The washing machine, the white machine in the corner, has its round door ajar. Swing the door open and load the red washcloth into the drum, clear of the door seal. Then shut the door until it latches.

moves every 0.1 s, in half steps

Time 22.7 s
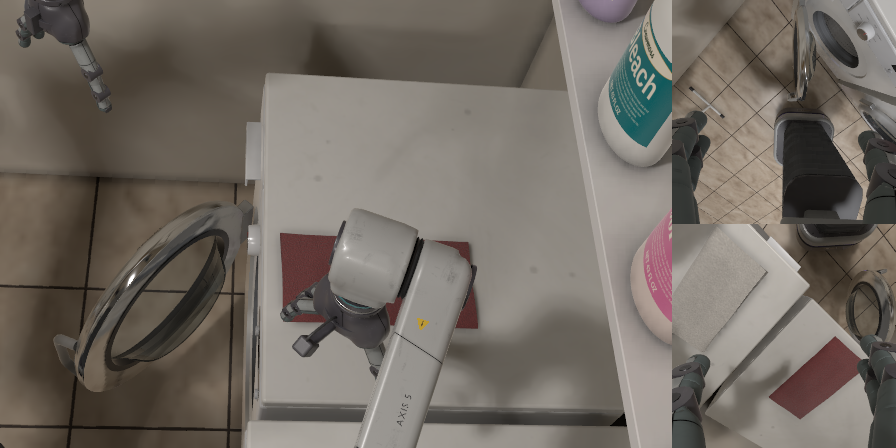C559 R535764367500600500427500569126t500425646i512574647m488574647e516736280 L444764463500600500573500431126t500575645i512426647m488426647e351725460

R497496500 L497498500t500499500i500501500m500501500
L502510499t500494500i500506500m500506500
L506530498t500488500i500512500m500512500
L513556500500498500500t500488500i500511500m500511500
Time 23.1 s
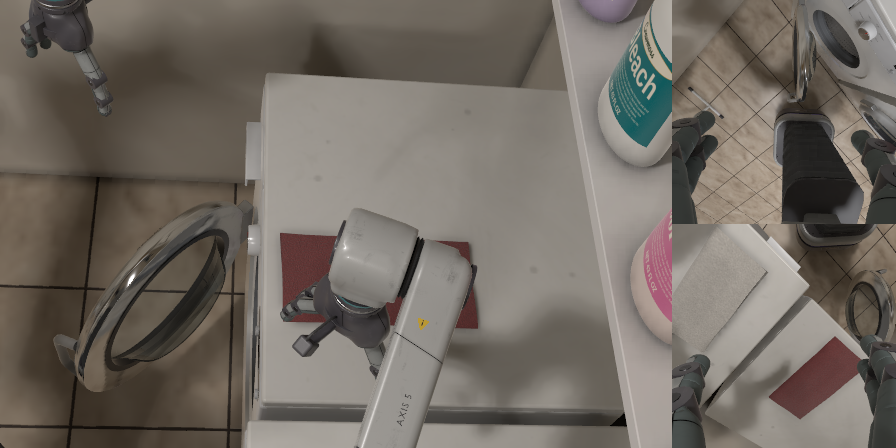C559 R535764367500600500427499569126t500425646i512574647m488574647e516736280 L445768462500600500572500431119t500569646i512433647m488433647e352726460

R497498500 L518580501t500490500i500511500m500511500
L523594500500498500500t500493500i500511500m500511500e522524516
L526598501500496500500t500495500i500511500m500511500e528524514
L524598499t500495500i500509500m500509500e531528514
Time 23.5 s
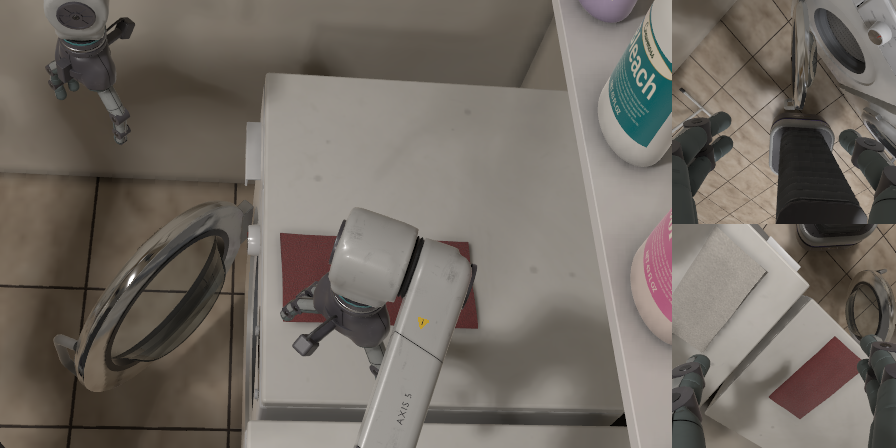C559 R535764367500600500427500569126t500425646i512574647m488574647e516736280 L451791463499600500574500433092t500557646i512448647m488448647e356731464

L523600500500498497500t500494500i500504500m500504500e535534516
L526596501500496497500t500493500i500503500m500503500e535536516
L524600499t500499500i500504500m500504500e541536514
L523602500500498500500t500488500i500514499m500514499e546536510
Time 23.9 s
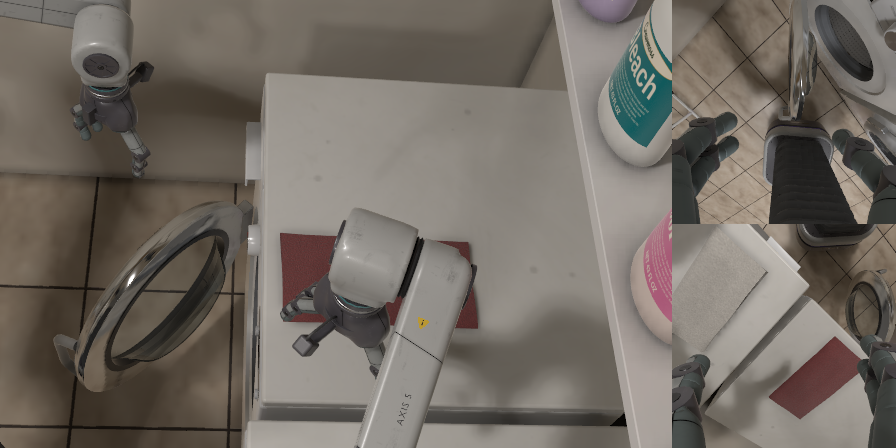C559 R535764367500600500427500569126t500425646i512574647m488574647e516736280 L457813463500600500576500434082t500552646i512453647m488453647e363738467

L526598501502498499500t500498500i500500499m500500499
L526600501502496499500t500492499i500503500m500503500
L526598501t500503499i500493500m500493500
L523598500499498498500
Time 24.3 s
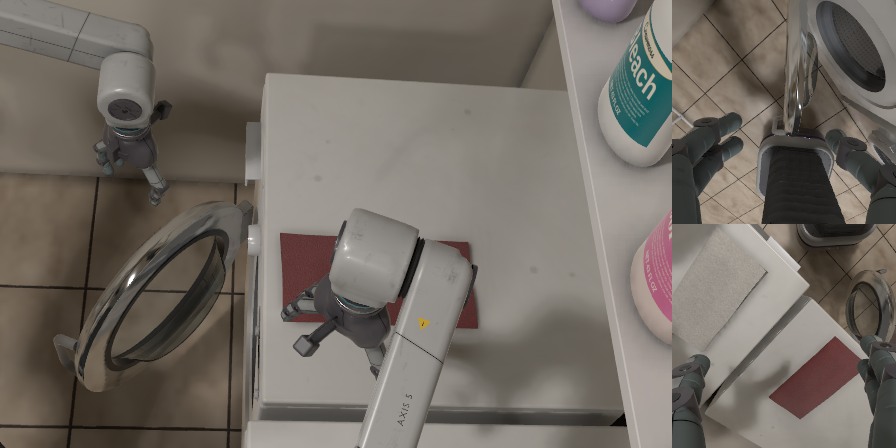C559 R535764367500600500427499569126t500425646i512574647m488574647e516736280 L463836463499600500577501436074t500546645i512455647m488455647e372747469

L522598499499498498500i500496500m500496500e542566508
L520600500502496499500e542570506
L518596501e542558498
L516590501
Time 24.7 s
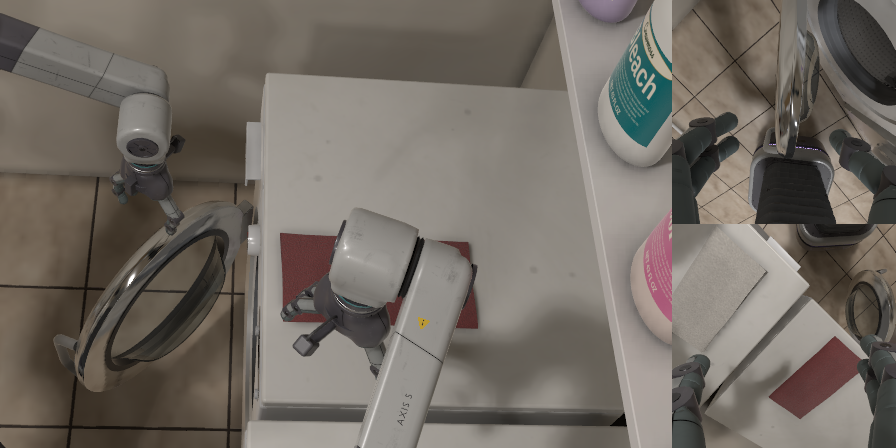C559 R535764367500600500427499569126t500425646i512574647m488574647e516736280 L468858463499600500578501438079t500549645i512452646m488452646e381760469

L509580498
L504574499
L501568502499498498500
L500572500
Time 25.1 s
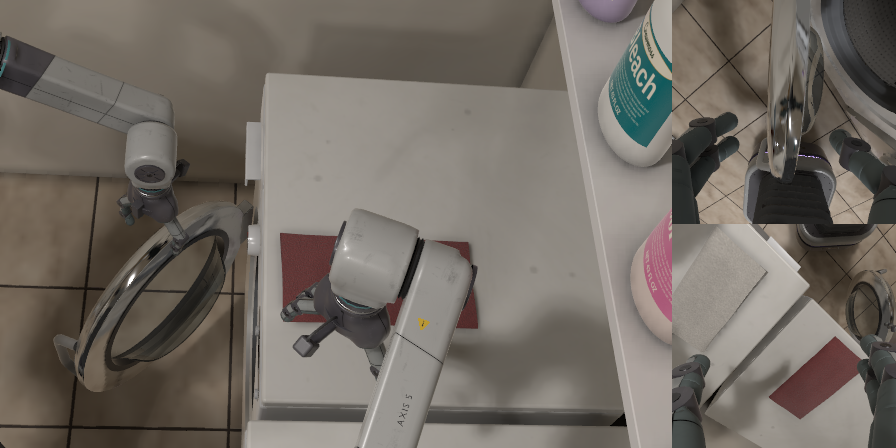C559 R535764367500600500427499569126t500425646i512574647m488574647e516736280 L470875463500600499579500438079t500549645i512452646m488452646e386770469

L500570500e515562496
L500562500e512558493
L497550500e512542493
L497526500502500499500e510524493
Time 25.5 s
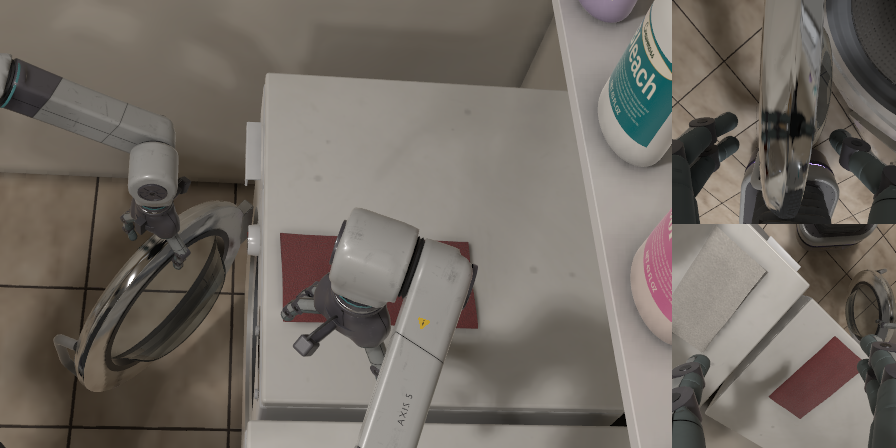C559 R535764367500600500427499569126t500425646i512574647m488574647e516736280 L470888464500600500579500438079t500549645i512452646m488452646e389780468

R496498498 L496512498
hold
hold
hold
hold
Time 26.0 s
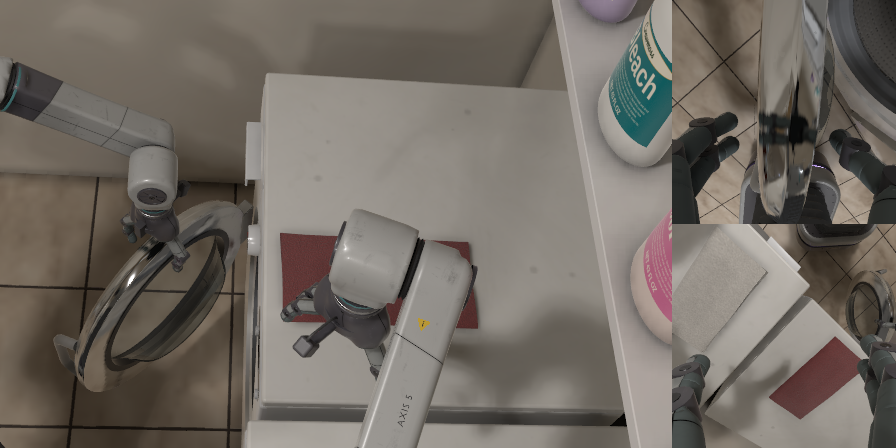C559 R535764367500600500427499569126t500425646i512574647m488574647e516736280 L470889463500600500579500438079t500549645i512452646m488452646e389781467

hold
L496494501
hold
hold
R497498502 L496496501500502500500
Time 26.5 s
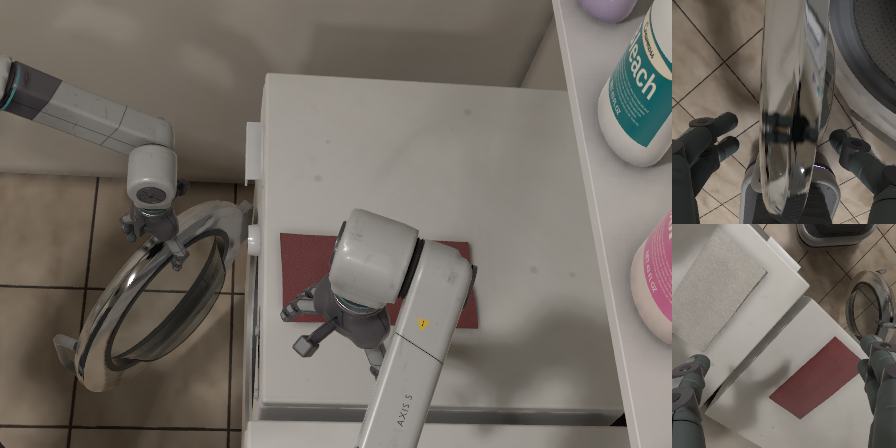C559 R535764367500600500427499569126t500425646i512574647m488574647e516736280 L470889464500600500579500438079t500549645i512452646m488452646e389781468

R504510515500494500500t500505500i500495500m500495500e510508520 L488498507500506500500
R510522530500486500500e517514535 L479498516500512500500
R516538548500480500500i500496500m500496500 L472500526500518500500
R521550564500474500500t500507502i500495501m500495501 L464498538499524498500
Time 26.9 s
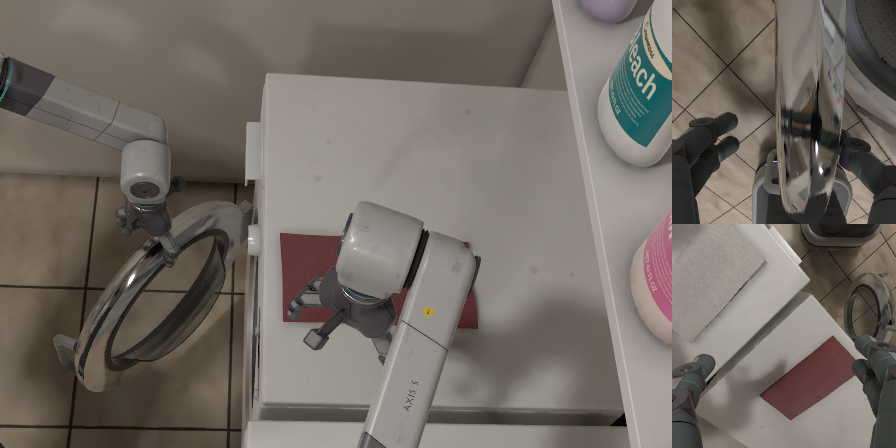C559 R537768372499600500423499563122t500430646i512569647m488569647e519738285 L467889466500600500574500433079t500549645i512452646m488452646e385781469

R523554570500472497500t500501500i500499500m500499500 L458496550499530498500
R526558573500470497500t500505501i500496501m500496501 L451498560500534500500t500496501
R527558572502470499500t500512502i500490502m500490502 L454496565500536500500t500495501
R529560574500470500500t500498499i500502499m500502499 L458498567500536500500
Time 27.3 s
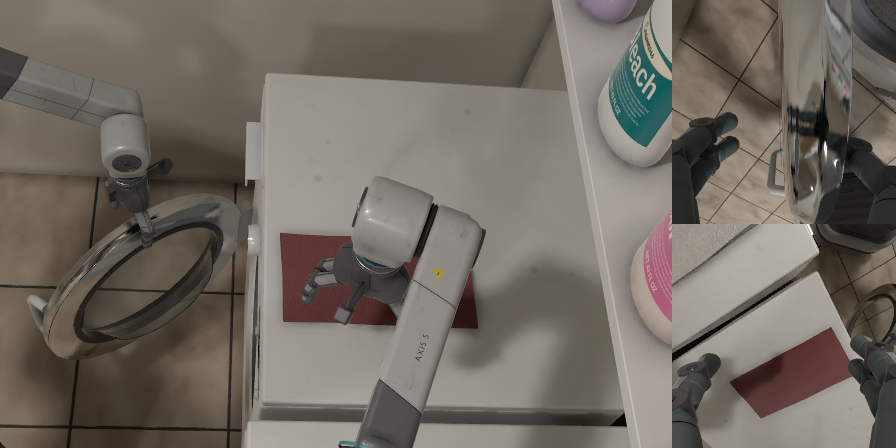C559 R545782389500600500409500542110t500437647i512564648m488564648e522740299 L457889479500600500554500416081t500550646i512452646m488452646e376782473

R527560572500470500500 L465498570500536500500t500497500
R527560572502468499500 L469498571500536500500t500499500
R529560574502468499500i500503499m500503499 L476496574502536499500t500500499
R527558572502470499500 L480496573502536499500e503514498
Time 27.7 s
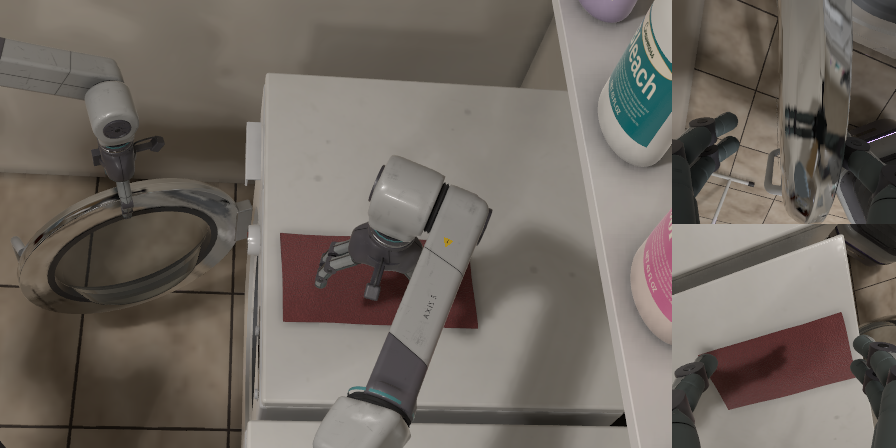C559 R551796406499600499402500520119t500432646i512568647m488568647e523745316 L451889495500600500529500404079t500548646i512452646m488452646e370784474

R525564569502474499500 L486496574500536500500
R525566562502476499500 L491496570500534500500
R523566553502482499500 L496496561502530499500
R517562542502488499500 L498496550502526499500t500500501
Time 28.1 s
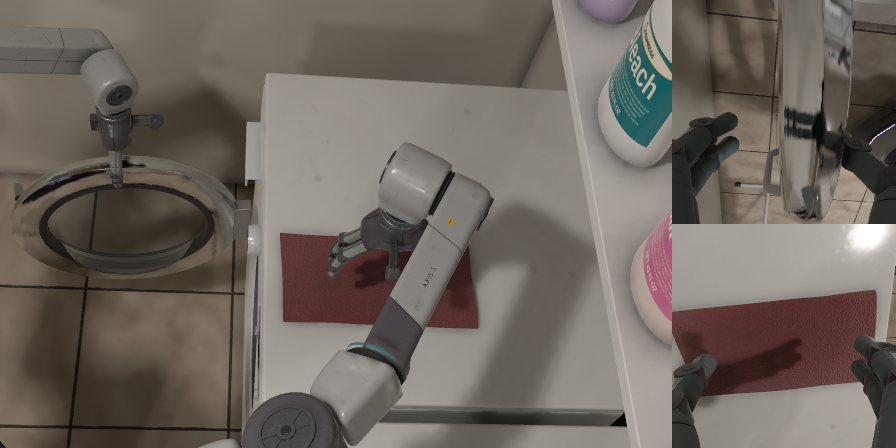C559 R557811420499600499400499502120t500431646i512568647m488568647e521754332 L449889510500600499504499400079t500549645i512452646m488452646e372788473

R513562533502492499500 L500496536500520500500
R511558527502494499500 L500498523501512502500
R507550520
R504536512 L498496501502502499500
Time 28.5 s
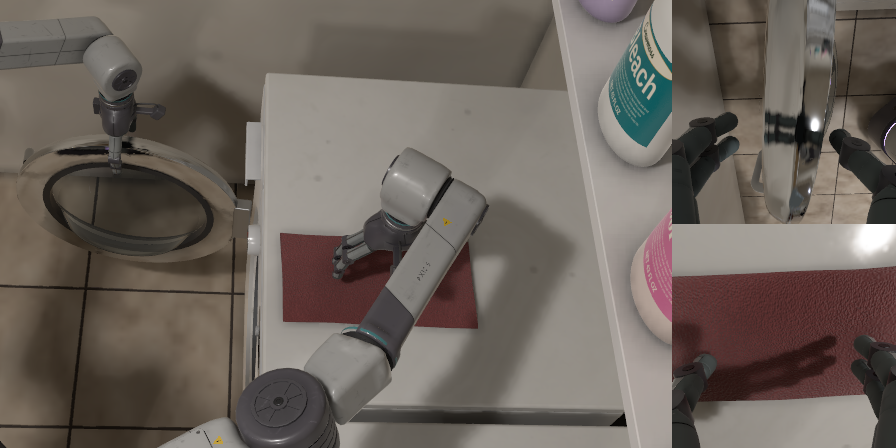C559 R560825427499600500400499497120t500431646i512568647m488568647e519762341 L449889517500600500494500400079t500549646i512452646m488452646e375790472

R501516504
hold
hold
hold
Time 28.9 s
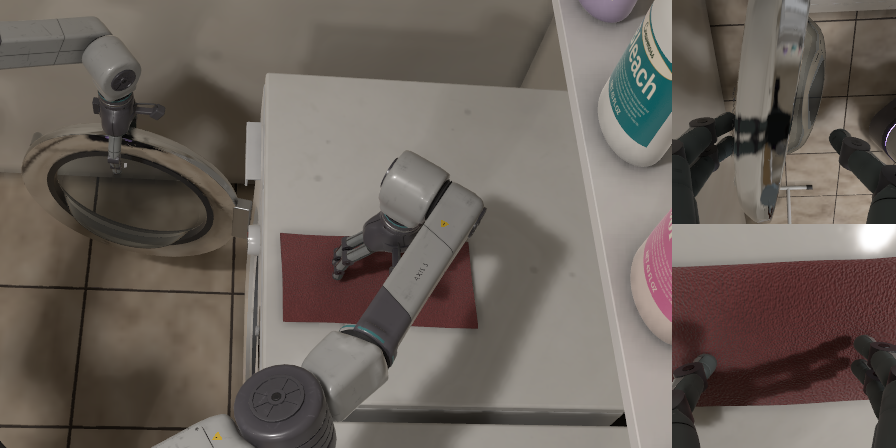C559 R560827428500600500400500498120t500431646i512568647m488568647e519763342 L449889517500600500494500400080t500549646i512452646m488451646e375790472

hold
L498496497
R496496495
R495494494
hold
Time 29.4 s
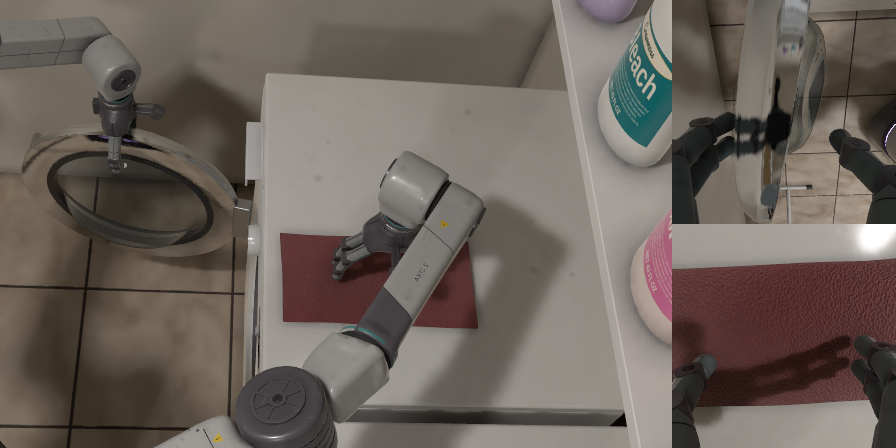C559 R560827428500600500400500498120t500431646i512568647m488568647e519763342 L449889517500600500494500400080t500549646i512452646m488451646e375790472

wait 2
R498498497
R498504497
R498508497
R499508496
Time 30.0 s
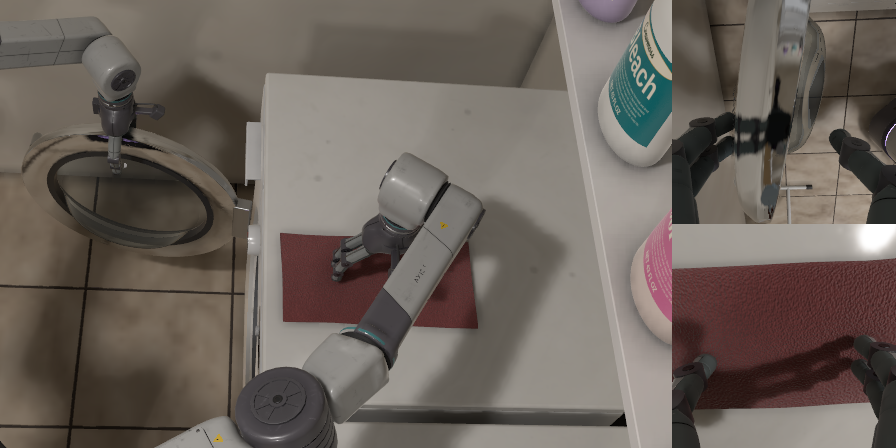C559 R560828428500600500400500498120t500431646i512568647m488568647e519763342 L449889517500600500494500400080t500549646i512452646m488451646e375790472

R499508496
R498508497
R498508497
R498508497
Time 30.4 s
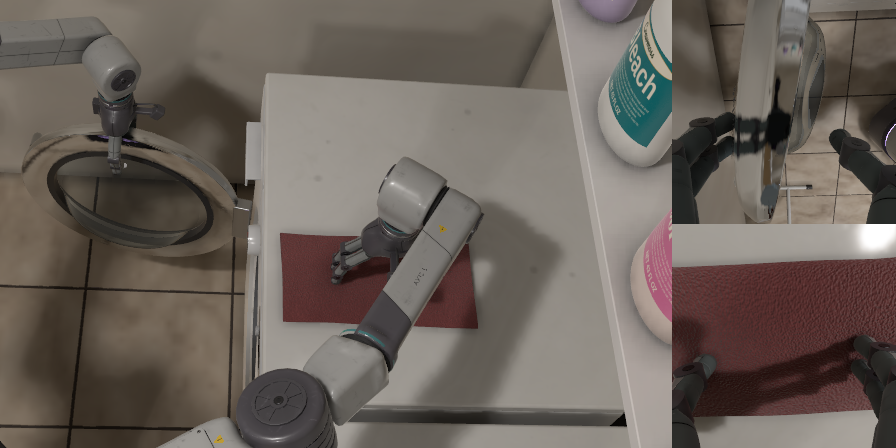C559 R560830427500600500400500498120t500431646i512568647m488568646e520764342 L449889517500600500494500400080t500549646i512452646m488451646e375790472

R498510497
R498512497
R498498497
hold
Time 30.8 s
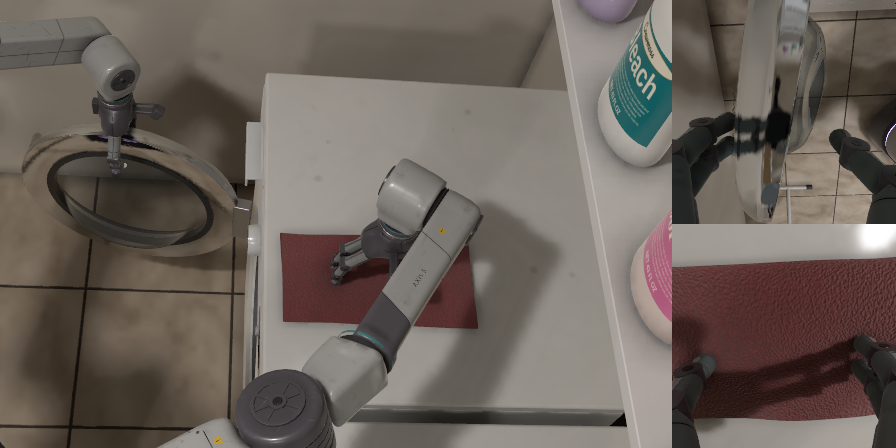C559 R560830427500600500400500498120t500431645i512568646m488568646e519765342 L449889517500600500494500400080t500549646i512452646m488451646e375790472

hold
hold
hold
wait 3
Rt500508501i500489501m500489501
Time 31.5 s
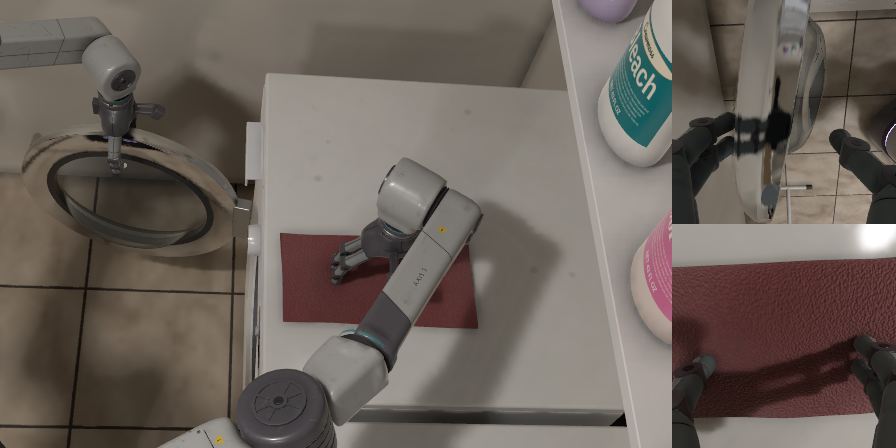C559 R560830427500600500400500498120t500431645i512568646m488568646e520765342 L449889517500600500494500400080t500549646i512452646m488451646e375790472

Rt500522504i500476504m500476504
Rt500530505i500476503m500476503
Rt500530504i500476502m500476502
Rt500530501i500476500m500476500
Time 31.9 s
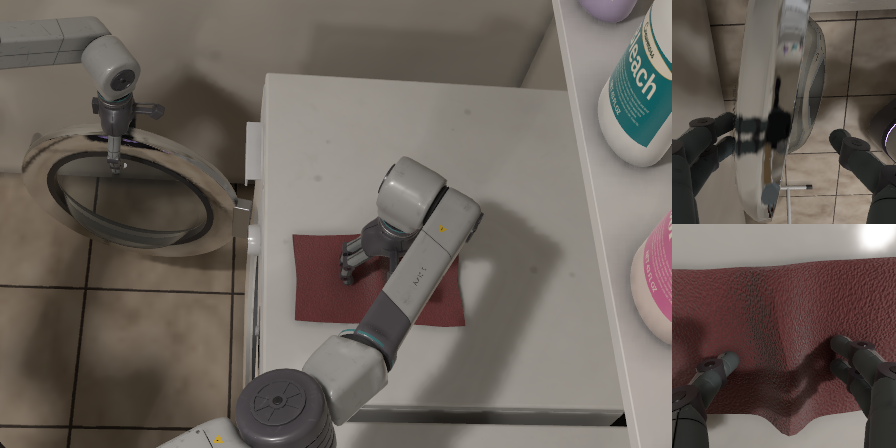C559 R560830428500600500400500498075t500454650i512546650m488546649e519764342 L449889517501600500494500400080t500549646i512452646m488451646e375790472

Rt500531497i500477498m500477498
Rt500532493i500477496m500477496
Rt500533489i500478495m500478495
Rt500532486i500478494m500478493
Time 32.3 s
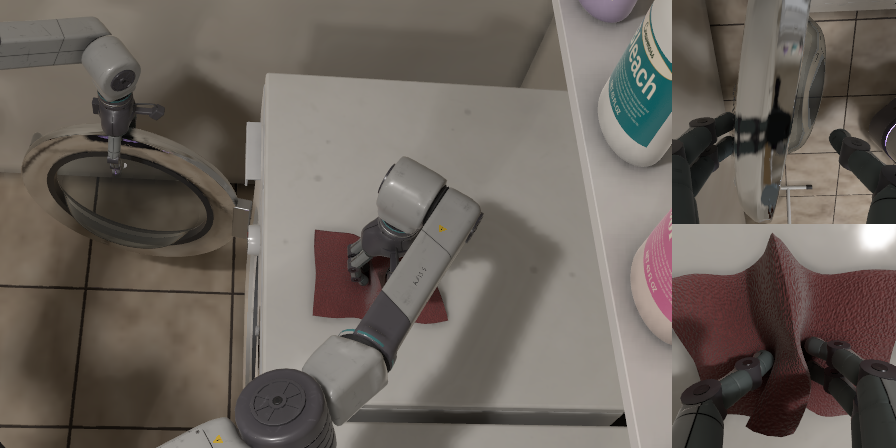C559 R560830427500600500400500498019t500487646i512524647m488521646e519764342 L449889517500600500494500400080t500549646i512452646m488451646e375790472

Rt500521489i500479492m500479492
Ri500479492m500479492
Ri500479491m500479491
Ri500479491
Rm500480491
R498500497m500480491
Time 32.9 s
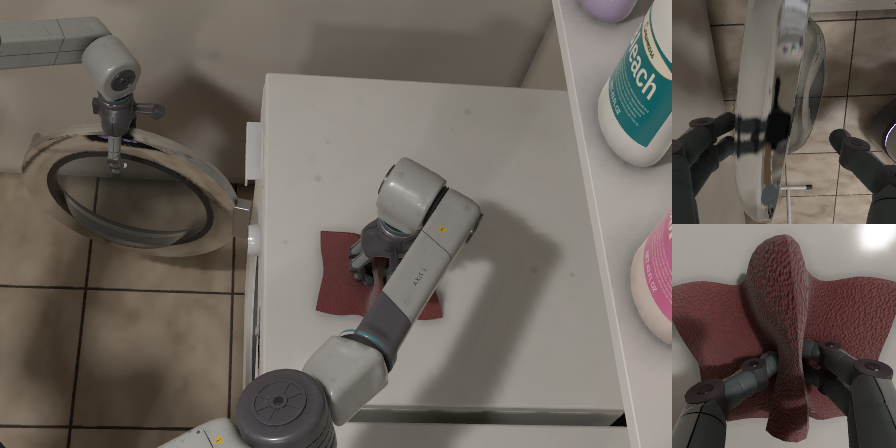C559 R560830428500600500400500498011t500489645i512517645m488517645e520764342 L449889517500600500494500400080t500549646i512452646m488451646e375790472

R495484496i500480491
R489462496m500480491
R482434496i500480491m500480491
R476410495i500480491
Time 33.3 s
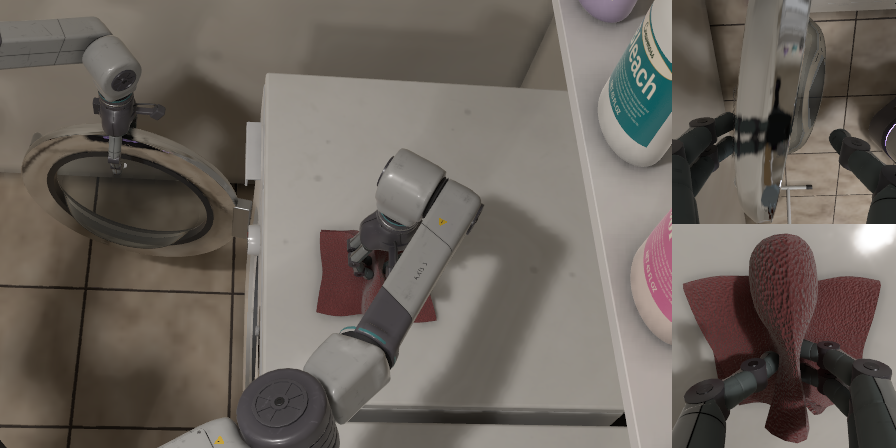C559 R558823427500600500400500498011t500489645i512516645m488517644e520761340 L449889517500600500494500400080t500549646i512452646m488451646e375790472

R465398497500496500500m500480491
R452402496502492499500
R438410497502488499500i500480490
R428422497502484499500
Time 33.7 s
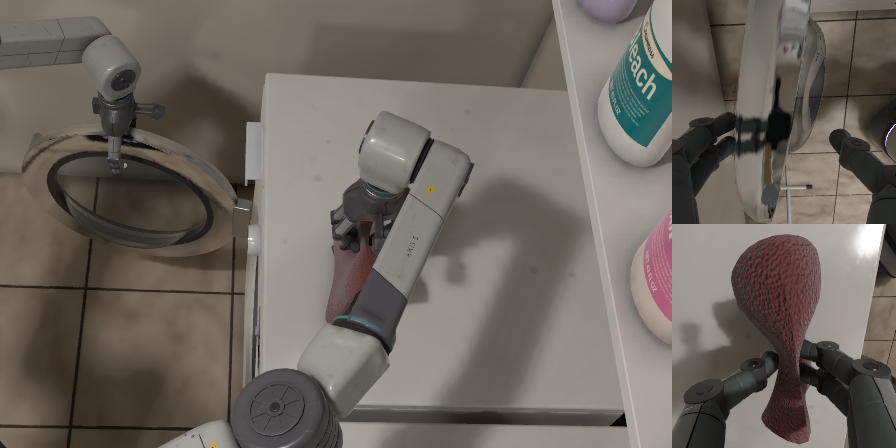C559 R548802427501600501400501492010t500488645i512515645m488516644e518750336 L449889517500600500494500400080t500549646i512452646m488451646e375790472

R416438499504478499500
R404450500504474499500m500480491
R400464501504472499500i500480490e492472489
R397470501504470499500e492478493
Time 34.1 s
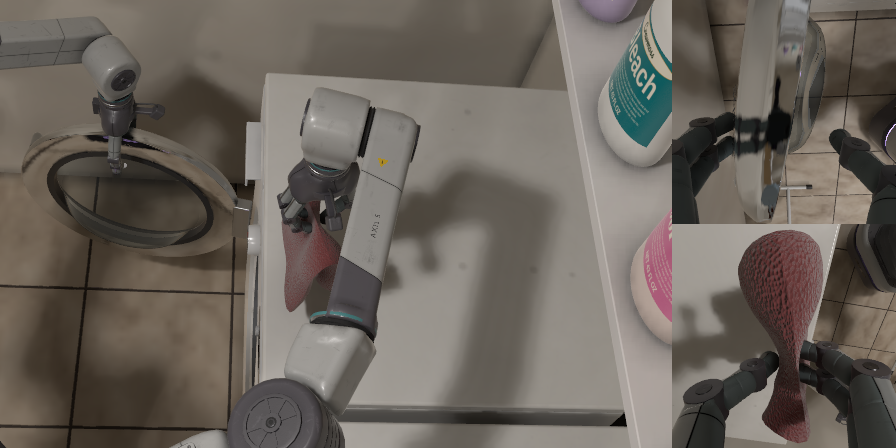C559 R528791428502600505403503474010t500488645i512515644m488515644e518743331 L449889517500600500494500400080t500549646i512452646m488451646e375790472

R397472501506470498500
R397474501506468498500
R400472501504470499500
R404476500504472499500
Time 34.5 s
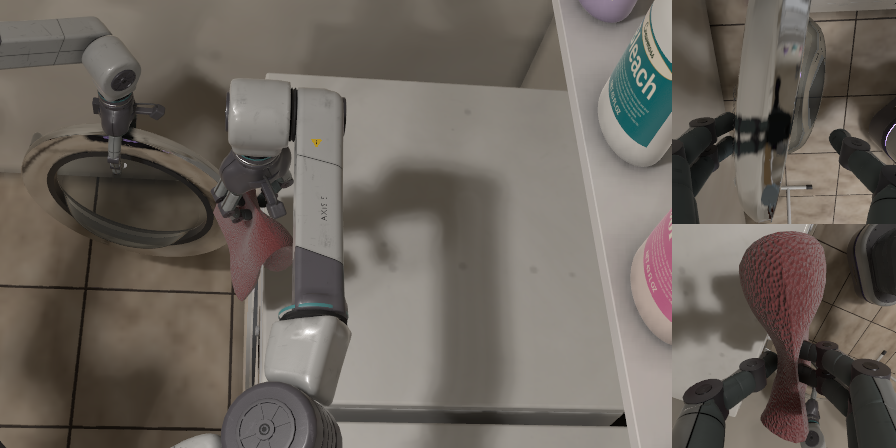C559 R506786429503600510412507454010t500487645i512514644m488515644e516739330 L449889517500600500494500400080t500549646i512452646m488451646e375790472

R422480499504476499500
R448484497502484499500m500481491
R470490497500492500500
R490496497500496500500
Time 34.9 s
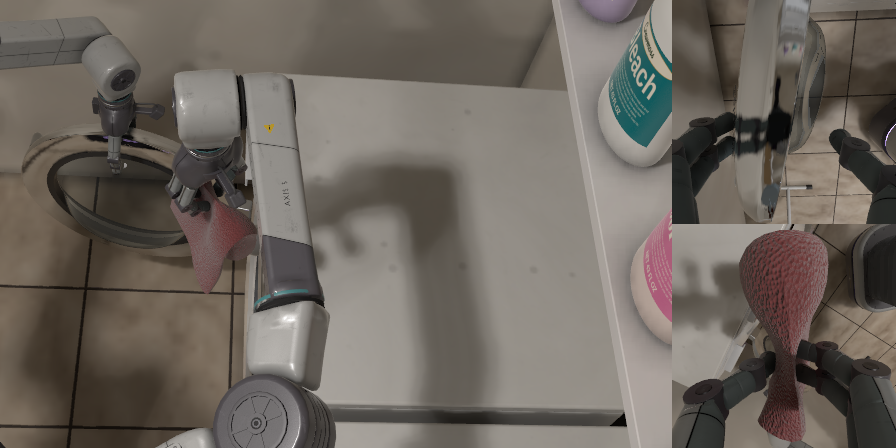C559 R493783429503599512418509443010t500487645i512514644m488514643e514737331 L449889517500600500494500400080t500549646i512452646m488451646e375790472

hold
hold
hold
hold
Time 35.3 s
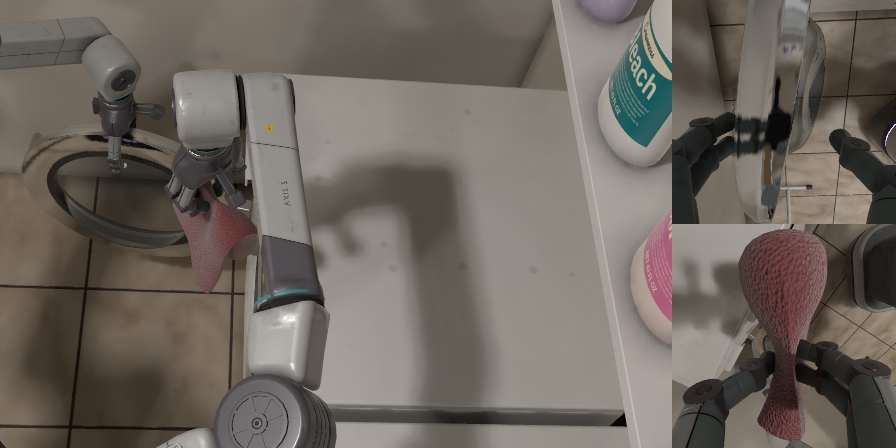C559 R494783429502599512419509443010t500487645i512514644m488514643e515737331 L449889517500600500494500400080t500549646i512452646m488451646e375790472

hold
hold
hold
hold
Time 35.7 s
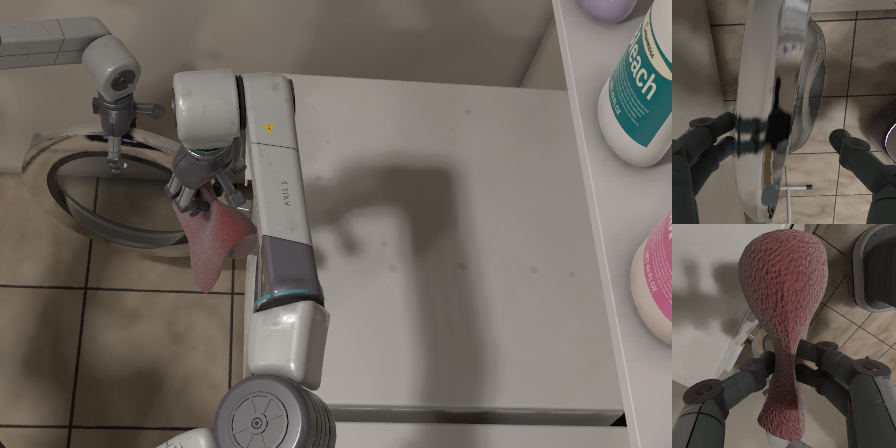C559 R494783429502599512419509443010t500487645i512514644m488514643e515737331 L449889517500600500494500400080t500549646i512452646m488451646e375790472

L498494497
R499502498
R499510498e508528511 L499494498e504508505
R500518497e515546516 L499494498e498510511
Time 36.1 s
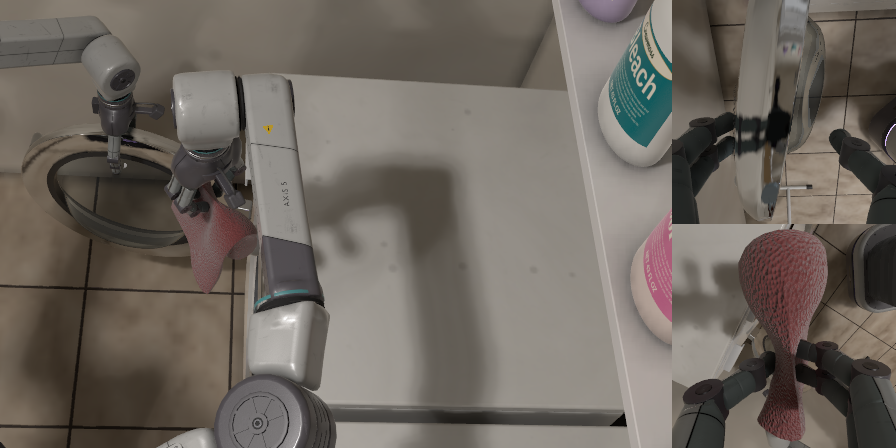C559 R493784429503599512419509443010t500487645i512514644m488514643e515739332 L449889517501600500494500400080t500549646i512452646m488451646e374790473

R502524499e518554517 L499496498e494514515
R500522500e518552517 L502490499e492512516
R500528497498498501500e518558517 Le492514519
R500534497e521564517 L500490497e490518523
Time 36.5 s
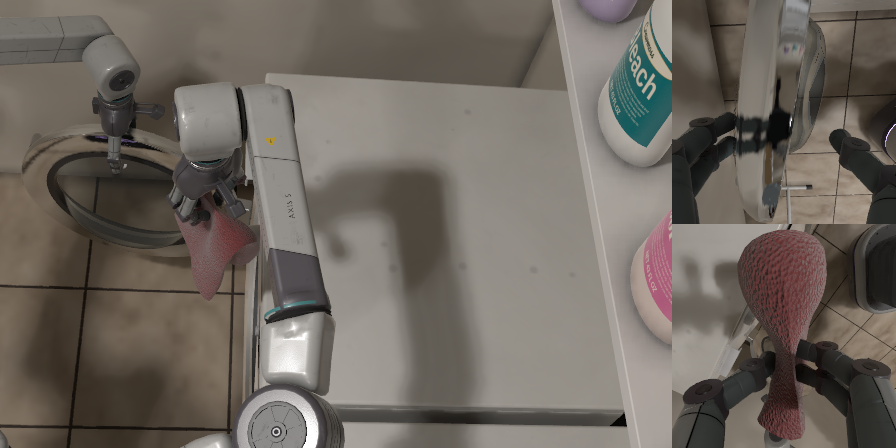C559 R494791430502599511419508442010t500487645i512514644m488514643e520750334 L449889517501600500494500400080t500549646i512452646m488452646e371792477

R500536497e522568519 L499492498e488522524
R499536498e523572520 Le489526521
R499536498e523570520 Le490526520
R496536495e521572521 Le490530520
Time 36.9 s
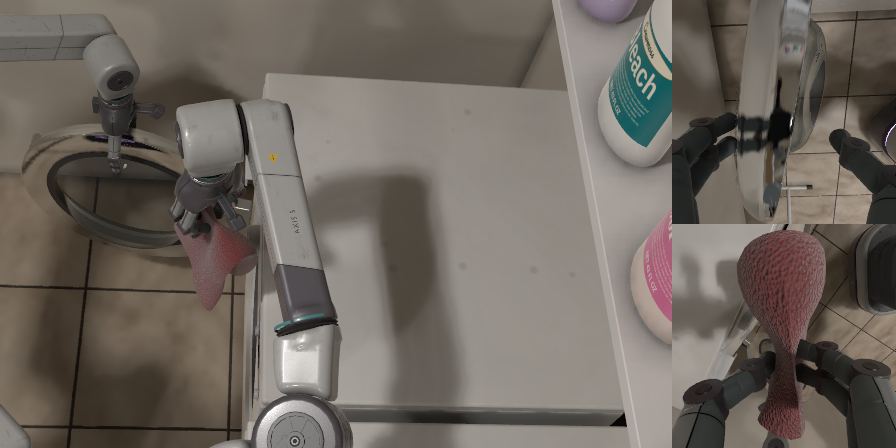C559 R494801430502599511419508442010t500487645i512514644m488514643e525765338 L449889517501600500494500400080t500549646i512452646m488452646e366796482

R499534496500500500500e521570521 Le492534519
R499532496e520568523 L499494498e493532518
R498530497e519564521 Le497532515
R499526496e516558521 L500498497e498532514
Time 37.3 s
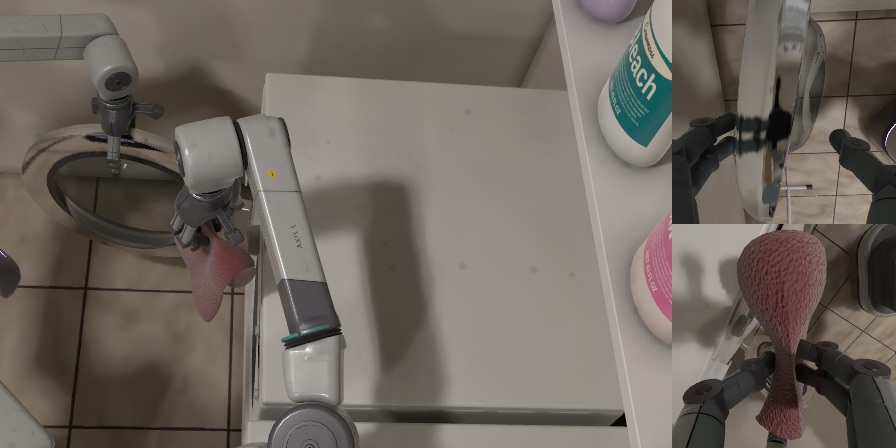C559 R494809430502599511419508442010t500487645i512514644m488514643e529779341 L449889517501600500494500400080t500549646i512452646m488452646e362802486

R498518494e515552519 Le501528512
R499516496e512546519 Le505526509
R498508497e508538517 L499496498
R496504495502500499500e505530516 L498500497
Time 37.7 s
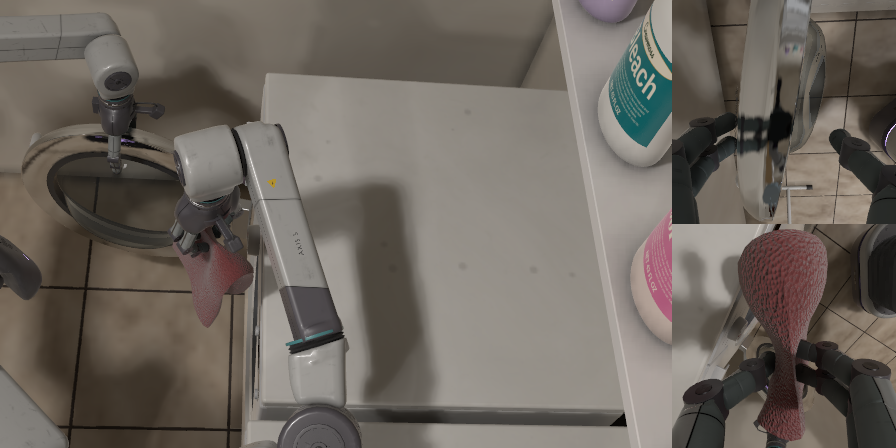C559 R494813429502599511419508442010t500487645i512514644m488514643e532788344 L449889517501600500494500400080t500549646i512452646m488452646e360806488

R496500495e503518510
hold
R499498498500498500500
R500498497
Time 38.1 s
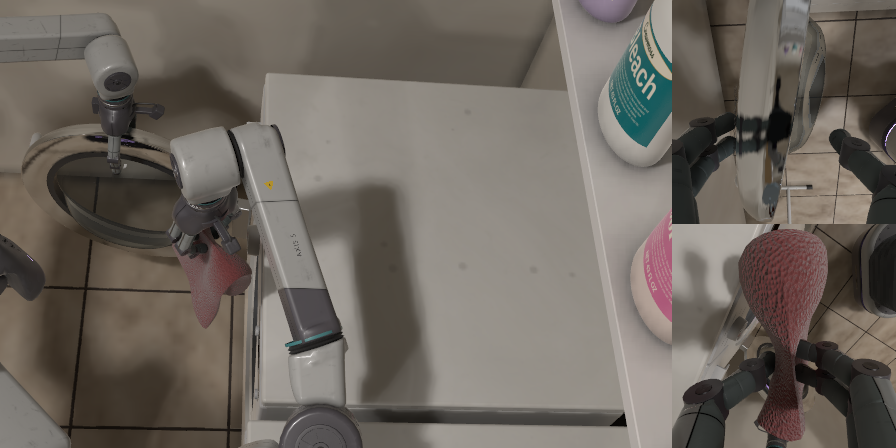C559 R493813429502599512419509443010t500487645i512514644m488514643e532790345 L449889517501600500494500400080t500549646i512452646m488452646e360807489

hold
hold
hold
hold
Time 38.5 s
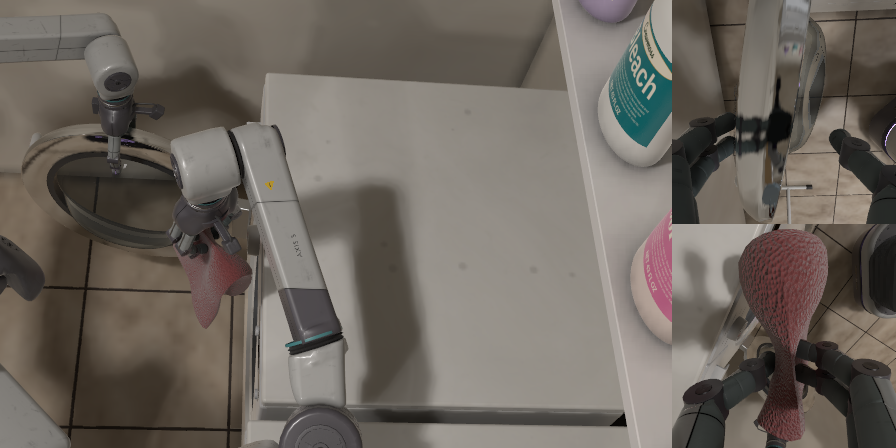C559 R493813429502599512419509442010t500487645i512514644m488514643e532790345 L449889517500600500494500400080t500549646i512452646m488452646e360807489

hold
hold
hold
hold
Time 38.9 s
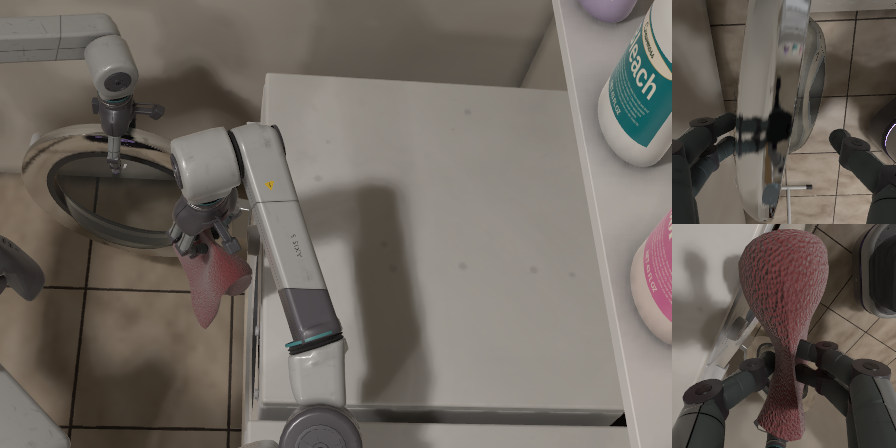C559 R493813429502599512419509442010t500487645i512514644m488514643e532790345 L449889517500600500494500400080t500549646i512452646m488452646e360807489

hold
R499502498 L499494498i500501500m500501500
R491518502496496495500e494498512 L501478504t500496500i500505500m500505500
R483542508491492492500e488486517 L502458509
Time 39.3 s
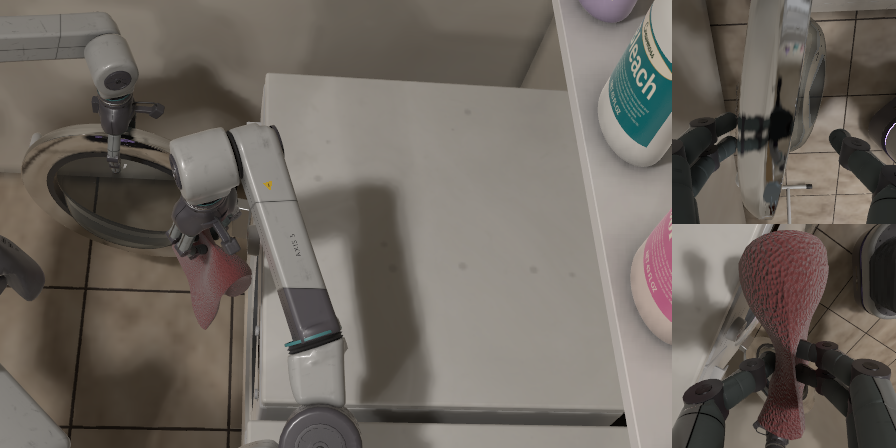C559 R493815429504599511419509442010t500487645i512514644m488514643e532790346 L449887517500600500494500400078t500548646i512453646m488453646e360807489

R475566514487486487500e481478525 L503444513i500505500m500505500
R472588519485484484500e479496542 L504440518t500497500i500505500m500505500
R473596524484484482500e476512557 L509442521i500505500m500505500
R474602522484482482500 L517444528500498503500t500498500i500505500m500505500
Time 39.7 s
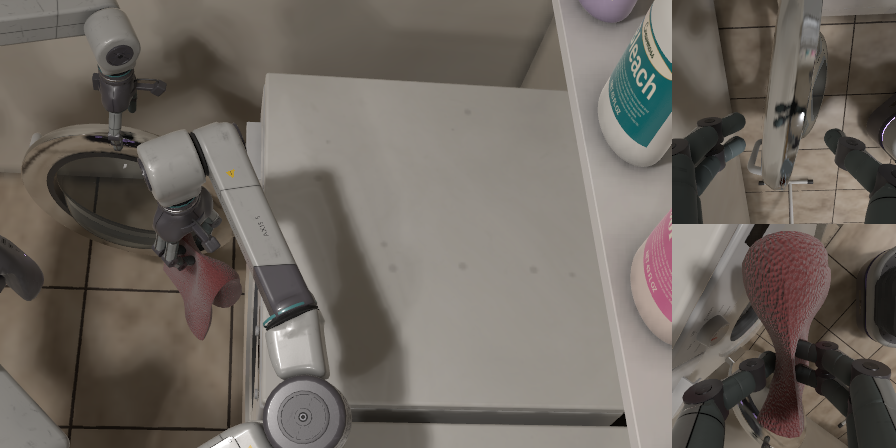C559 R487833434514599500427511432010t500487645i512514644m488514643e527787354 L450875521501600500494500400068t500544646i512460646m488459646e361803488

R476604521484482482500 L524458534501496504500t500496500i500505500m500505500
R479604522484482482500 L534470540502494506500t500496500i500505500m500505500
R480604520484482479500 L539482543501494507500t500496500i500505500m500505500
R485604519486482478500 L540494545501494507500t500495500i500505500m500505500
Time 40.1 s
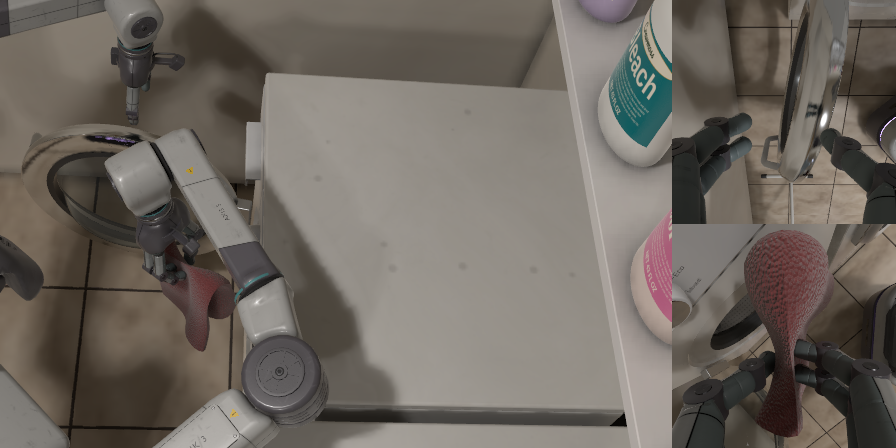C559 R483857439529595490439511422010t500487645i512514644m488513643e520794368 L457869531496600499498499400058t500540646i512465647m488464647e375802487

R488604517487482477500m500482492 L540504545502494506500t500495500i500505500m500505500
R492604516487480477500 L538516539502494506500t500495500i500505500m500505500
R499604516489480476500m500482492 L528534523501496504500t500495500i500505500m500505500
R507604515489480473500 L517548509502496503500t500495500i500505500m500505500
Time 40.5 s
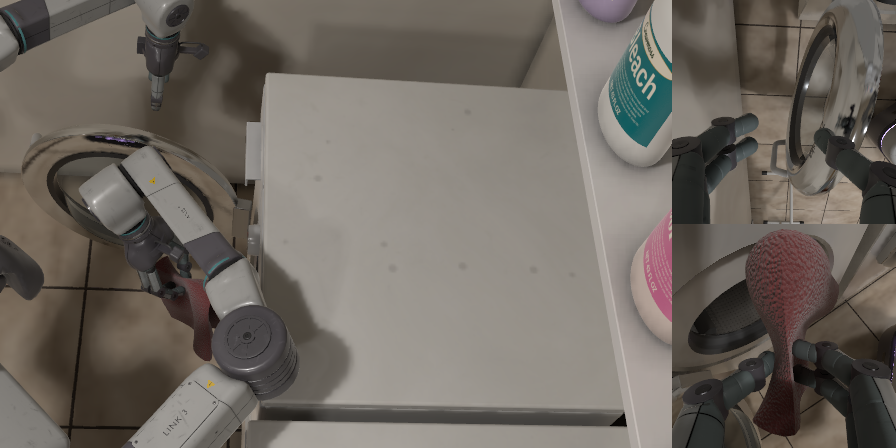C559 R482880443547587486452512413010t500486646i512514644m488513642e510802380 L465874539492600499502499400047t500534646i512471647m488470647e393808483

R515604513488480471500m500482492 L507556499t500494500i500505500m500505500
R527598512489480470500 L498556491t500494500i500505500m500505500
R539594508489480470500 L496548488t500494500i500505500m500505500
R551590506490480467500i500481491m500482492 L497538490500500500500t500494500i500505500m500505500
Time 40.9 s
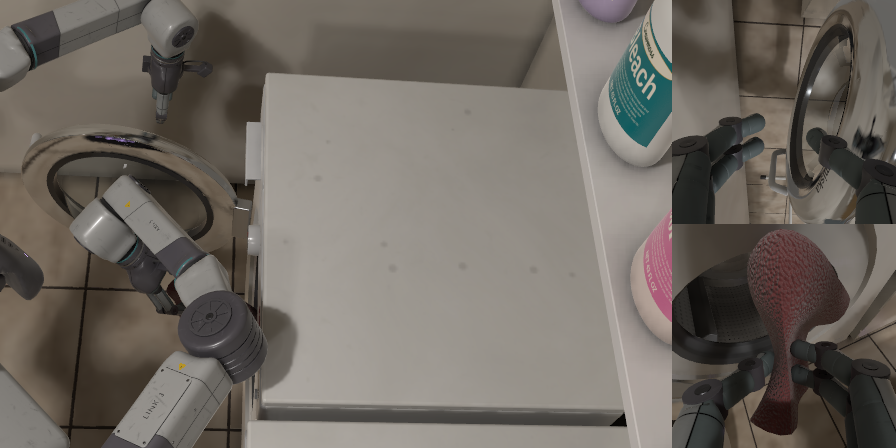C559 R487900446565575487466513407010t500486646i512513643m488512642e499814389 L466885539491600500503500400036t500528646i512476647m488475647e395814483

R559582505491482469500 L498518491t500494500i500505500m500505500
R567580501491484469500i500481491e477584506 Lt500494500i500505500m500505500
R576576499491484469500e486598495 Lt500494500i500505500m500505500
R580574496491486469500m500483492e487596487 Lt500494500i500505500m500505500
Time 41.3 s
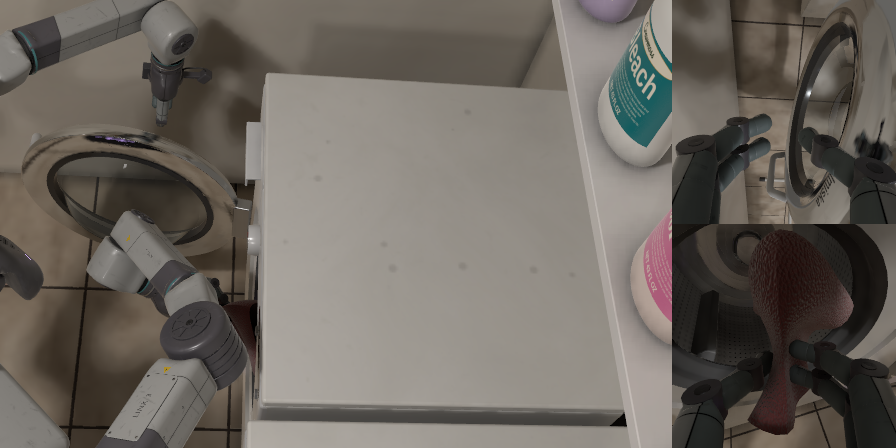C559 R501919447582556491481512403010t500485646i512512643m488510641e494829390 L466889538491600500503500400023t500521646i512481647m488481647e395815483

R585566495492488471500i500481491m500483492e483586488 Lt500494500i500505500m500505500
R588560492493490472500m500483492e482584484 L498496497t500494500i500505500m500505500
R594552490493490472500e480578480 Lt500494500i500505500m500505500
R600546488493490475500i500481490m500483492 Lt500494500i500505500m500505500
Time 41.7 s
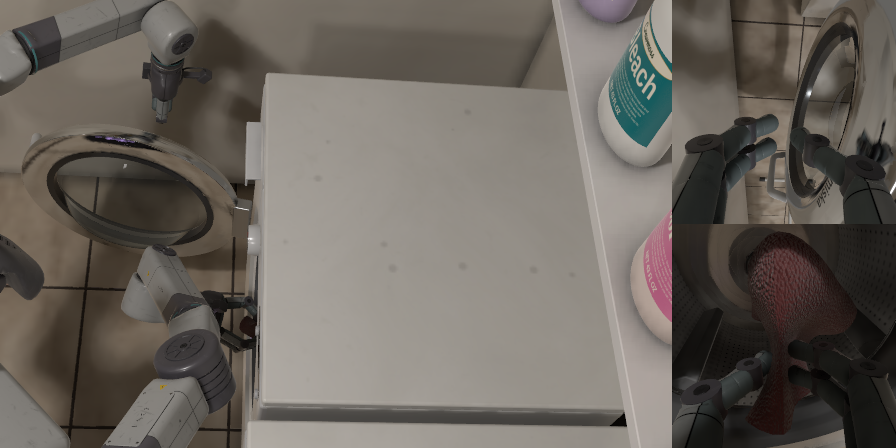C559 R523935446594533495492508401009t500484647i512511643m488509641e491846387 L466889539491600500503500400008t500513646i512488647m488487647e395815483

R603538486494492479500 Lt500494500i500505500m500505500
R605530484495492481500 Lt500494500i500505500m500505500
R602520484495492484500 Li500505500m500505500
R595514482496490485500 Lt500496498i500503499m500502499
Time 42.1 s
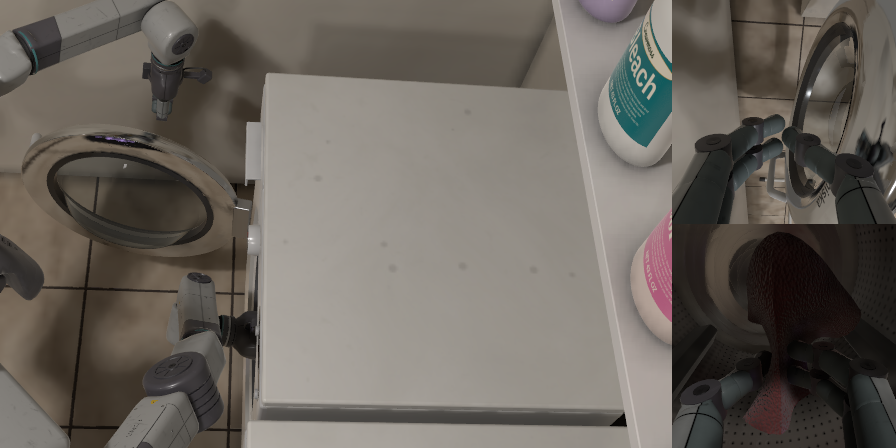C559 R546942444598519500499505400009t500483647i512511642m488508640e487857383 L466889539491600500503500400000t500506646i512493647m488493647e395815483

R578508483496492488500 Lt500487493i500510495m500510495
R550504486497494492500 Lt500477486i500518491m500518491
R523498490 Lt500476485i500520490m500520490
Lt500483490i500514493m500513494
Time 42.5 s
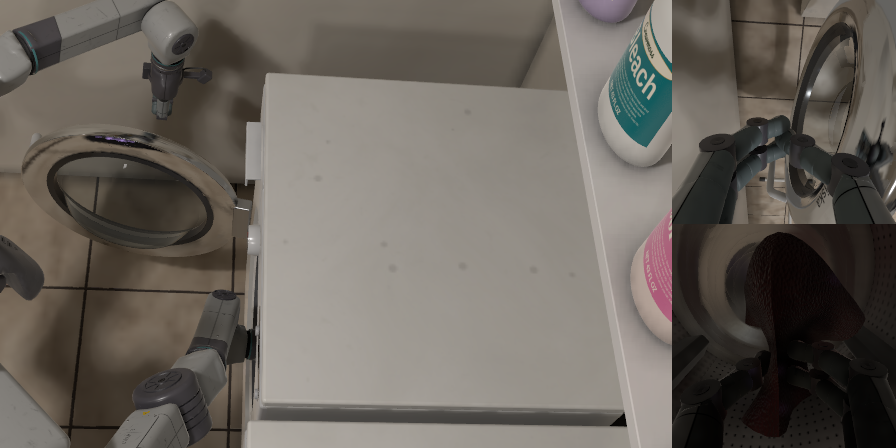C559 R558944442599512504504502400009t500483647i512510642m488508640e483864380 L466889539491600500503500400000t500501643i512498645m488497645e395815483

Lt500491495i500508497m500507497
Lt500497498i500502499m500502499
Lt500502501i500498501m500498501
Lt500501500i500499500
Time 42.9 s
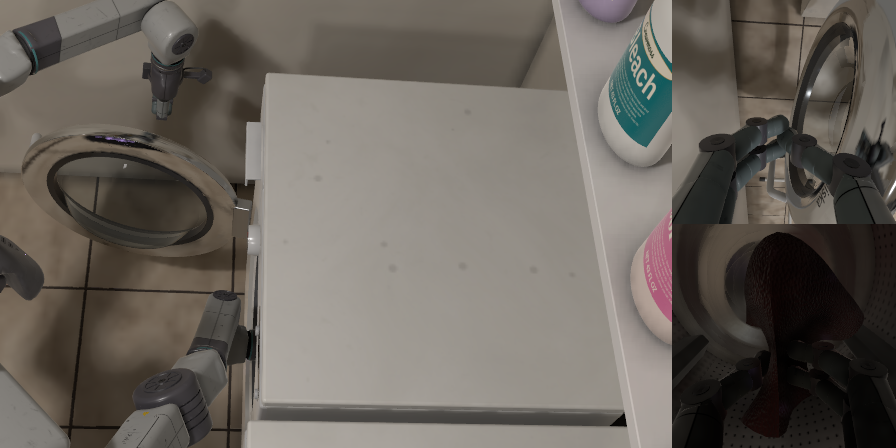C559 R558944442599512504504503400009t500483647i512510642m488508640e483864380 L466889539491600500503500400000t500503644i512496646m488495646e395815483

L498496494t500501500
L498496491
R498492494499500498500
hold
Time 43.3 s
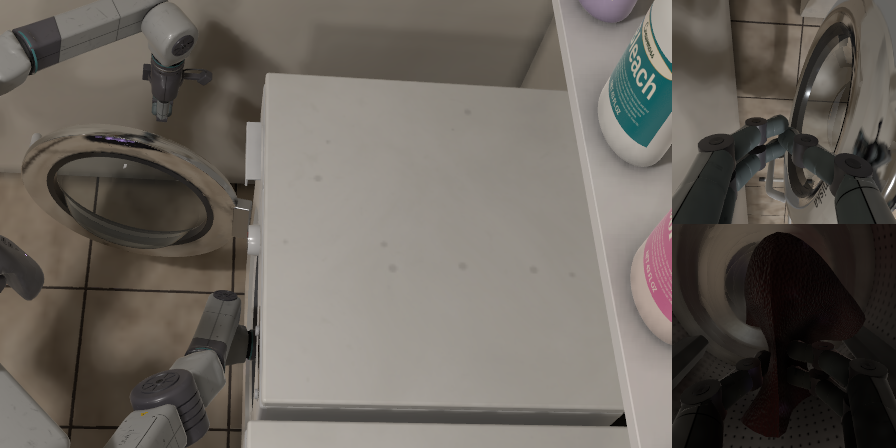C559 R558944442599512504503502400009t500483647i512510642m488508640e482864380 L466889538491600500503500400000t500504644i512496646m488495646e395815483

hold
hold
hold
hold
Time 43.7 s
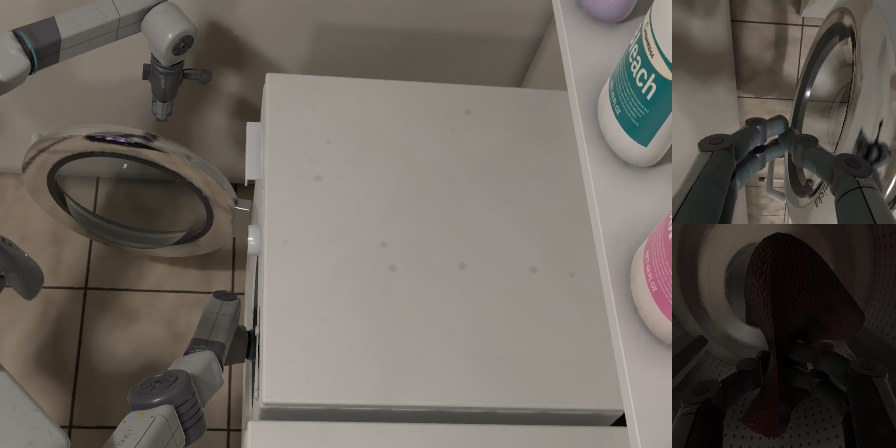C559 R558944442599512504503502400009t500483647i512510642m488507640e482865380 L466889538491600500503500400000t500504644i512496646m488495646e395815483

Rt500514494i500497502m500498503
Rt500482499i500520505m500521507
Rt500481500i500521505m500521507
Rt500480500i500518503m500520504 Lt500499500
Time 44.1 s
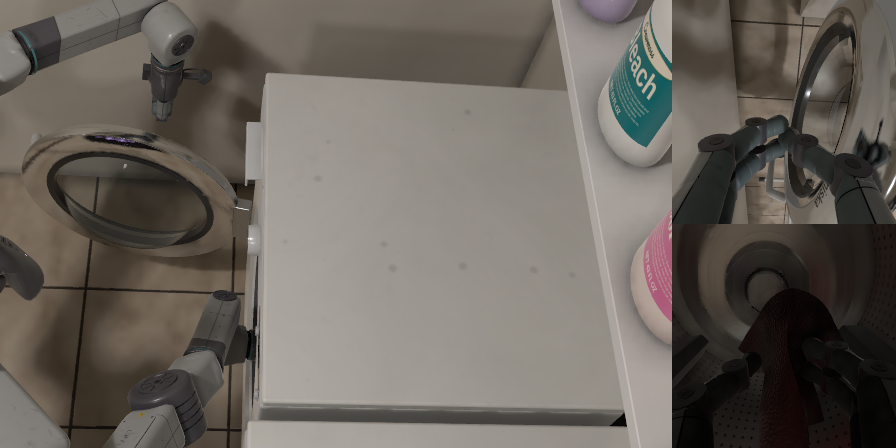C559 R558944442599512504503502400041t500468647i512527647m488524647e482865380 L466889538491600500503500400000t500504644i512496646m488495646e395815483

Rt500483499i500517500m500518501
Ri500515499m500517500
Rm500513499
Lm500501500
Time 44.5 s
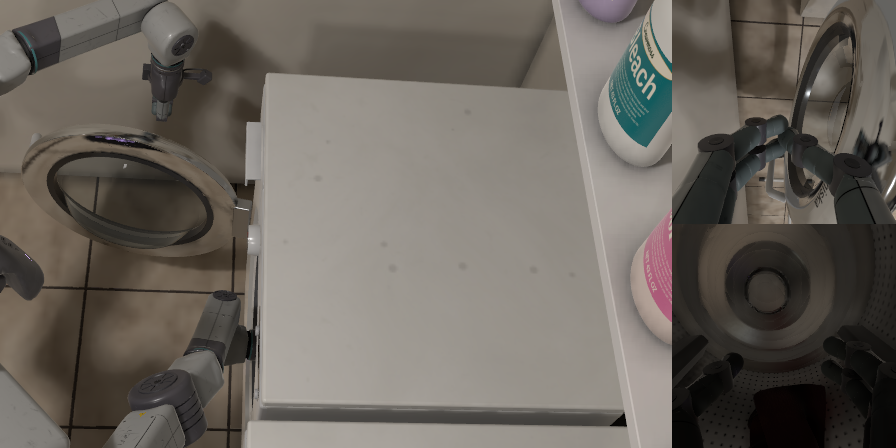C559 R558944442599512504503502400070t500455646i512543647m488542647e482865380 L466889538491600500503500400000t500503644i512495646m488495646e395815483

hold
hold
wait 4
R477484500501500502500
R453474508501500504500
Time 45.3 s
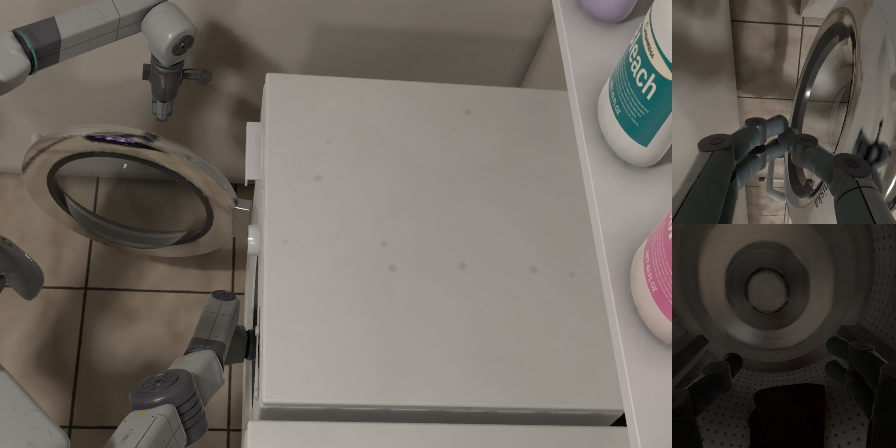C559 R556944443599512504503502400072t500455646i512544647m488544647e483863380 L466889538491600500503500400000t500504644i512495646m488495646e395815483

R431462516501500504500
R415458518499502506500
R405452521499502508500
R406446523500500510500
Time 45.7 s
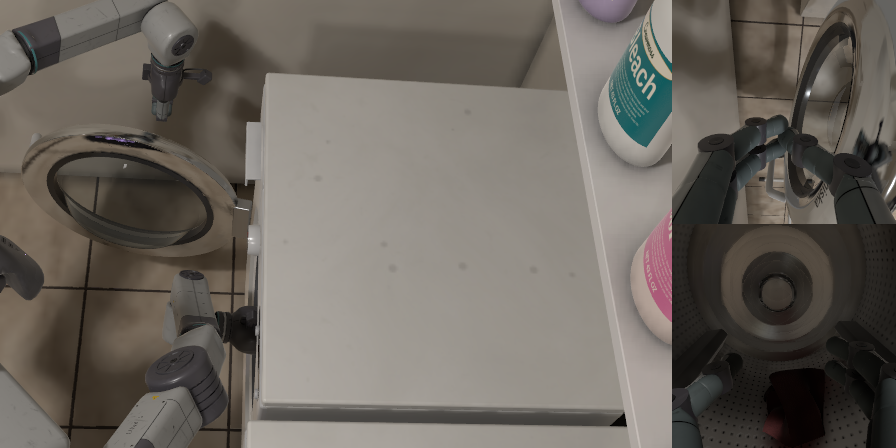C559 R539936447598517503503502400072t500455646i512544647m488544647e489851385 L466889538491600500503500400000t500504644i512495646m488495646e395815483

R408442521500498510500
R409440520500498510500e499462516 L498494494
R411436516499498511500e499460516 L493494488
R414430514499498511500 L486494478
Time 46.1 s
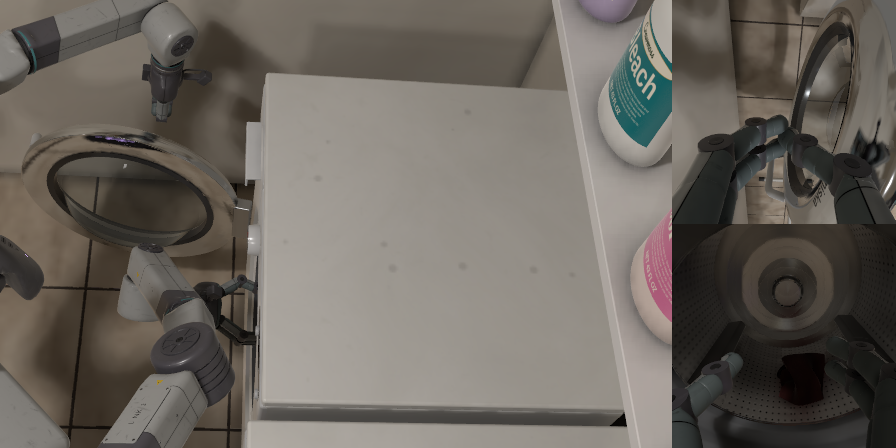C559 R518923452597526505505502400072t500455646i512544647m488544647e490840389 L465889537491600500503500400000t500504644i512495646m488495646e393814483

R417424514500498513500 L481494466
R420420511498498514500 L478494456
R425414508497496515500 L478494449e465484510
R431410503497496515500 L479494443
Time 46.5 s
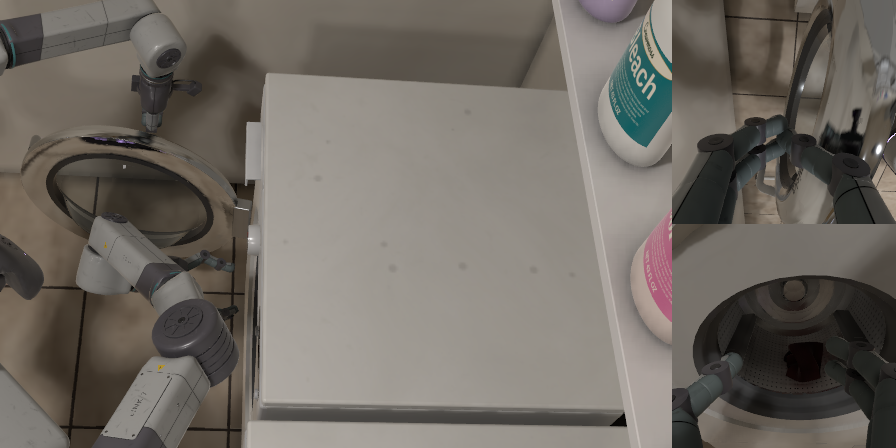C559 R502909455594534507507501400072t500455646i512544647m488544647e491826392 L462888531491600500503500400000t500502644i512495646m488495646e383810486

R444404496496498518500 L482498438
R451398490496498524500 L485498438m500501499
R468394479494498528500e540424476 L490496442
R481390469493498531500e539402469 L493496439500502500500
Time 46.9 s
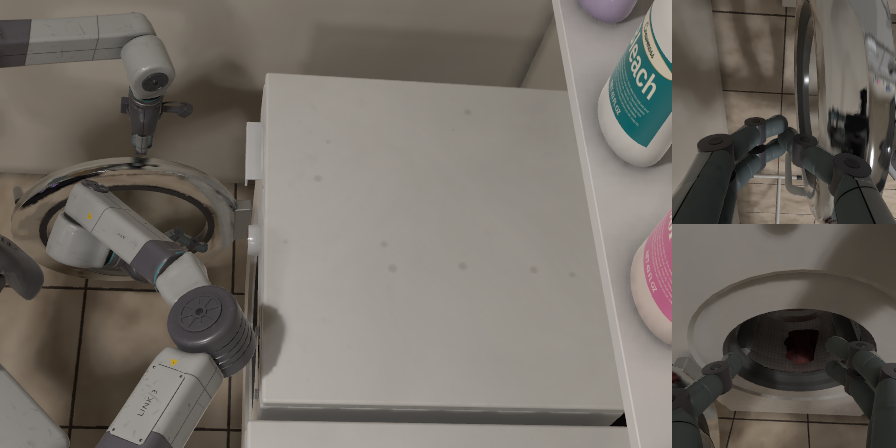C559 R490889454587549508510499400072t500455646i512544647m488544647e498810389 L458889518491600500503500400000t500503644i512495646m488495646e376807488

R496390460495502532500e535382457 L498494438
R505394451495504532500e543396444 L499496437
R514398446495504529500e554426433 L499494440
R520406441495504529500e552432424 L495498435
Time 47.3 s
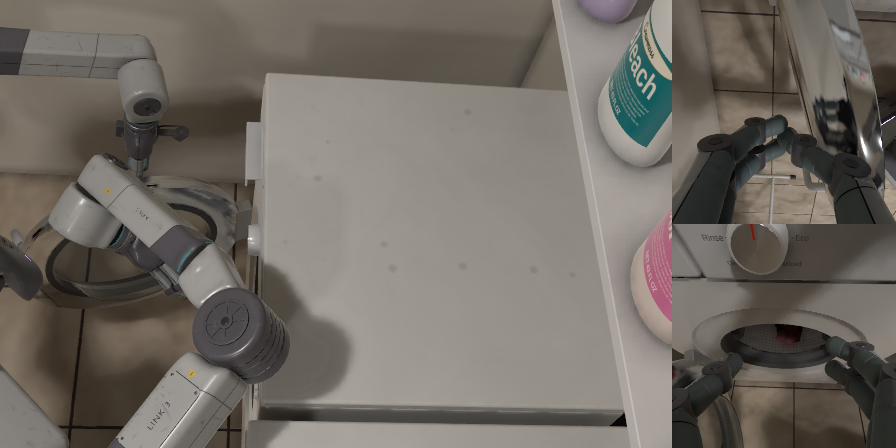C559 R489863443571570505510498401072t500455646i512544647m488544647e508788377 L457888504491600500502500400000t500503644i512495646m488495646e372805488

R523406439495504529500 L492496428499498496500
R524406436497504528500 L484492421497498490500
R528412432497506528500 L482494415495498484500
R530412431498506527500e550482405 L484496408492498481500
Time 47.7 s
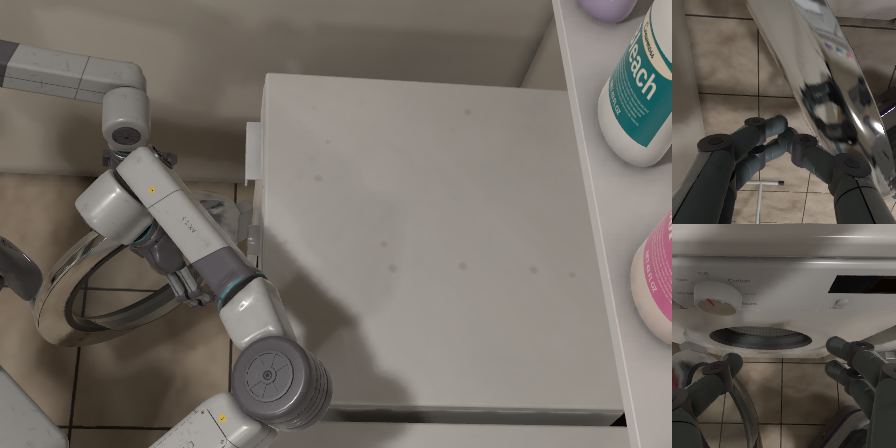C559 R493846431556583502508497400072t500455646i512544647m488544647e520778357 L455888489496600499503499400000t500503644i512495646m488495646e364804488

R529414429500504526500 L488500403491496479500e458508502
R529412427500502526500 L491504398492496476500e460510501
R527420428502502522500 L500508399492496473500e472514499
R523424432504502518500 L507512398492496473500
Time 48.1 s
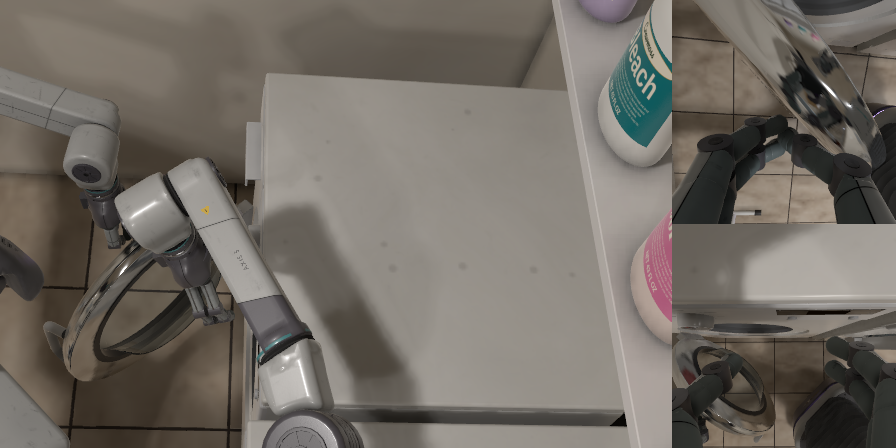C559 R500826414538593502507499400072t500455646i512544647m488544647e529775335 L454889465517598493505492400000t500503644i512495646m488495646e355806488

R514442446503502513500 L513518399490498475500
R510462464500502510500 L520520406490498475500
R506480482 L530524405491496472500t500495498i500505498m500505498e526520505
L538526409492496473500t500484491i500514493m500513494e546518504
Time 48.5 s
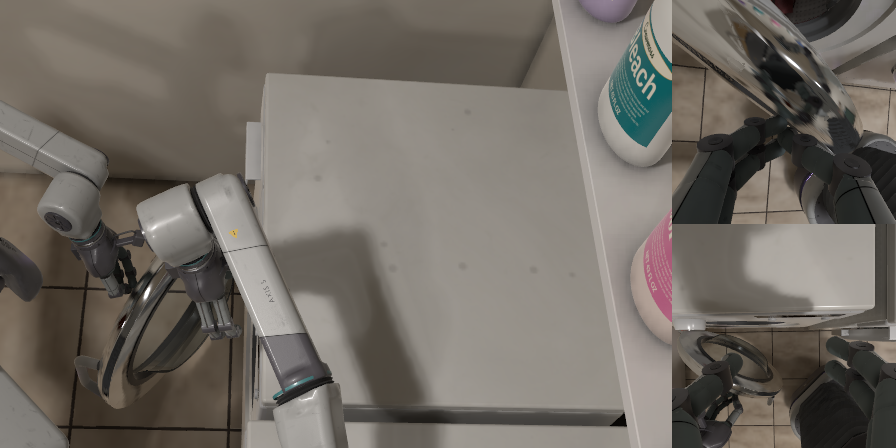C559 R502817406530595503506501400072t500455646i512544647m488544647e531776324 L459894444536592487505484401000t500503644i512495646m488495646e357810489

R499498498 L545526414492496476500t500475483i500522488m500521489e558526503
L551528422492496476500t500474481i500522487m500522487e566532500
L556528426493498478500t500477484i500520489m500519489
L559528436495498481500t500480486i500518490
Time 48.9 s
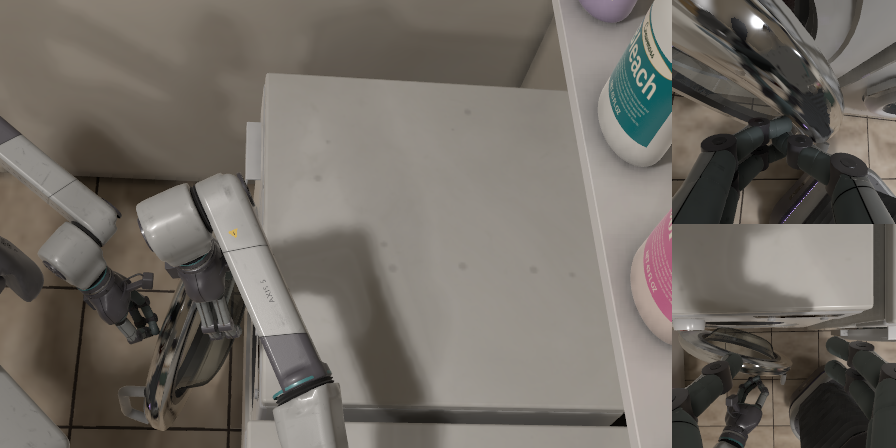C559 R502817406531595503506501400072t500455646i512544647m488544647e531776325 L471901426552584483504477403000t500498642i512499645m488499644e371816489

L557524450496498482500t500481487i500517491m500516491
L555520457496498485500t500487491i500512494m500511494
L551516465496498488500t500492495i500507497m500507497e550536486
L549514472497498490500t500498498i500503499m500502499e546530484
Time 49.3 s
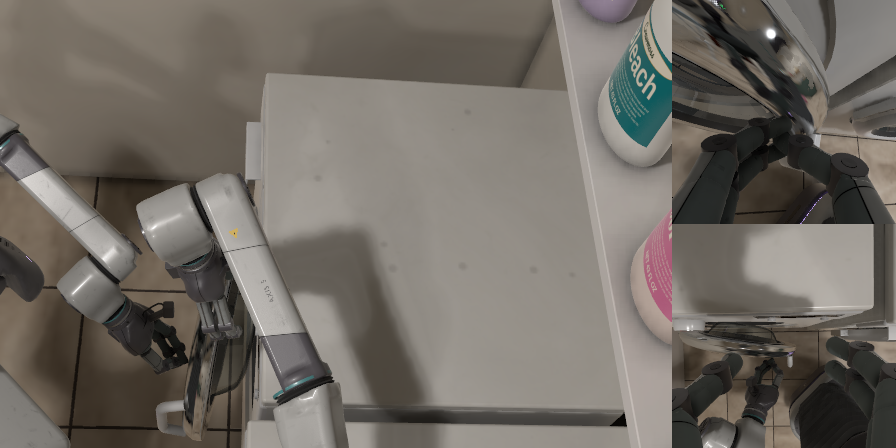C559 R502817406531595503506501400072t500455646i512544647m488544647e531776325 L484906416561577481503474404000t500500642i512498645m488498645e383825486

L544512478498498491500t500503501i500498501m500498501e539528485
L539506482499498493500t500504501i500497501m500497501e532522485
L534504489m500497501e529514488
L526500495500500497500e523506490
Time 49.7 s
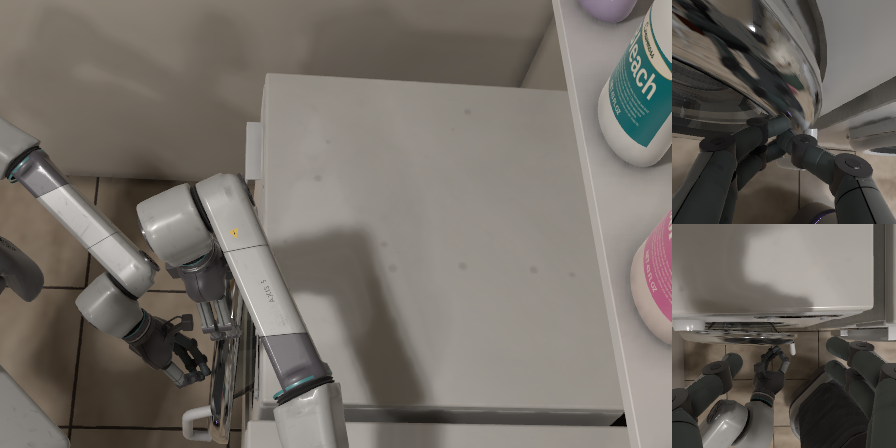C559 R502817406531595503506501400072t500455646i512544647m488544647e531776325 L493908413565574481503473404000t500502643i512496646m488496646e391829483

L512500496499500498500i500498500
hold
Li500498501
Lt500503500i500498501
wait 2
R498496501 L501498502t500502501
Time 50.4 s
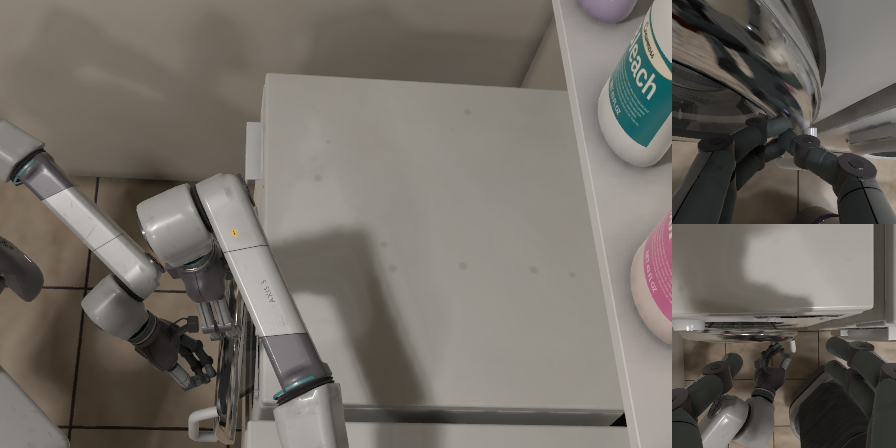C559 R502817406531595503506501400072t500455646i512544647m488544647e531776325 L495908412565573480502472404000t500504642i512496646m488495646e392830483

hold
L501498502
hold
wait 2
L504498502
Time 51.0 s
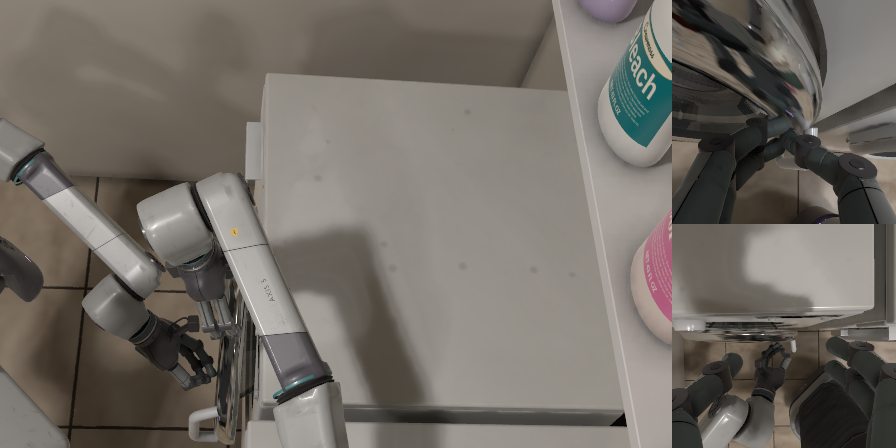C559 R502817406531595503506501400072t500455646i512544647m488544647e531776325 L495908412565573480502472404000t500505643i512496645m488494646e392830483

L508498501m500501500
L513496500
L516496501
L518496501
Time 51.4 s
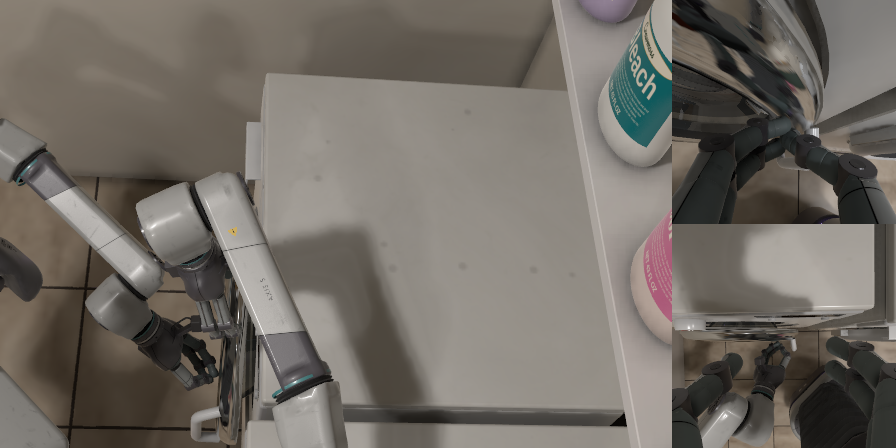C559 R502817406531595503506501400072t500455646i512544647m488544647e531776325 L496909413565574480503472404000t500505643i512498644m488495646e393830482

L520494500
L523494500
L526494500m500501499
L528494501
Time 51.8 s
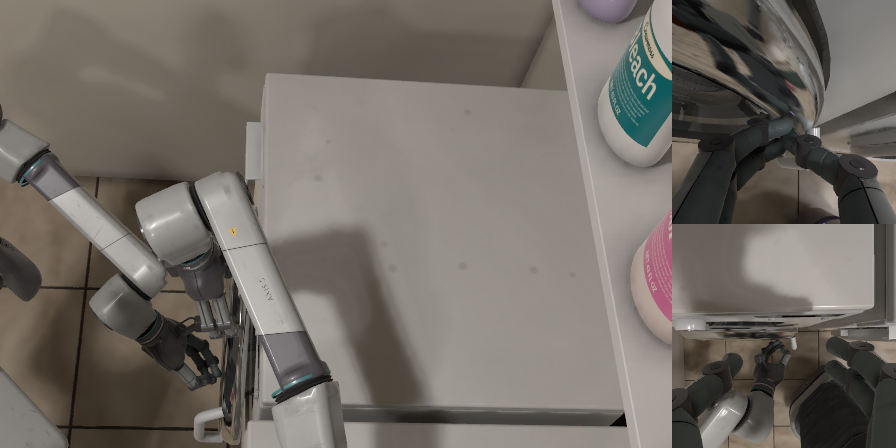C559 R502817406531595503506501400072t500455646i512544647m488544647e531776325 L498909413564574480503472404000t500505643i512498643m488495646e394830482

R500498500 L528494501i500495503
L528492501m500501500
R499498498 L528492501
L528492501
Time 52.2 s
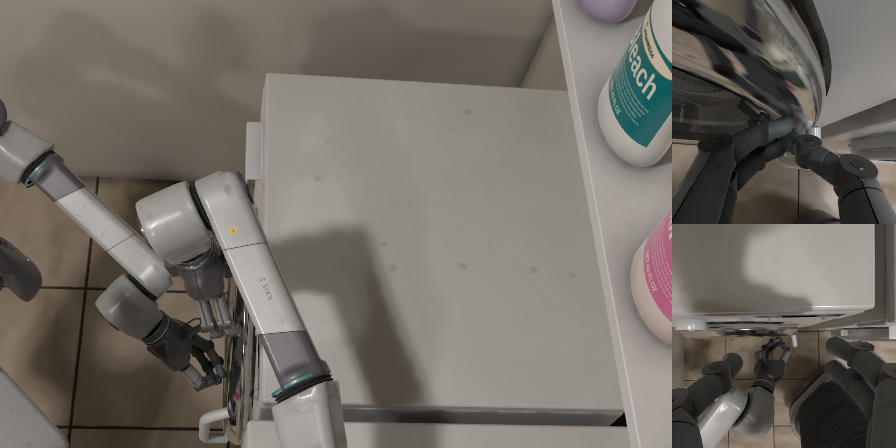C559 R502817406531595503506501400072t500455646i512544647m488544647e531776325 L499909413564574480503472404000t500506643i512499643m488495646e396830481

R500498497 L531492501i500494504
L500498497500500500500
hold
R500498497
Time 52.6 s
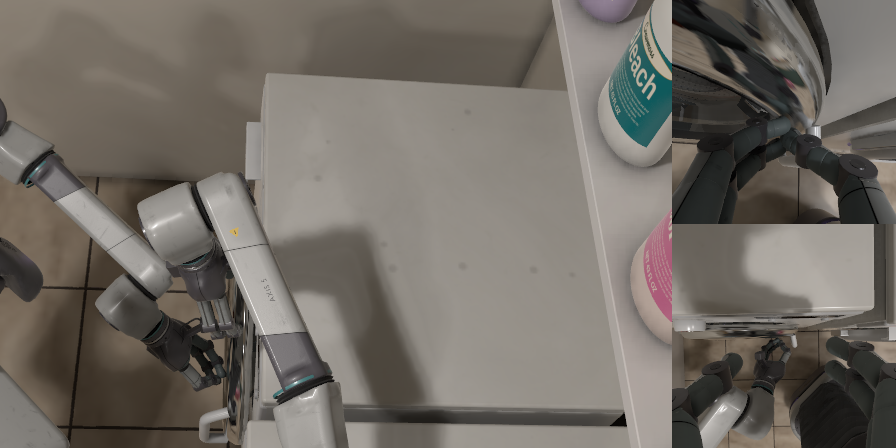C559 R502817406531595503506501400072t500455646i512544647m488544647e531776325 L499909413564574480503472404000t500506643i512497644m488495646e396830481

Lt500501500
R497496500 L506498498
hold
R499498498
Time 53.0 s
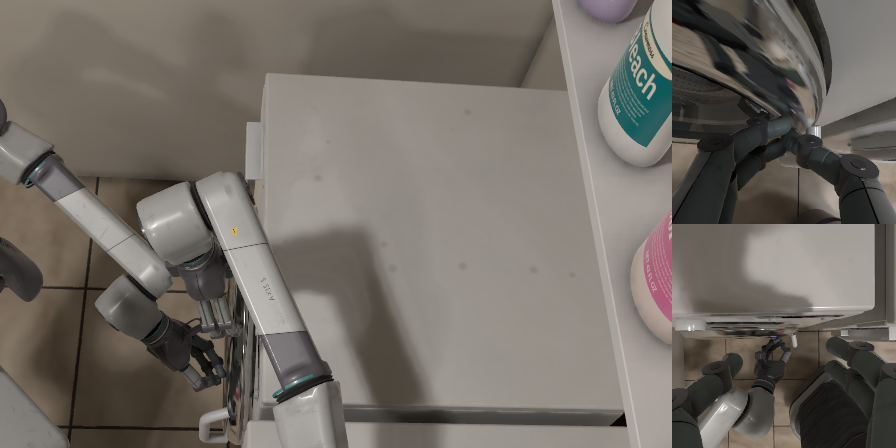C559 R502817406531595503506501400072t500455646i512544647m488544647e531776325 L499909413564574480503472404000t500506643i512497644m488496646e396830481

L493494498t500504501i500491503m500497500
L476492498t500518503i500478505m500484502
L453486498t500531502i500470502m500475501
L432474500t500530500i500471500m500474500
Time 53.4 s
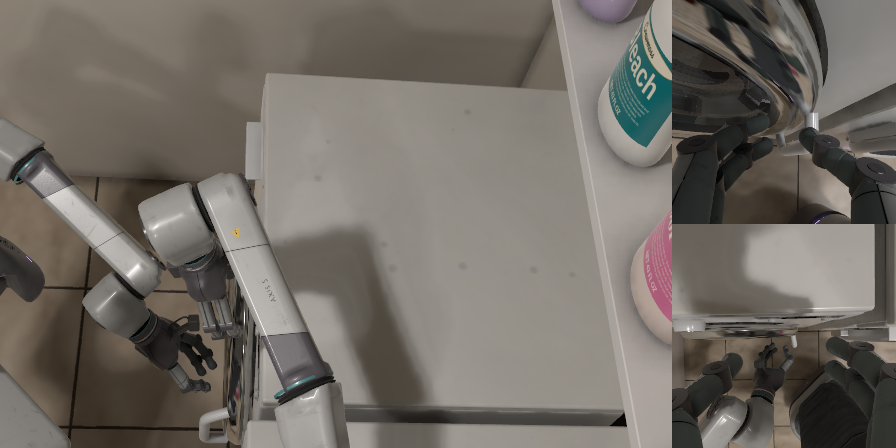C559 R502817406530595503506501400072t500455646i512544647m488544647e531776325 L494908413564574480503472404024t500522646i512479648m488483647e392830483

L424458503t500519499m500479499e440474524
L425448508e436464522
L434442513t500502500i500497499e436460519
L445438515e440460514
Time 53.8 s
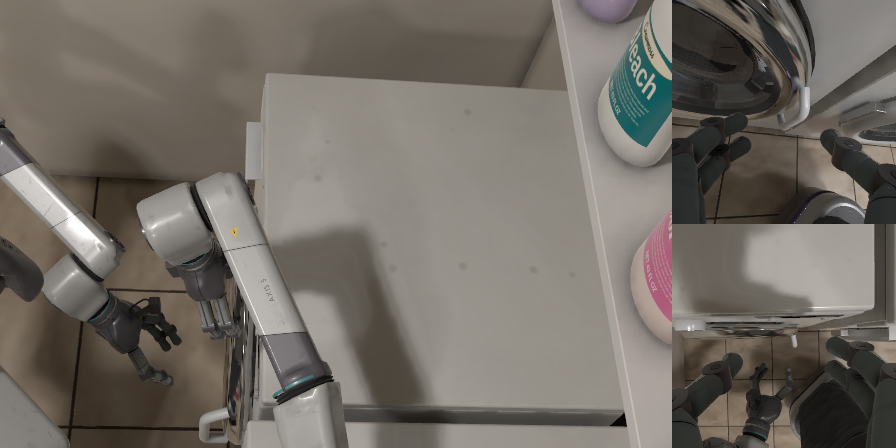C559 R502817406531595503506501400072t500455646i512544647m488544647e531776325 L477896415564574481503472404062t500541645i512461647m488463647e377823488

L460448511e453466508
L472462507t500499500
L482476504i500501500
hold
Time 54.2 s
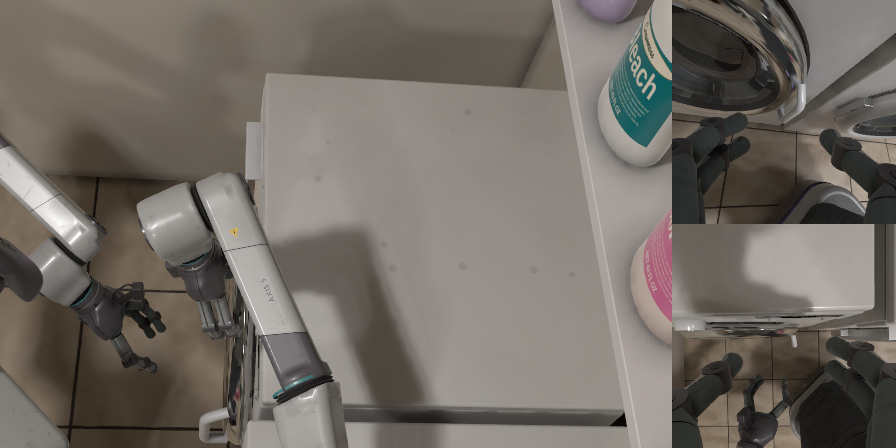C559 R502817406531595503506501400072t500455646i512544647m488544647e531776325 L472889417564574480503472404061t500540645i512461647m488462647e369817489

hold
hold
hold
hold
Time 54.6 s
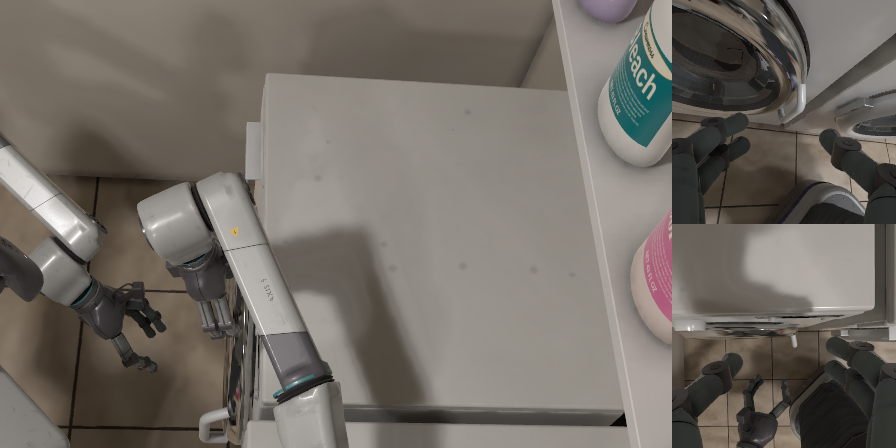C559 R502817406531595503506501400072t500455646i512544647m488544647e531776325 L472889417564574480503472404061t500540645i512461647m488462647e368817489

hold
hold
hold
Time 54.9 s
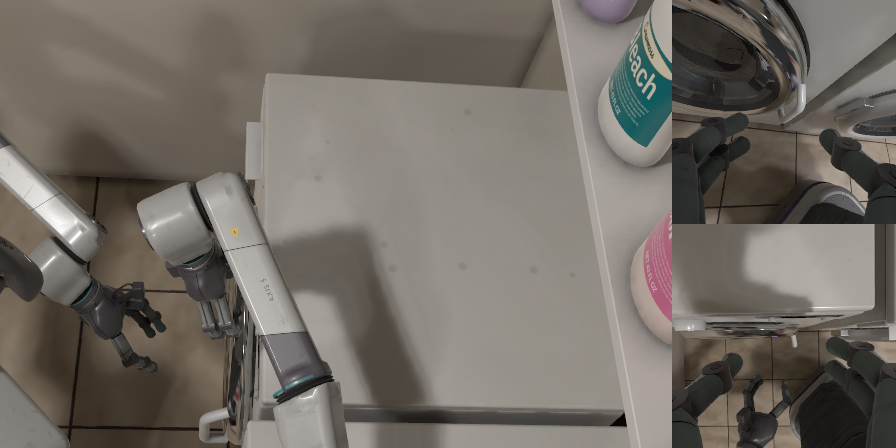C559 R502817406531595503506501400072t500455646i512544647m488544647e531776325 L472889417564574480503472404061t500540645i512461647m488462647e368817489

hold
hold
hold
hold
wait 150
done
